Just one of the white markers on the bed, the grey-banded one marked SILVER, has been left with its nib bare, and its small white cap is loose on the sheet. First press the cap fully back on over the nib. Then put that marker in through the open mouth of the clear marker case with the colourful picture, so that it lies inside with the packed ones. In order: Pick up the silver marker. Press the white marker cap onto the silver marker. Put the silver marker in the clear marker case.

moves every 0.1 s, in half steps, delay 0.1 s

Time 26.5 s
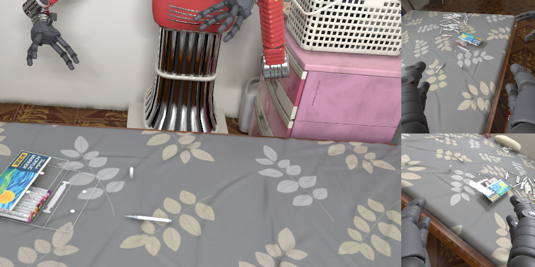C535 R403695612541546421424470443126t518426647i518574647m482574647r482426647e396666739 L527643595431555453454517587126t518574647i518426647m482426647r482574647e591688636

R500498500 L501498502
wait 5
L498496501
hold
hold
R503496498 L496498498
R519496480502504499500t500504500i500496500m500496500r500504500 L476498486503494498500t500496500i500504500m500504500r500496500e510484485
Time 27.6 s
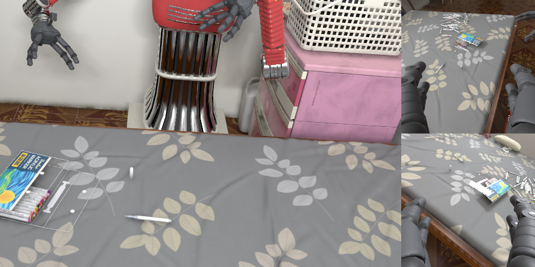C535 R403695612541546421424470443126t518426647i518574647m482574647r482426647e396666738 L527643595431555453454517587126t518574647i518426647m482426647r482574647e591688636

R536494458506508499500t500507500i500493500m500493500r500507500 L452496472508486498500t500493500i500508500m500508500r500492500e519462468
R550494439511512498500t500510500i500490500m500490500r500510500 L435496459510482497500t500490500i500510500m500510500r500490500e515444454
R559494431511512498500t500510500i500490500m500490500r500510500e450490430 L424496452511480498500t500490500i500510500m500510500r500490500e492442449
R565492425510514497500t500509500i500490500m500490500r500510500e470530416 L419498443512476497500t500491500i500510500m500510500r500490500e456452452
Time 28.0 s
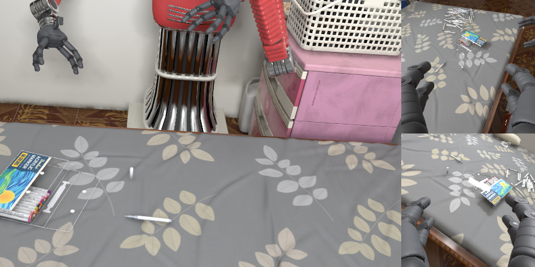C535 R413695600536551422420474446110t518437647i518563647m482563647r482437647e386661728 L514643586438560449444512582110t518563647i518437647m482437647r482563647e592677626

R563490425510516497500t500506500i500490500m500490500r500510500e480546405 L427500441512474497500t500493500i500510500m500510500r500490500e434462462
R563490425511514496500t500505500i500489500m500489500r500511500e483542394 L465508435512474497500t500495500i500511500m500511500r500489500
R561490426511514496500t500505500i500489500m500489500r500511500 L509518428512476497500t500495500i500511500m500511500r500489500
R558490432511514498500t500507500i500489498m500489498r500511498 L536522431512478497500t500494500i500511500m500511500r500489500
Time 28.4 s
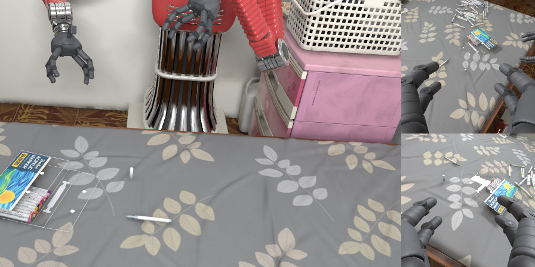C535 R426693583529556423414480453089t518445647i518550647m482550647r482450647e382671706 L506646572450567445430506571089t518555647i518450647m482450647r482550647e583671621

R554492437509512499500t500508499i500489493m500489493r500511493 L544522436510480497500t500492500i500511500m500511500r500489500
R548494440508512498500t500508499i500489489m500489489r500511489 L547522441508482498500t500492500i500512500m500512500r500488500
R548492440508512498500t500508497i500490486m500490486r500510486 L548520442508482498500t500492500i500512500m500512500r500488500
R548492440510512497500t500509494i500490490m500490490r500510490e541542403 L546520443508482498500t500492500i500512500m500512500r500488500
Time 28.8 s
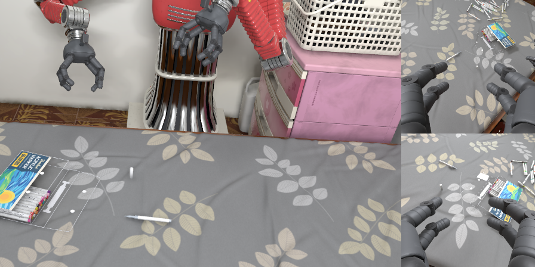C535 R437693569522561424410484461064t518455646i518535636m482535636r482465636e385677683 L516652558459572444421503561066t518545647i518463647m482463647r482537647e586670620

R555492436510512497500t500509490i500490494m500490494r500510494e571562399 L547520438510480497500t500491500i500512500m500512500r500488500
R561492430510512497500t500509487i500490498m500490498r500510498e584560394 L553524435510478497500t500491500i500511500m500511500r500489500
R566490423510514497500t500509491i500495500m500495500r500505500 L557528428511478496500t500490500i500506500m500506500r500494500
R567490420510514497500t500509495i500495500m500495500r500505500 L560530424511478496500t500490500i500504500m500504500r500496500
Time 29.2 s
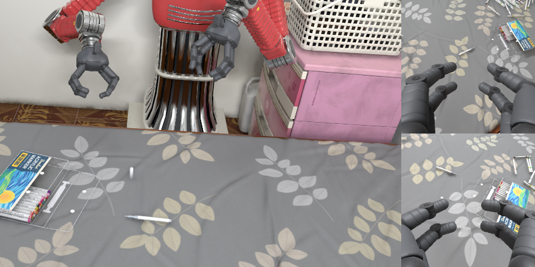C535 R449692553516566427406489469040t518468632i518524631m482524631r482476631e401688660 L528658543470577444412500548042t518534647i518476647m482476647r482524647e588667619

R566488423510514497500t500508498i500495500m500495500r500505500 L558524425511476496500t500489500
R568490422512514497500t500508499i500496500m500496500r500504500 L560526424511476496500t500497499i500506499m500506499r500494499
R566490423512514497500 L558526425510478497500t500490496i500517494m500517494r500483494e502464483
R566490423510514497500t500504500 L557526428510478497500t500497500i500499500m500499500r500501500
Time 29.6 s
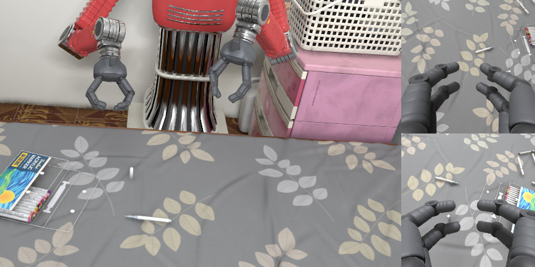C535 R463691536510572432403493478026t518477631i518520631m482520631r482480631e420688637 L541665526481583448405499533025t518524646i518483645m482483645r482517645e588660616

R563490425510514497500t500503500 L557526428510476497500t500495500i500504499m500504499r500496499
R564492424510514497500t500501499i500495498m500495498r500505498e582460425 L555526427510476497500t500501502i500491503m500491503r500509503
R563492425510514497500t500501500i500499500m500499500r500501500 L550524434510480497500
R563490425510514497500i500501500m500501500r500499500 L545518442508482498500
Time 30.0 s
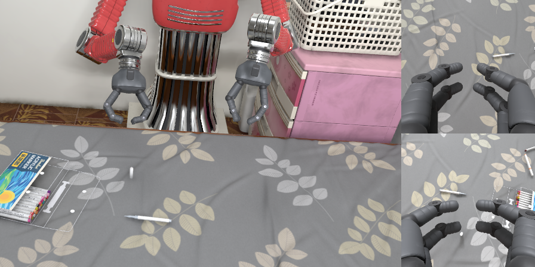C535 R477690519505578437401497488021t518480630i518517630m482517630r482483630e438680621 L553671511491588453401499517025t518521647i518481646m482481646r482519646e584649611

R563490425510514497500 L533512458505486497500
R558492429508514498500 L514504480i500499500m500499500r500501500
R551494436508512498500 L501496497
R546494443508510498500
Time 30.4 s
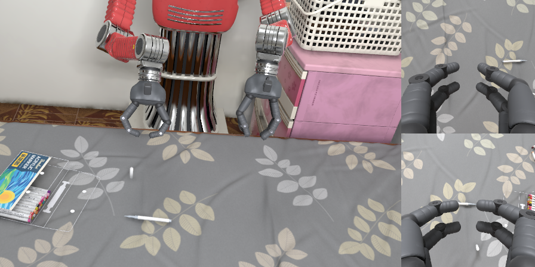C535 R490689503500582443400499498023t518480631i518520630m482520630r482480630e457664608 L557674505495589455401500510027t518522647i518478647m482478647r482522647e580641609

R539494452505510497500 L498496501500500500500
R526496469
hold
R499500498 L499496503
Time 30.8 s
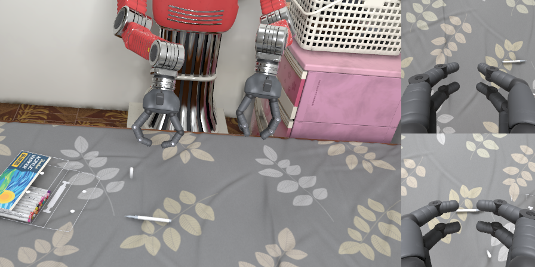C535 R495688497498584445400500502023t518480631i518520630m482520630r482480630e467652604 L557673505495589455401500510028t518522647i518478647m482478647r482522647e579641609

hold
R498496501500500500500
hold
hold
hold
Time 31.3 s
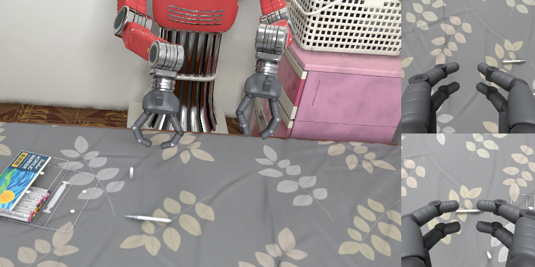C535 R495688496499584445400500502023t518480631i518520630m482520630r482480630e467652604 L557674505495589455401500510028t518522647i518478647m482478647r482522647e580641609

hold
R499494503 L499494503
hold
L499494503
hold
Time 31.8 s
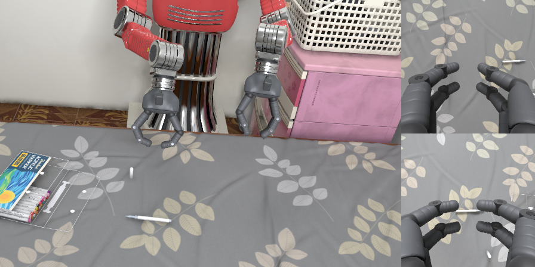C535 R495688496499584445400500502023t518480631i518520630m482520630r482480630e467653604 L557673505495589455401500510028t518522647i518478647m482478647r482522647e580641609

R501496502
R501498502 L501500502
R501508502e502514499 L501510502e493518500
R499524503502500499500e506536499 L501524502e491540496
R499540503e510556497 L498540501503500501500e493558492
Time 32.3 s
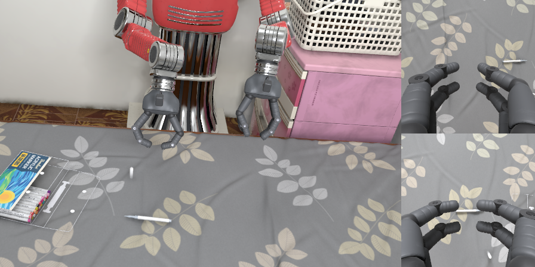C535 R495691497499584446400500502023t518480631i518520630m482520630r482480630e467656604 L557676505495589455401500511028t518522647i518478647m482478647r482522647e579645609

R500548500e510566497 L500548500e495566491
R501550502e510568497 L500550500e496572493
R501544502500500500500e507564496 L499544503e498568492
R500538500e506560494 L498536501e498562492
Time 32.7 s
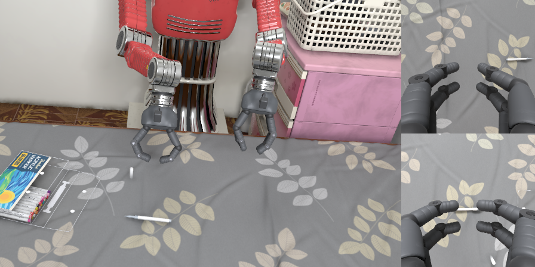C535 R495703497499585447400500502023t518480631i518520630m482520630r482480630e469671604 L557688505495590456401499511028t518522647i518478647m482478647r482522647e578660607

R498536501e506560494 L498536501e497562490
R499536503e506560494 L500536500e498560492
R501536502e507558496 L501536502e498560492
R501532502e508554493 L501532502e497556490
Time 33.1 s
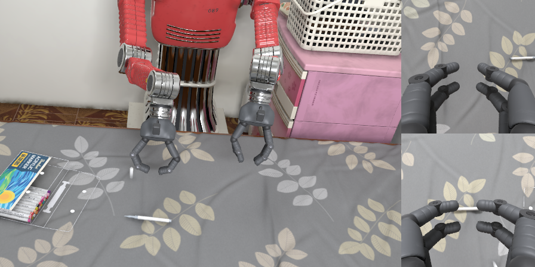C535 R495712497499585447400500502023t518480631i518520630m482520630r482480630e470684603 L557697505495590456401499511028t518522647i518478647m482478647r482522647e578674606

R501532502e509554495 L499534503e497556490
R500532500e509556495 L498532501e497556490
R500534500e510556494 L500532500e494556490
R498534501e511558496 L501534502e492558491
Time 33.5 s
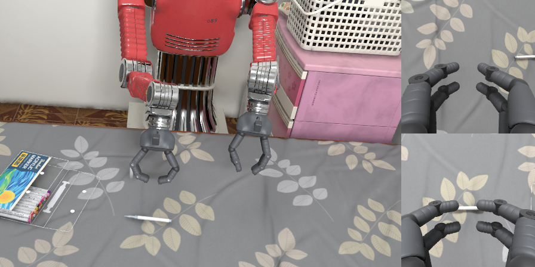C535 R495719497499584447400500502023t518480631i518520630m482520630r482480630e472696602 L557705505495590456401500511028t518522647i518478647m482478647r482522647e577686604

R501532502e511556496 L501532502e492556491
R501526502e514554496 L499528503e490556490
R500524500e518554494 L498524501e487554489
R498516501498500501500e519550493 L498518501e486550487
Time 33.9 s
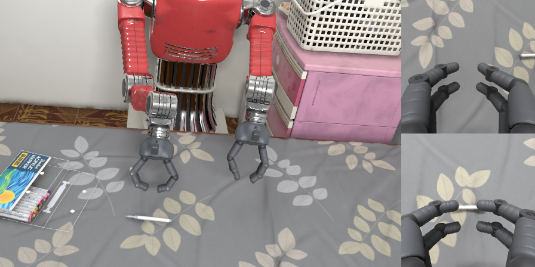C535 R495727497499584446400501502023t518480631i518520630m482520630r482480630e475709601 L557712505495590456401499511028t518522647i518478647m482478647r482522647e575698602

R500502500e520528498 L501502502497500499500e484530493
R500490500e514506501 L501488502e488508500
hold
hold
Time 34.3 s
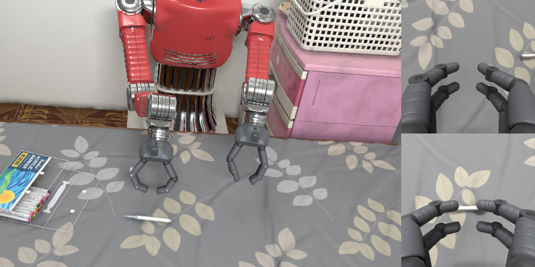C535 R495726497499584445400500502023t518480631i518520630m482520630r482480630e478712601 L557711505495589454401500511028t518522647i518478647m482478647r482522647e572702601

hold
hold
R502514480498502501500
R504532459
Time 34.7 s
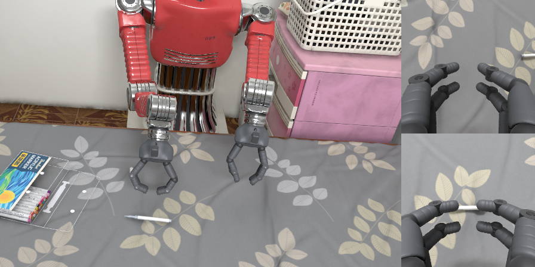C535 R495728495498584445400500503023t518480631i518520630m482520630r482480630e478711600 L557712505495589455401500511028t518522647i518478647m482478647r482522647e572702601

R505542449497500499500
R504542447496500500500
R504544454
R503542468
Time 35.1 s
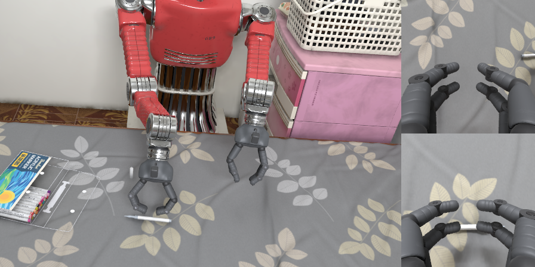C535 R496738484498583444400499503023t518480631i518520630m482520630r482480630e478702595 L557712505495589455401500511028t518522647i518478647m482478647r482522647e572702601

R501538481
R499532491
R500516512
R501504534
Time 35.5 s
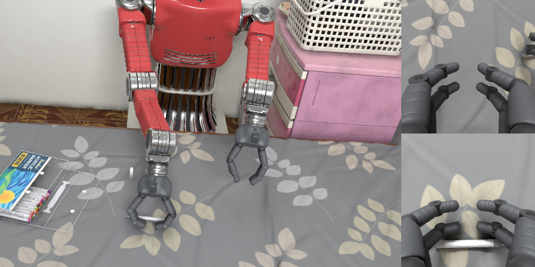C535 R496745482498583444400499503023t518480631i518520630m482520630r482480630e478701595 L557712505495589455401500511028t518522647i518478647m482478647r482522647e572702601

R502500547
R503496549
R501496550
R500498548
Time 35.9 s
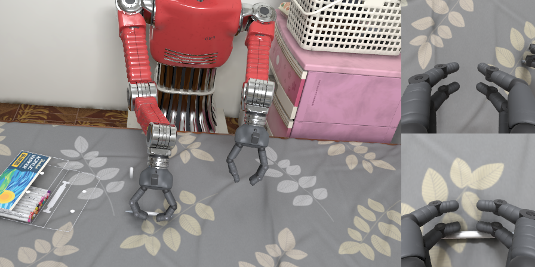C535 R497745492498583444400500503023t518480631i518520630m482520630r482480630e478715603 L557712505495589455401500511028t518522647i518478647m482478647r482522647e572702601

R501498541
R501498534
R500498528
R500494521
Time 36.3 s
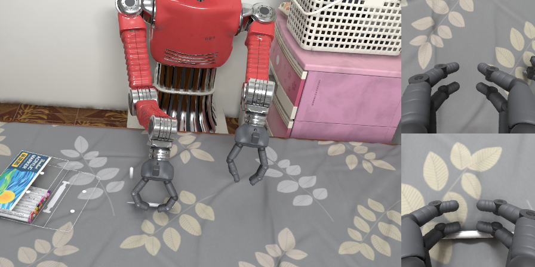C535 R497745500498583444400500503023t518480631i518520630m482520630r482480630e479722609 L557712505495589455401500511028t518522647i518478647m482478647r482522647e572702601

R502472511501496502500
R501454502505486504500e489482481
R501460502509472508500
R500480507512458514500
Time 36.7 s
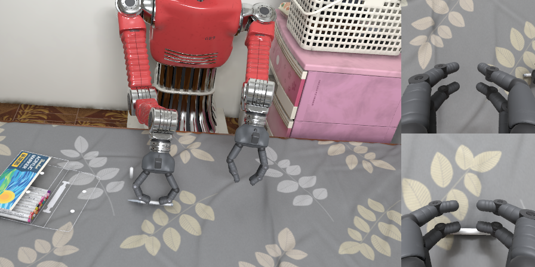C535 R497739501501585447400496492023t518480631i518520630m482520630r482480630e477720606 L557712505495589455401500511028t518522647i518478647m482478647r482522647e572702601

R503490512515450514500
R503490512516448516500
R503490512516450516500
R503490512516450516500
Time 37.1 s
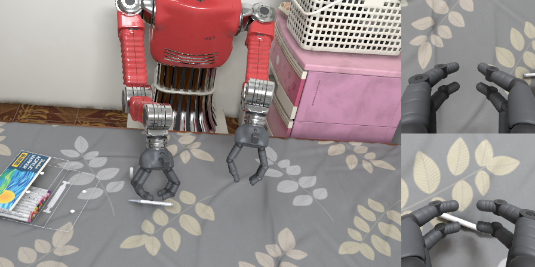C535 R498738504508591459412488455023t518480631i518520630m482520630r482480630e473715602 L557712505495589455401500511028t518522647i518478647m482478647r482522647e572702601

R503492512516450516500
R504494511514448517500
R502498511513450515500
R502502511515450514500
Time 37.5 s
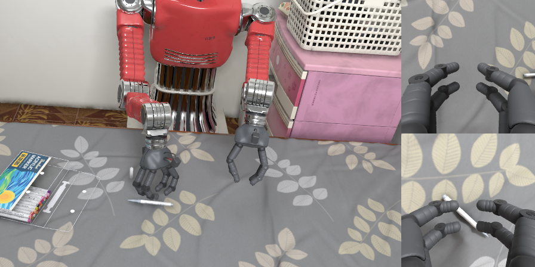C535 R499737507510596473437485424023t518480631i518520630m482520630r482480630e470709597 L557712505495589455401500511028t518522647i518478647m482478647r482522647e572702601

R504506511516450516500
R506506510516450516500
R505506509516450516500
R503504510513452515500
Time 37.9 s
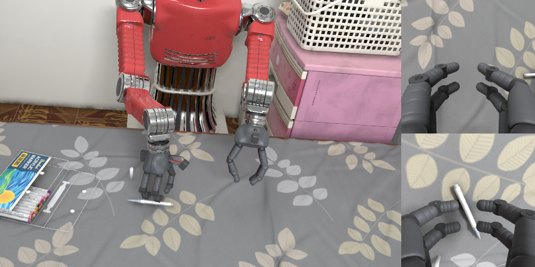C535 R499740509505599488471490405023t518480631i518520630m482520630r482480630e471699592 L557712505495589455401500511028t518522647i518478647m482478647r482522647e572702601

R503504510512458514500
R502504508510466510500
R503500505506480506500
hold
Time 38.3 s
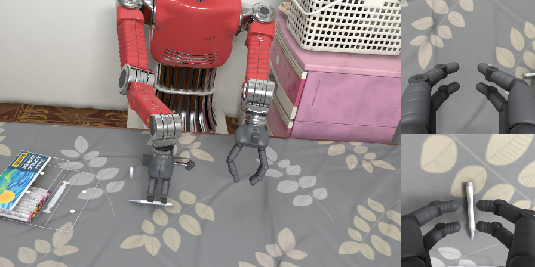C535 R500741511500600496496496400023t518480631i518520630m482520630r482480630e474693590 L557712505495589455401500511028t518522647i518478647m482478647r482522647e572702601

hold
hold
R498508497
R498522492
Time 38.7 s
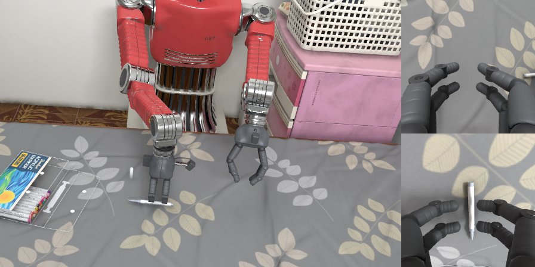C535 R500742511500600496497496400023t518480631i518520630m482520630r482480630e474692590 L557712505495589455401500511028t518522647i518478647m482478647r482522647e572702601

R500526493
R501524497500498500500
R499518498
R499514498
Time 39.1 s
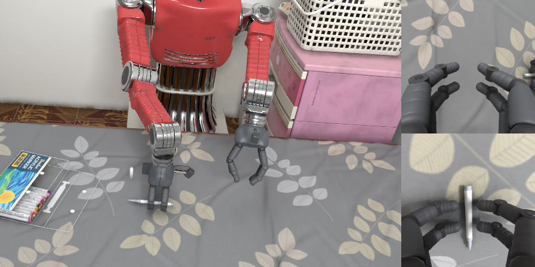C535 R500748509500600497498497400023t518480631i518520630m482520630r482480630e475690590 L557712505495589455401500511028t518522647i518478647m482478647r482522647e572702601

hold
hold
R499498503
hold
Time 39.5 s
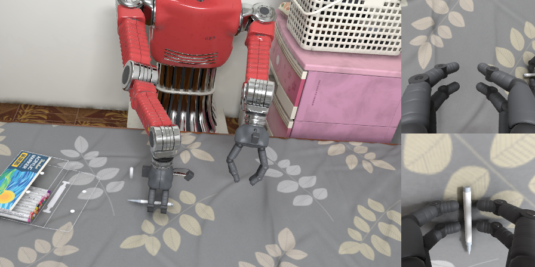C535 R500749509500600496498496400023t518480630i518520630m482520630r482480630e476690590 L557712505495589455401500511028t518522647i518478647m482478647r482522647e572702601

hold
R498500501
R500502500
hold
hold
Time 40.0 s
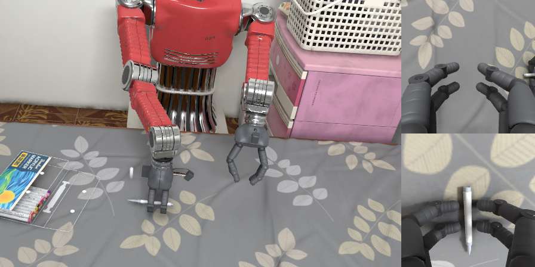C535 R500749509500600496497496400023t518480630i518520630m482520630r482480630e476689590 L557712505495589455401500511028t518522647i518478647m482478647r482522647e572702601

R499500503t500502500i500499500m500499500r500501500
Rt500505500i500495500m500495500r500504500
R499498503
Rt500503501i500495500m500495500r500504501
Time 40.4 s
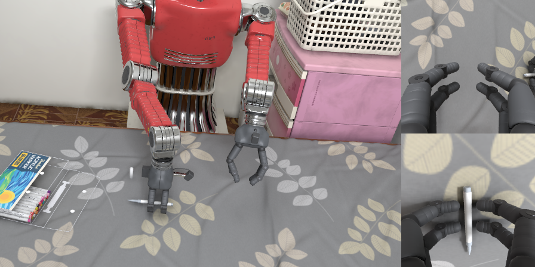C535 R500749509500600497498497400018t518484630i518517630m482517630r482482630e476690590 L557712505495589455401500511028t518522647i518478647m482478647r482522647e572702601

Rt500502501i500495500m500495500r500504501
R500498500t500502501i500495500m500495500r500504501
Rt500503500i500495500m500495500r500505500
Rt500503500i500495500m500495500r500505500
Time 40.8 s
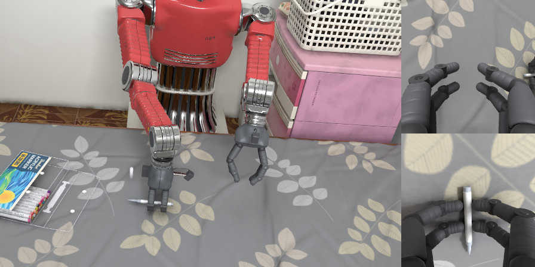C535 R500749509500600496497496400009t518487630i518512630m482512631r482487631e476689590 L557712505495589455401500511028t518522647i518478647m482478647r482522647e572702601

Rt500499500i500499500m500499500r500501500
Rt500501499i500496498m500496498r500504498
Rt500502498i500495496m500495496r500505497
hold
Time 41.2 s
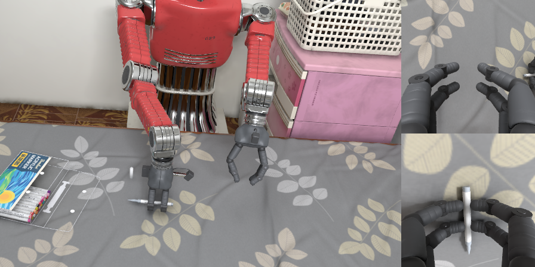C535 R500749509500600496497496400007t518487630i518510631m482510631r482488631e476689590 L557712505495589455401500511028t518522647i518478647m482478647r482522647e572702601

Ri500496498m500496498
hold
Ri500497499
Rt500503498i500495497m500494497r500507496
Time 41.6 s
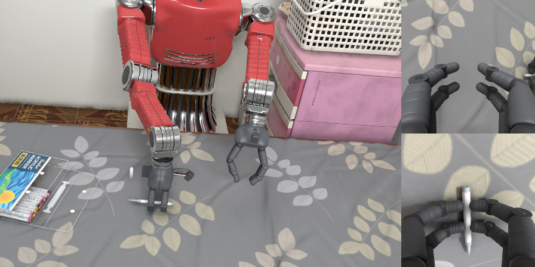C535 R500749509500600496497496400006t518487630i518510630m482510630r482488630e476689590 L557712505495589455401500511028t518522647i518478647m482478647r482522647e572702601

R499490503t500508495i500488492m500488492r500514492
R499482503t500513492i500481487m500481486r500520486
R500478500i500480487m500480486r500521487
R498472501r500520487
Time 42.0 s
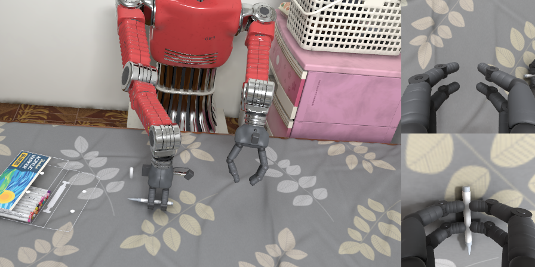C535 R500747509500600496498496400004t518489629i518509629m482509629r482489629e475690590 L557712505495589455401500511028t518522647i518478647m482478647r482522647e572702601

R493456504498494504500
R482446506493486508500
R468452509488472516500i500481486
R455466514485460522500
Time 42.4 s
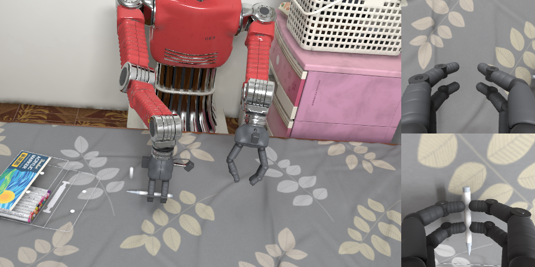C535 R497738510496600492506493400003t518489629i518509629m482509629r482489629e471695591 L557712505495589455401500511028t518522647i518478647m482478647r482522647e572702601

R450476517483454526500e440558516 L498498501
R448476518483454526500
R448476518483454526500
R448476518481454527500
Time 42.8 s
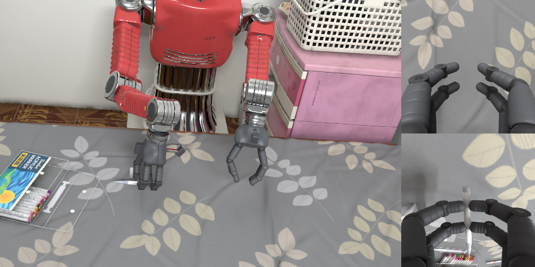C535 R486733513482595476540485410003t518489629i518509629m482509629r482489629e457707595 L557712505495589455401500511028t518522647i518478647m482478647r482522647e572702601

R447476517481454527500
R447476517483454526500 L495496503
R447476517484454528500 L472502512500504500500
R447476517483456526500 L443508521500510500500
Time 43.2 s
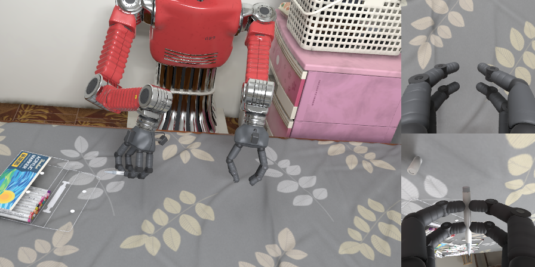C535 R474728516476586455572485432003t518489629i518509629m482509629r482489629e439713601 L556712506495589455401500511028t518522647i518478647m482478647r482522647e571703602

R446478518483456526500 L419512531502516499500
R444482523483454526500 L407514535502518499500
R443486529483454526500 L399516537500518500500e471520514
R443492533482454524500 L397516538500518500500e481514511
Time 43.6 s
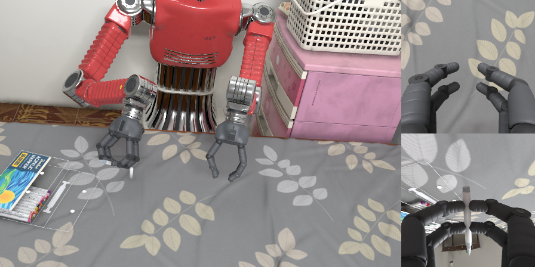C535 R462724520478574436593495462003t518489629i518509629m482509629r482489629e418714610 L538716512490590457403500522028t518522647i518478647m482478647r482522647e564707605

R444494535480454525500 L401516536502518499500e491506505
R441494534481454527500 L396516537502518499500e496500500
R445496532483454526500 L403516535501518502500e495496499
R441494534483454526500 L399516537501518502500e486492499
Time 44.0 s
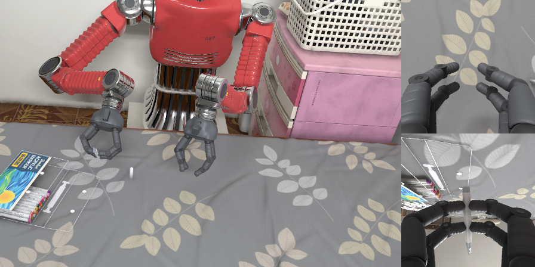C535 R451723527490561421599511495003t518489629i518509629m482509629r482489629e395709628 L516720520486590459406501535028t518522647i518478647m482478647r482522647e562708605

R440492537480454525500 L397514538503520501500e484486496
R443496533482454524500 L401516536503518501500e484480493
R443494533483454526500 L401516536501518502500e473480497
R445490532482456524500 L404512534501518502500e468478497
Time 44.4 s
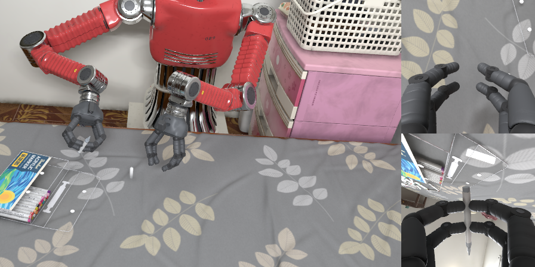C535 R438722534508549413591532526003t518489629i518509629m482509629r482489629e376691648 L494725529481591462412501547028t518522647i518478647m482478647r482522647e557704605

R452494528484460521500 L414514531501516502500e470478496
R460496523487466517500 L432512526500512500500e477478497
R478494515492480509500 L462502515500508500500e487484498
L487498505e496494498
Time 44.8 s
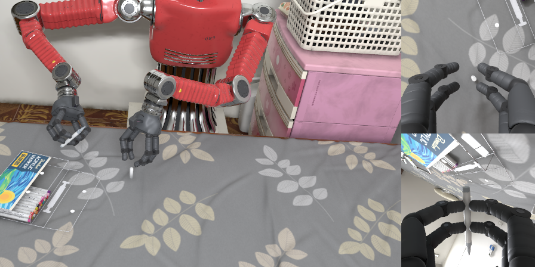C535 R429721540525542413575549545003t518489629i518509629m482509629r482489629e371675657 L477728535477591465417501556028t518522647i518478647m482478647r482522647e551699604

R500500500
hold
hold
hold
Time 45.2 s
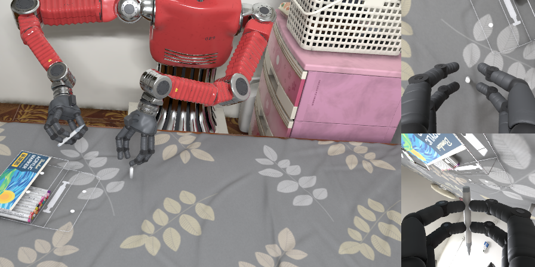C535 R429721540526542413574549545003t518489629i518509629m482509629r482489629e370675657 L476728535476591465418501557028t518522647i518478647m482478647r482522647e552699604

hold
L502496499
hold
hold
hold
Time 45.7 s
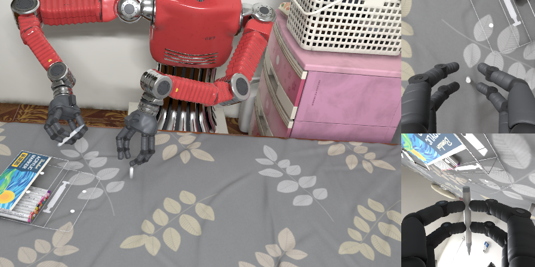C535 R429721540525542413575549545003t518489629i518509629m482509629r482489629e371675657 L476728535476591465418500557028t518522647i518478647m482478647r482522647e552699604

L497514499
L495530499501500502500
Rt500511493i500480485 L495536499
L496532498
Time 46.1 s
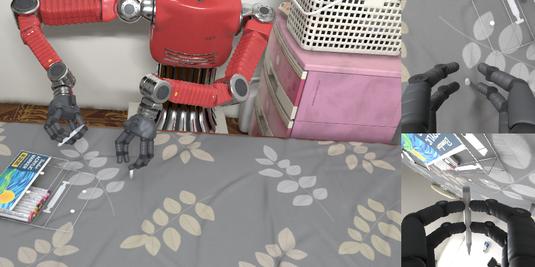C535 R429722540525542413575549545003t518489629i518509629m482509629r482489629e371675657 L476734534476591466418499557028t518522647i518478647m482478647r482522647e551701605

L496526498
L496522498
L497510499
hold
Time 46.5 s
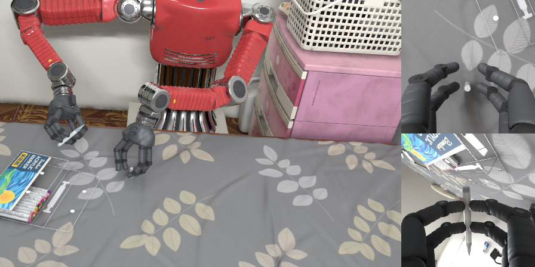C535 R429722540525542413575549545003t518489629i518509629m482509629r482489629e371675657 L475739534476591466418500557028t518522647i518478647m482478647r482522647e550702606

L501496502
hold
Lt500498500i500502500m500502500r500498500
Lt500495500i500505500m500505500r500495500
Lt500495500i500505500m500505500r500495500
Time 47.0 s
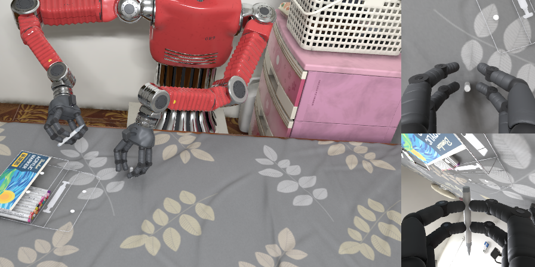C535 R429721540525542413575549545003t518489629i518509629m482509629r482489629e371675657 L475739534476591466418500557024t518520647i518480647m482480647r482520647e550703606

Lt500495500i500505500m500505500r500495500
Lt500495500i500506500m500506500r500495500
Lt500495500i500505500m500505500r500495500
Lt500495500i500506500m500506500r500494500
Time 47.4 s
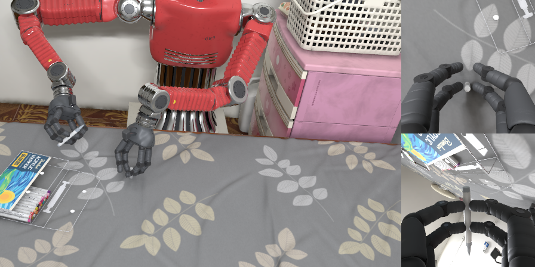C535 R429722540525542413575549545003t518489629i518509629m482509629r482489629e371675657 L475739534476591466418500557011t518513647i518486647m482486647r482514647e550703606

Lt500495500i500506500m500506500r500494500
Lt500495500i500506500m500503500r500494500
Lt500495500i500506500m500501499r500499499
Lt500498499i500504498m500507497r500494497
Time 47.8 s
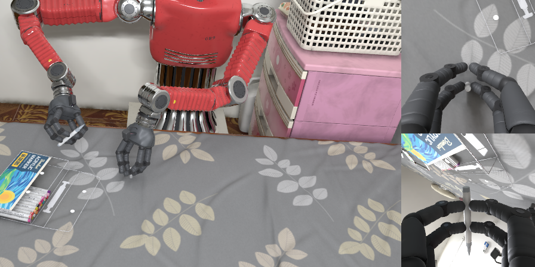C535 R429721540525542413575549545003t518489629i518509629m482509629r482489629e371675657 L475739534476591466418500557000t518507647i518492647m482488648r482512648e550703606

Lt500491495i500514492m500519492r500482492
Lt500483490i500525484m500530484r500471484
Lt500488493i500517490m500522489r500478489
Lt500497498i500506497m500512495r500488495
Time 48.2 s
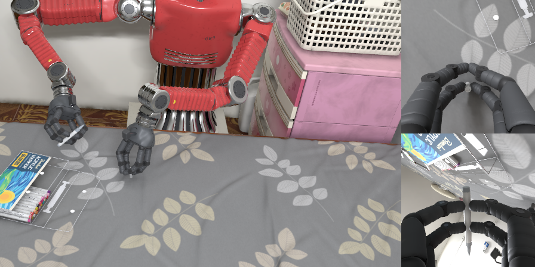C535 R429722540525542413575549545003t518489629i518509629m482509629r482489629e371675657 L475739534476591466418500557000t518506645i518495645m482490647r482511647e550703606

R503496501 L500492500t500501500i500500499m500506498r500493498
R513498502 L500470500
R525500504 L501442502499500503500i500501499
R535500505 L505418501503500512500
R541502504 L512408497507500524500t500495497i500507497m500513494r500487494e528482484
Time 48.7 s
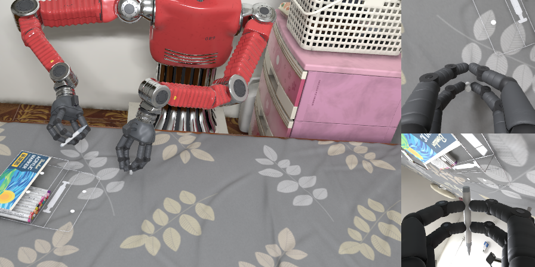C535 R433722540526542413574549545003t518489629i518509629m482509629r482489629e371679656 L475731534474590466418498557000t518507646i518493645m482489647r482511647e551700604

R549502504 L519400496511502535500t500486492i500520489m500526486r500474486
R550502503 L521406497512502541500t500484491i500524486m500530483r500470483
R553504504501500502500 L522408494512500544500t500492496i500513494m500520491r500480491
R553504504 L520412495512500544500t500499499i500503499m500510496r500490496
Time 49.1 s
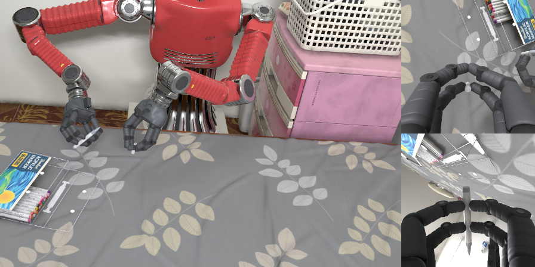C535 R443723540525542413574549545003t518489629i518509629m482509629r482489629e374688651 L478710533450582473422472556000t518506644i518495644m482490647r482510647e559699602

R547502505 L517422497511500540500t500502501i500499501m500506498r500493498
R544502505 L515430498509500536500t500502500i500499500
R539500503e516526479 L505448501509500532500
R530500504 L493472504508500526500t500496498i500506497m500513495r500487495
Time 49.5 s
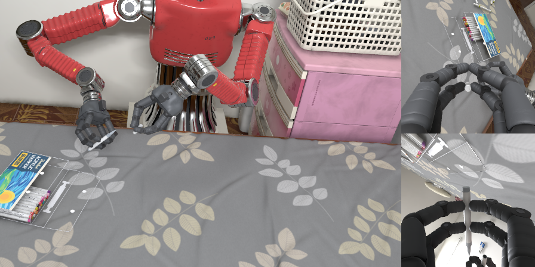C535 R454724541525542413574549546003t518489629i518509629m482509629r482489629e378696647 L481694532429567479434446553000t518508645i518494645m482489647r482511647e561700602

R518500503 L481500507504500514500t500486493i500519489m500526486r500474486
L474518508t500478487i500529480m500537476r500463476e495514507
L477524509t500485492i500521487m500530483r500470483e500510504
L484520505t500493496i500511494m500521490r500479490e504508502
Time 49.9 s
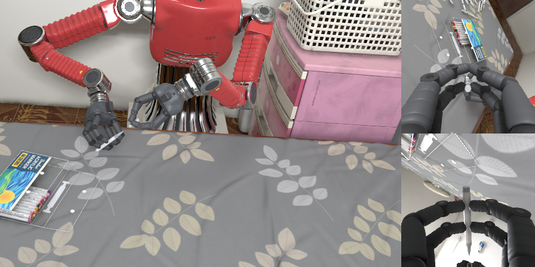C535 R457725541525542413574549545003t518489629i518509629m482509629r482489629e379697646 L477695534423561481439439551000t518506644i518496643m482490647r482510647e560703604

L490510503t500500499i500501500m500511496r500489496e503504501
Rt500511494i500480484 Lt500503501i500496502m500506498r500494498
hold
Li500498501m500507497r500493497
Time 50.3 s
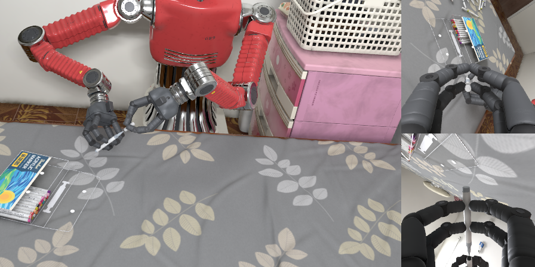C535 R457725541525542413574549545003t518489629i518509629m482509629r482489629e379697646 L475697534423561480439439551000t518509645i518494645m482489647r482511647e560703604

Lt500491496i500512494m500520491r500480491
Lt500482490i500525484m500532481r500468481
Lt500479488i500528481m500537477r500463477
L499500503t500487493i500518489m500528484r500472484
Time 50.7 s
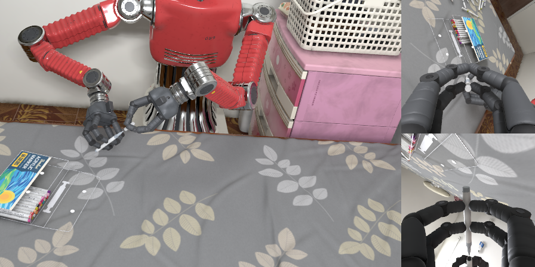C535 R457725541525542413574549545003t518489629i518509629m482509629r482489629e379697646 L475697534423561480439439551000t518506644i518496643m482490647r482510647e560703604

L498502504t500495497i500509496m500518491r500481491
L493506504t500502501i500499501m500509497r500491497
L491508505t500504501i500496502m500506498r500493498
L489510504r500493497
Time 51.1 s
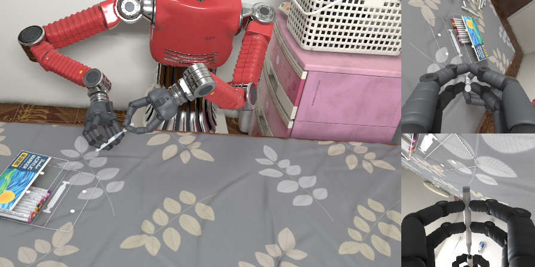C535 R457725541525542413574549545003t518489629i518509629m482509629r482489629e379697646 L474699535423561481439439551000t518509645i518494644m482489647r482511648e560705604

L489512504
L487512505t500490495i500513493m500521489r500479489
L487512505t500480489i500527483m500533480r500467480e501504502
L487512505t500479488i500529481m500537476r500463476e506500499
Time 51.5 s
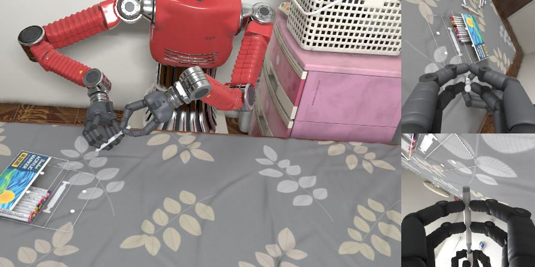C535 R457725541525542413574549545003t518489629i518509629m482509629r482489629e379697646 L471702536423561481439439551000t518506643i518496643m482490647r482510647e559706605

L490510503t500487493i500519489m500529484r500471484e510500497
L493506504t500495497i500509495m500520491r500481491e506500499
L495504503t500502500i500499500m500510496r500490496
L495502503t500504501i500496502m500506498r500494498
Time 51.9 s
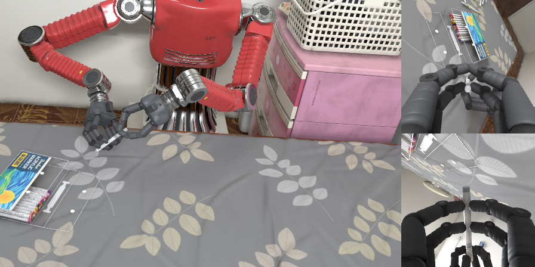C535 R457725541525542413574549545003t518489629i518509629m482509629r482489629e379697646 L470704536423561480439439551000t518507643i518495643m482489647r482511647e560706605

hold
Lm500507497
Lt500490496i500513493m500521490r500479490
L501496502t500481490i500526483m500533480r500467480
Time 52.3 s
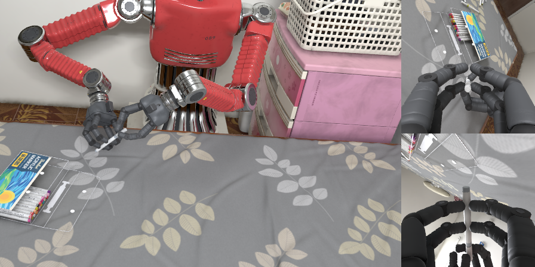C535 R457725541525542413574549545003t518489629i518509629m482509629r482489629e379697646 L469705536423561480439439551000t518508644i518494644m482489647r482511647e560706605

Lt500480489i500528482m500536477r500464477
Lt500487493i500519489m500530483r500471483
Lt500491495i500514492m500525487r500475487
L500496500501500502500t500503499i500500499m500511494r500489494
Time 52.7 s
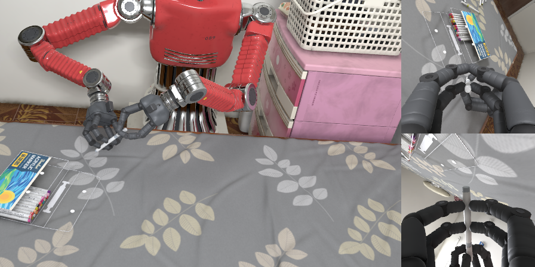C535 R457725541525542413574549546003t518489629i518509629m482509629r482489629e379697646 L469705536423561480439439551000t518506643i518496643m482490647r482510647e560706605

Lt500513502i500486503m500497499r500503499
Lt500515503i500482504m500493500r500507500
L503492501t500511503i500485504m500493500r500507500
Ri500479483 L505488501t500504502i500494502r500505501
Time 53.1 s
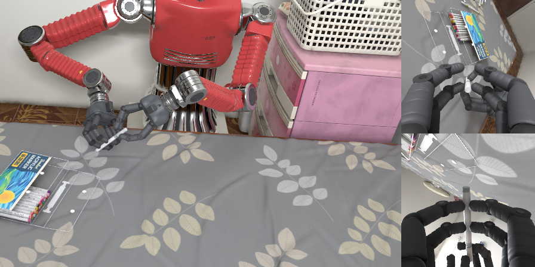C535 R457725541525542413574549545003t518489629i518509629m482509629r482489629e379697646 L469705536422560481440439551024t518520646i518481646m482484646r482516646e560706605

L511482498t500499500m500498500r500502500
L516476495t500498500i500501500r500500501
L519474496t500498500i500502500m500501500r500499500
L517476497
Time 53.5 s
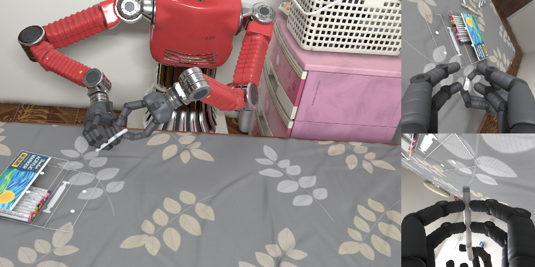C535 R457725541525542413574549545003t518489629i518509629m482509629r482489629e379697646 L473701535422560481440439551023t518519646i518480647m482482646r482518647e562704604

L511484498
Lt500499500i500501500
hold
Li500501500
Li500501500r500499500
L498498501499500498500t500497501i500505500m500503501r500496500
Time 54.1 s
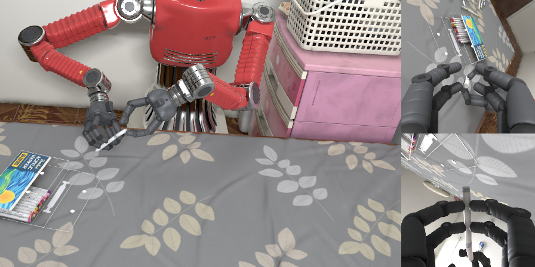C535 R457725541525542413574549545003t518489629i518509629m482509629r482489629e379697646 L474699535422560481440439551020t518518646i518482647m482483646r482517647e562704603

Lt500496501i500506500m500504501r500495500
L500496500t500495500i500506500m500505500r500495500
Lt500494500i500506500m500506500r500495500
Lt500494500i500506500m500506500r500495500
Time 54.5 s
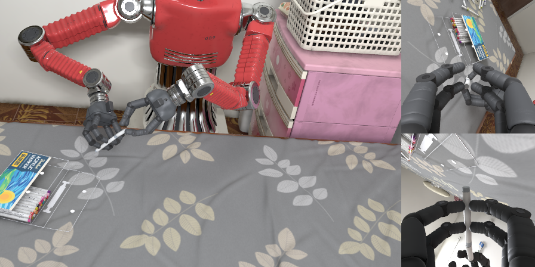C535 R457725541525542413574549545003t518489629i518509629m482509629r482489629e379697646 L474699534423561481439439551008t518513647i518489647m482488647r482511647e562703603

Lt500495500i500506500m500506500r500495500
L499498503t500494500i500506500m500506500r500495500
Lt500496498i500506497m500507497r500494497
L495502503t500487494i500518491m500518491r500482491
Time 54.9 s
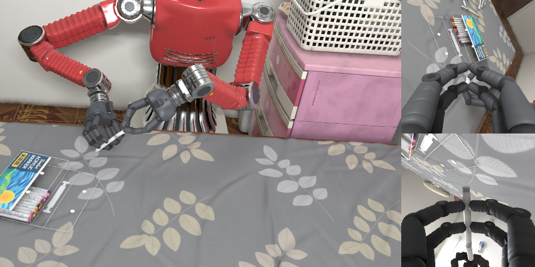C535 R457725541525542413574549545003t518489629i518509629m482509629r482489629e379697646 L474700535423561481439439551000t518507647i518494647m482494647r482507647e562703603

L492504502i500518491m500518491
L490508503t500495499i500507498m500507498r500493498
L491508505t500497499i500505498m500505498r500495499
L490510506m500504498r500495498
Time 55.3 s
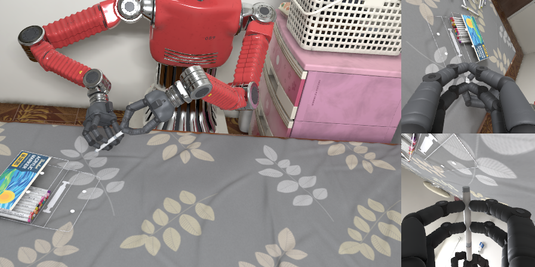C535 R456726541525543413574549546003t518489629i518509629m482509629r482489629e379697646 L472701535423561480439439551000t518506647i518494647m482495646r482507647e561704604

L488512507t500497498
L487514505m500503499r500494497
L485516506m500502500r500494497
R506486499 L485514506m500501500
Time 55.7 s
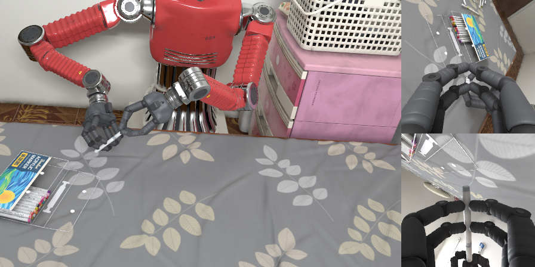C535 R456726542525543413574549546003t518489629i518509629m482509629r482489629e379697646 L471702535423561480439439551000t518507647i518495647m482497644r482509647e561705604

Li500505497r500494497
L496502505i500504498
L504492502t500497498m500500501
L509484499
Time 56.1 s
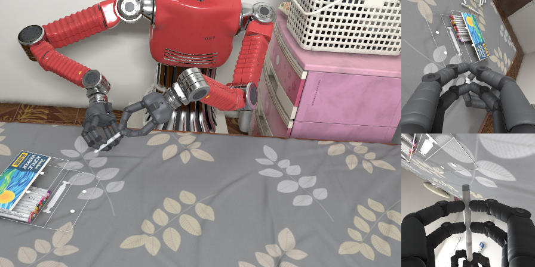C535 R456726542525542413574549546003t518489629i518508629m482509629r482489629e379697646 L472702535423561481439439551000t518507646i518494647m482497644r482509647e561705604

L512480497
L511484498r500495498
L504490500
hold
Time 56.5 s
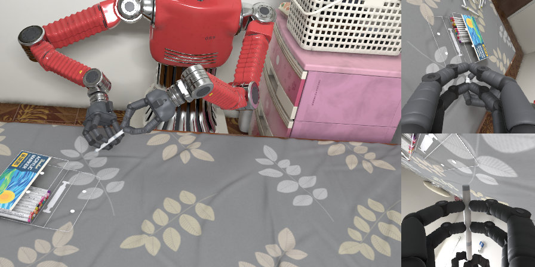C535 R457725541525542413574549545003t518489629i518509629m482509629r482489629e379697646 L473700535423561481439439551000t518507646i518494646m482495645r482508646e562704604

Lt500498499
L501496502
L512482497t500503500i500498500m500497501r500501500
L532462491499500498500t500517501i500483501m500481502r500516501
R500498496503508494500 L556464486498494492500t500524501i500469501m500468502r500529501
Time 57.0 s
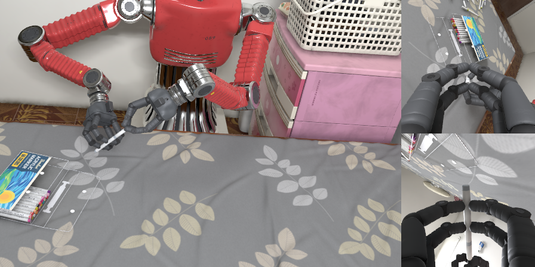C535 R457725541525542413574549546003t518489629i518509629m482509629r482489629e379697646 L477696534423561480439440551005t518512646i518491647m482491646r482511647e563702602

R498498489506522487500 L577484481496488481500t500528500i500469500m500469500r500529500
R498500485511534482500 L586508478497484474500t500517499i500480499m500480499
R496498481515540478500 L589518478494484469500m500492499r500508499e555492491
R497500479517544474500 L589524478494482469500
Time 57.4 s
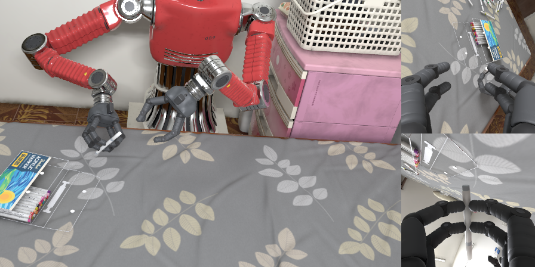C535 R456726538512547412588535531003t518489629i518509629m482509629r482489629e385705641 L495697529438572470424453546061t518539646i518462647m482461647r482539647e573700600

R497500479517546474500 L589526478494482469500
R497500479516546475500 L587524479494482469500
R496498477516546475500i500479482m500481487r500519488 L589524478494482469500i500501500r500499500
R498498476516546475500 L579522480494484473500t500499500m500501500
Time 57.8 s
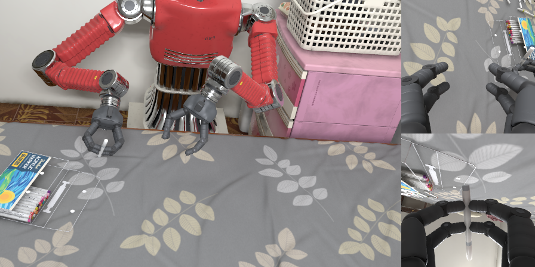C535 R454727533493557418599514501003t518489629i518508629m482509629r482489629e397715631 L515704523460582459410474536062t518539646i518461647m482461646r482539647e583699600

R498498476517546474500 L566518483493486476500
R496500477517546474500 L542512489497490483500
R496500477516544475500 L517502497
R496500477517546474500
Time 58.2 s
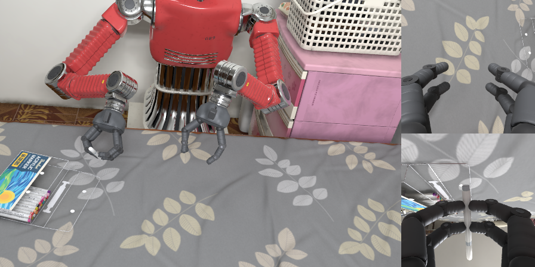C535 R453728528480569431595497468003t518489629i518508629m482509629r482489629e411720621 L525707520473585455406486530061t518538646i518461647m482462647r482539647e587699600

R498500476517546474500
R499504475517546474500
R503510477517546477500
R503514477516546475500
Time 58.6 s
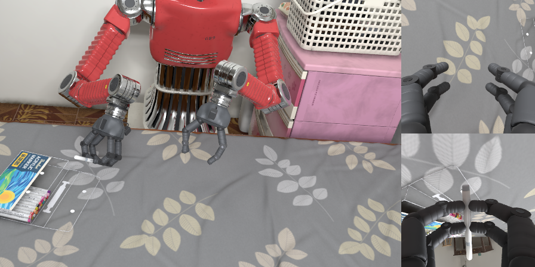C535 R453730523473582449576486437003t518489629i518508629m482509629r482489629e425719611 L525707520473585455406486530061t518538646i518461647m482462647r482539647e587699600

R503514477516544475500
R503514477516546475500
R505514476516546475500
R505514476516544475500
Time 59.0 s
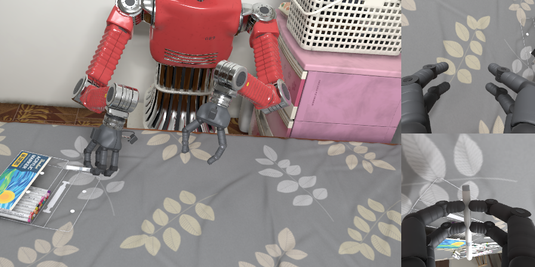C535 R453734519476592469547483413003t518489629i518508629m482509629r482489629e437716604 L525707520473585455406486530061t518538646i518461647m482462647r482539647e587699600

R503514477516544475500
R503514477515544473500
R502516476515546473500
R503516477516544475500
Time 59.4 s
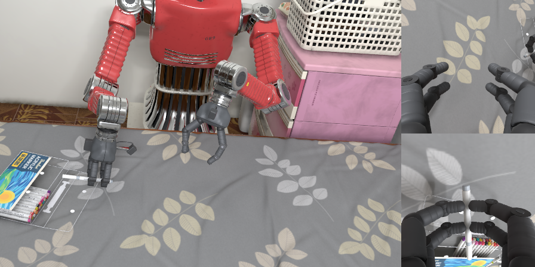C535 R454739514488598487512488401003t518489629i518508629m482509629r482489629e446709597 L525707520473585455406486530061t518538646i518461647m482462647r482539647e587699600

R501516478516544475500
R493520483513538479500
R481526490509528483500
R480520498504516491500
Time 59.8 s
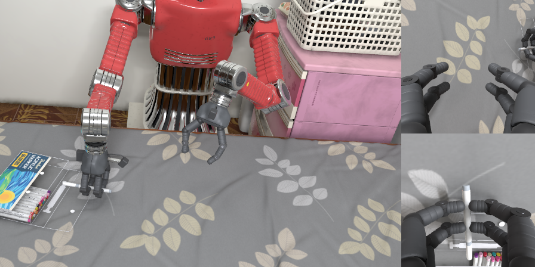C535 R453744511503600499483499401003t518489629i518508629m482509629r482489629e449700592 L525707520473585455406486530061t518538646i518461647m482462647r482539647e587699600

R491506501
hold
hold
R479502503
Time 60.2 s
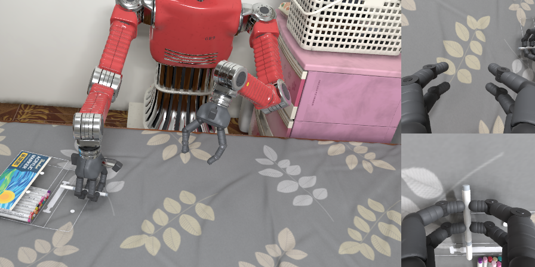C535 R452745510504600499481500402003t518489629i518508629m482509629r482489629e448700592 L525707520473585455406486530061t518538646i518461647m482462647r482539647e587699600

R458506508
R446506510
R444502511
R447500512
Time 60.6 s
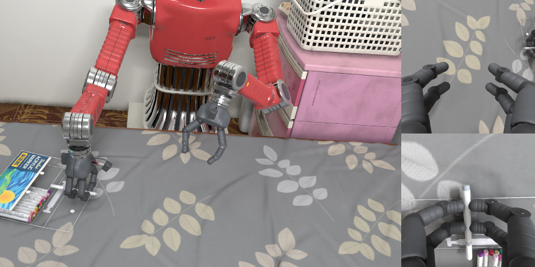C535 R442747512504600499481500402003t518489629i518508629m482509629r482489629e442702594 L525707520473585455406486530061t518538646i518461647m482462647r482539647e587699600

R453500511
R463500508
R469498506
R484498505
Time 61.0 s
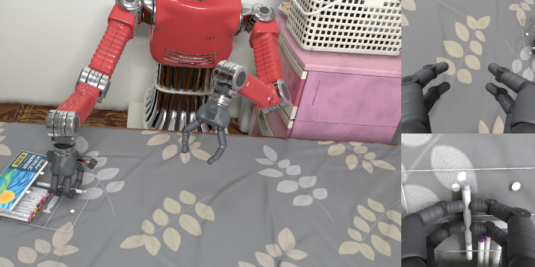C535 R433748514504600499481500402003t518489629i518508629m482509629r482489629e438703595 L525707520473585455406486530061t518538646i518462647m482462647r482539647e587699600

hold
hold
hold
Rt500505498i500488492m500490495r500510495
Rt500501500i500499500m500499500r500501500
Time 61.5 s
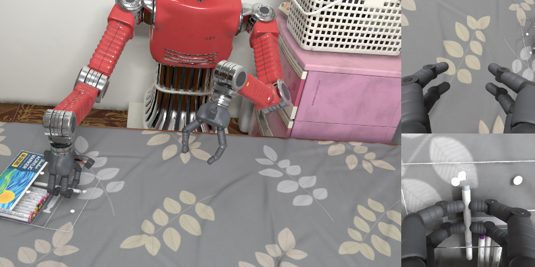C535 R433748514504600499481500402003t518489629i518509629m482509629r482489629e437703595 L525707520473585455406486530061t518538646i518461647m482462647r482539647e587699600

Rt500499500i500501500m500501500r500499500
hold
Rt500499499
Rt500498500i500501500m500501500r500499500
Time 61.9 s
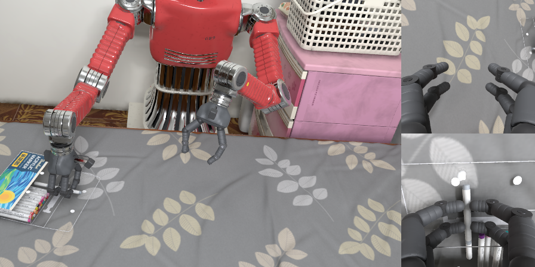C535 R433748514504600499481500402006t518488629i518510630m482511630r482488630e437703595 L525707520473585455406486530061t518538646i518461647m482462647r482539647e587699600

Rt500495500i500506500m500505500r500495500
Rt500494500i500509500m500509500r500492500
Rt500496501i500508501r500494501
Rt500498501m500505501r500497501
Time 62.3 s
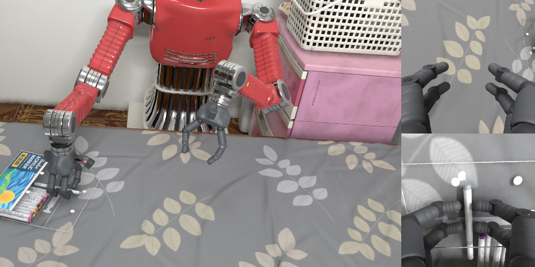C535 R433748514504600499481500402019t518482629i518517630m482518630r482481630e437703595 L525707520473585455406486530061t518538646i518461647m482462647r482539647e587699600

Rm500501501
hold
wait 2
R509486499499500503500
R526470497498502504500
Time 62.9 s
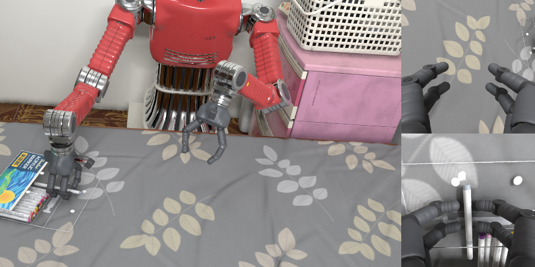C535 R433748514503600499481500402022t518481630i518519631m482519631r482481631e438703595 L525707520473585455406486530061t518538646i518461647m482462647r482539647e587699600

R551464492493502508500
R576474488491502517500
R585486488489500520500
R577490490488500519500
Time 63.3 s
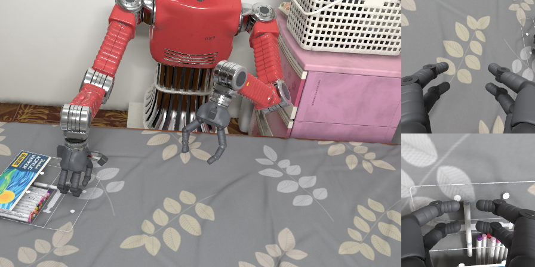C535 R445742512494600494480493402022t518481630i518519631m482519631r482481631e446705595 L525707520473585455406486530061t518538646i518462647m482462647r482539647e587699600

R552492493491502512500
R524494498
hold
hold
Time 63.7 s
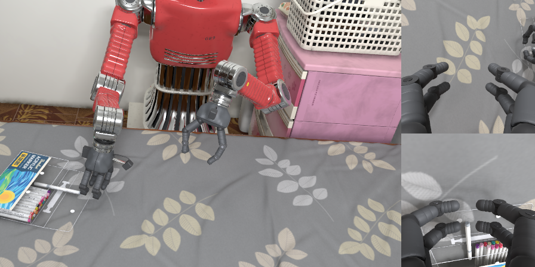C535 R454742510487598489480486403022t518481630i518519631m482519631r482481631e450706595 L525707520473585455406486530061t518538646i518461647m482462647r482539647e587699600

Rm500494502r500506502
hold
Rm500494502r500506502
Rm500494502r500506502
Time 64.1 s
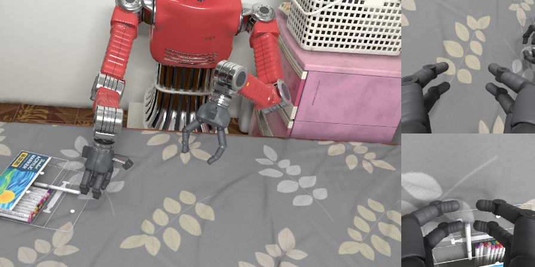C535 R454742510487599489480486403022t518481630i518519631m482514633r482486633e450706595 L525707520473585455406486530061t518538646i518462647m482462647r482539647e587699600

Rm500494502r500506502
Rm500494501r500506501
Rm500494501r500506501
Rm500494501r500506501
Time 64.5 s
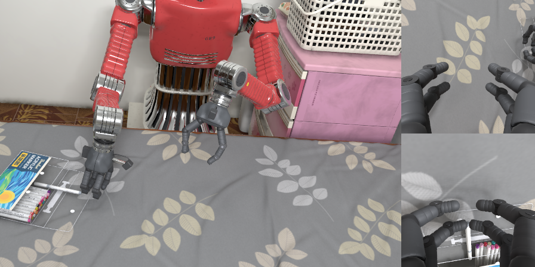C535 R454742510487599489480487403021t518481630i518519631m482507635r482492635e450706595 L525707520473585455406486530061t518538646i518462647m482462647r482539647e587699600

Rm500494501r500506501
Rm500494501r500506501
Rm500495501r500506501
Rm500496501r500505501
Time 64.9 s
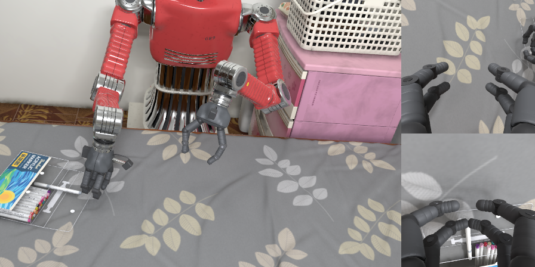C535 R454742510487599489480487403021t518481630i518519631m482506639r482494639e450706595 L525707520473585455406486530061t518538646i518462647m482462647r482539647e587699600

Rm500497502r500503502
R497500502499498498500m500498502r500502502
R493506504m500499502r500500502
R491508505m500501502r500499502
R490508503501500502500m500502503r500499503
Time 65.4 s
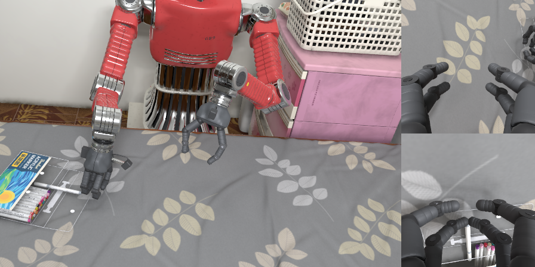C535 R453743510488599488481486403021t518481630i518519631m482507643r482493643e449707596 L525707520473585455406486530061t518538646i518462647m482462647r482539647e587699600

R488506503502500503500m500502503r500498503
R486504504503500505500m500502502
R475500505506500510500
R465500507509502516500
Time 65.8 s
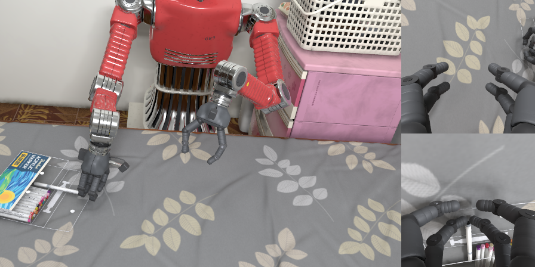C535 R450745511485598490481488403021t518481630i518519631m482509646r482491646e448707595 L525707520473585455406486530061t518538646i518462647m482462647r482539647e587699600

R454500508511502519500
R452500509514502520500
R452502509514502520500r500499500
R454502508511502519500r500498501
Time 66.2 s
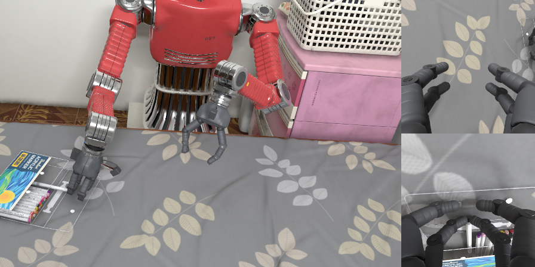C535 R440745513471596500481494402021t518481630i518519631m482510646r482491646e447702593 L525707520473585455406486530061t518538646i518461647m482462647r482539647e587699600

R458500508509500516500
R467498507505500509500
R473498506r500498501
R480498505501500502500
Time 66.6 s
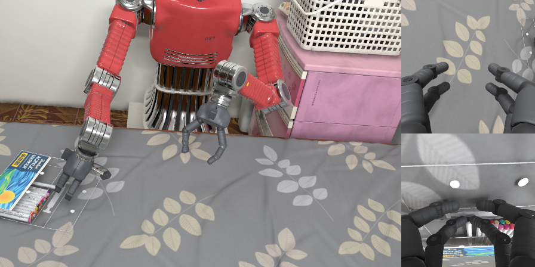C535 R431746515462592506481498402021t518481630i518519631m482510646r482490647e445700593 L525707520473585455406486530061t518538646i518462647m482462647r482539647e587699600

R488498503
Rr500499500
hold
Rr500501499
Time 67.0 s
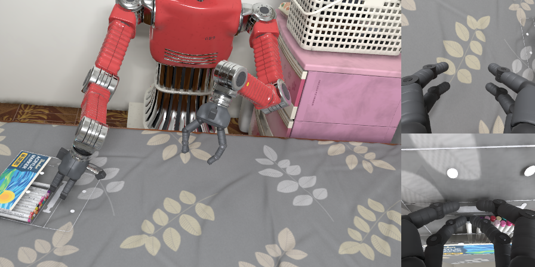C535 R429746515462592506481499402021t518481630i518519631m482510646r482489647e444700593 L525707520473585455406486530061t518538646i518462647m482462647r482539647e587699600

R504494500499500498500t500500501r500501500
R524486498494500494500
R544476496490500490500r500499500
R534460503485498486500t500491508i500506500m500516502r500483502
R515446514477496481500t500486512i500512500m500529502r500471502e462540526
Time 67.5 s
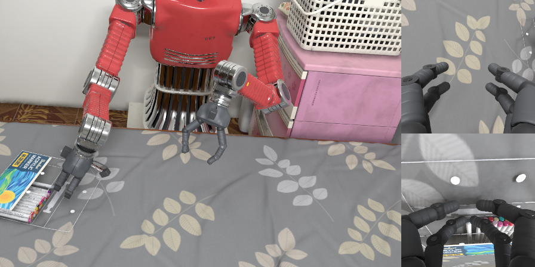C535 R436743514467594501481494402022t518481632i518519631m482510647r482489647e444704594 L525707520473585455406486530061t518538646i518461647m482462647r482539647e587699600

R499438519475496480500t500482512i500515504m500530501r500470501
R496436521475496480500t500486506i500514508m500522499r500478499
R496438521475496480500t500491502i500513512m500512498r500488498
R493440520475496480500i500507509
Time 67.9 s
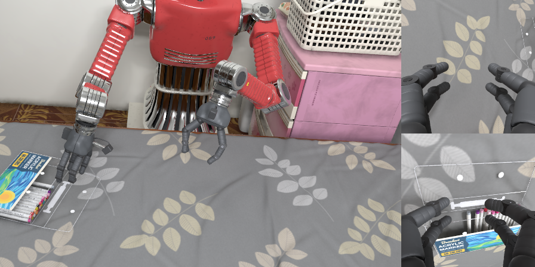C535 R436730517481596481483478404059t518461645i518536637m482541648r482458648e436712601 L525707520473585455406486530061t518538646i518462647m482462647r482539647e587699600

R494444517478496482500t500497500i500505506r500498499
R496456514483496487500i500502503r500500499
R500476507491498492500m500499499r500502499
R499490503r500502499
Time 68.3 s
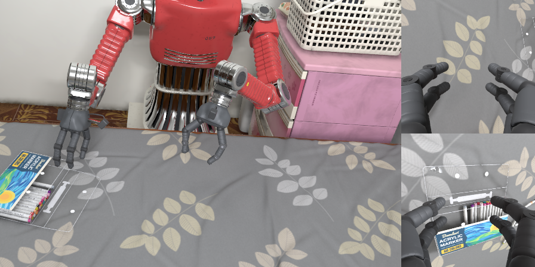C535 R436720520493594466482465408070t518457645i518543645m482545647r482455647e432715604 L525707520473585455406486530061t518538646i518461647m482462647r482539647e587699600

Rr500501499
Rm500499499
hold
hold
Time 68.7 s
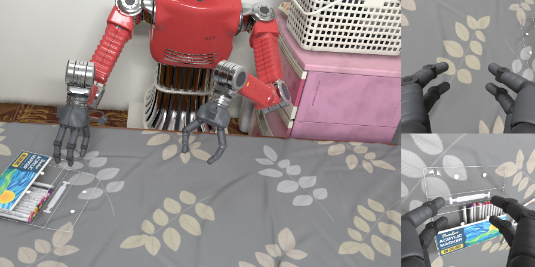C535 R436720520493594466482465408070t518457645i518543645m482543646r482457646e432715604 L525707520473585455406486530061t518538646i518462647m482462647r482539647e587699600

hold
hold
hold
hold
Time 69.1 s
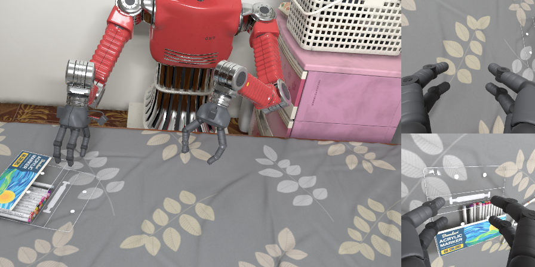C535 R436720520493594466482465408070t518457645i518543645m482542645r482457646e433715604 L525707520473585455406486530061t518538646i518462647m482462647r482539647e587699600

done
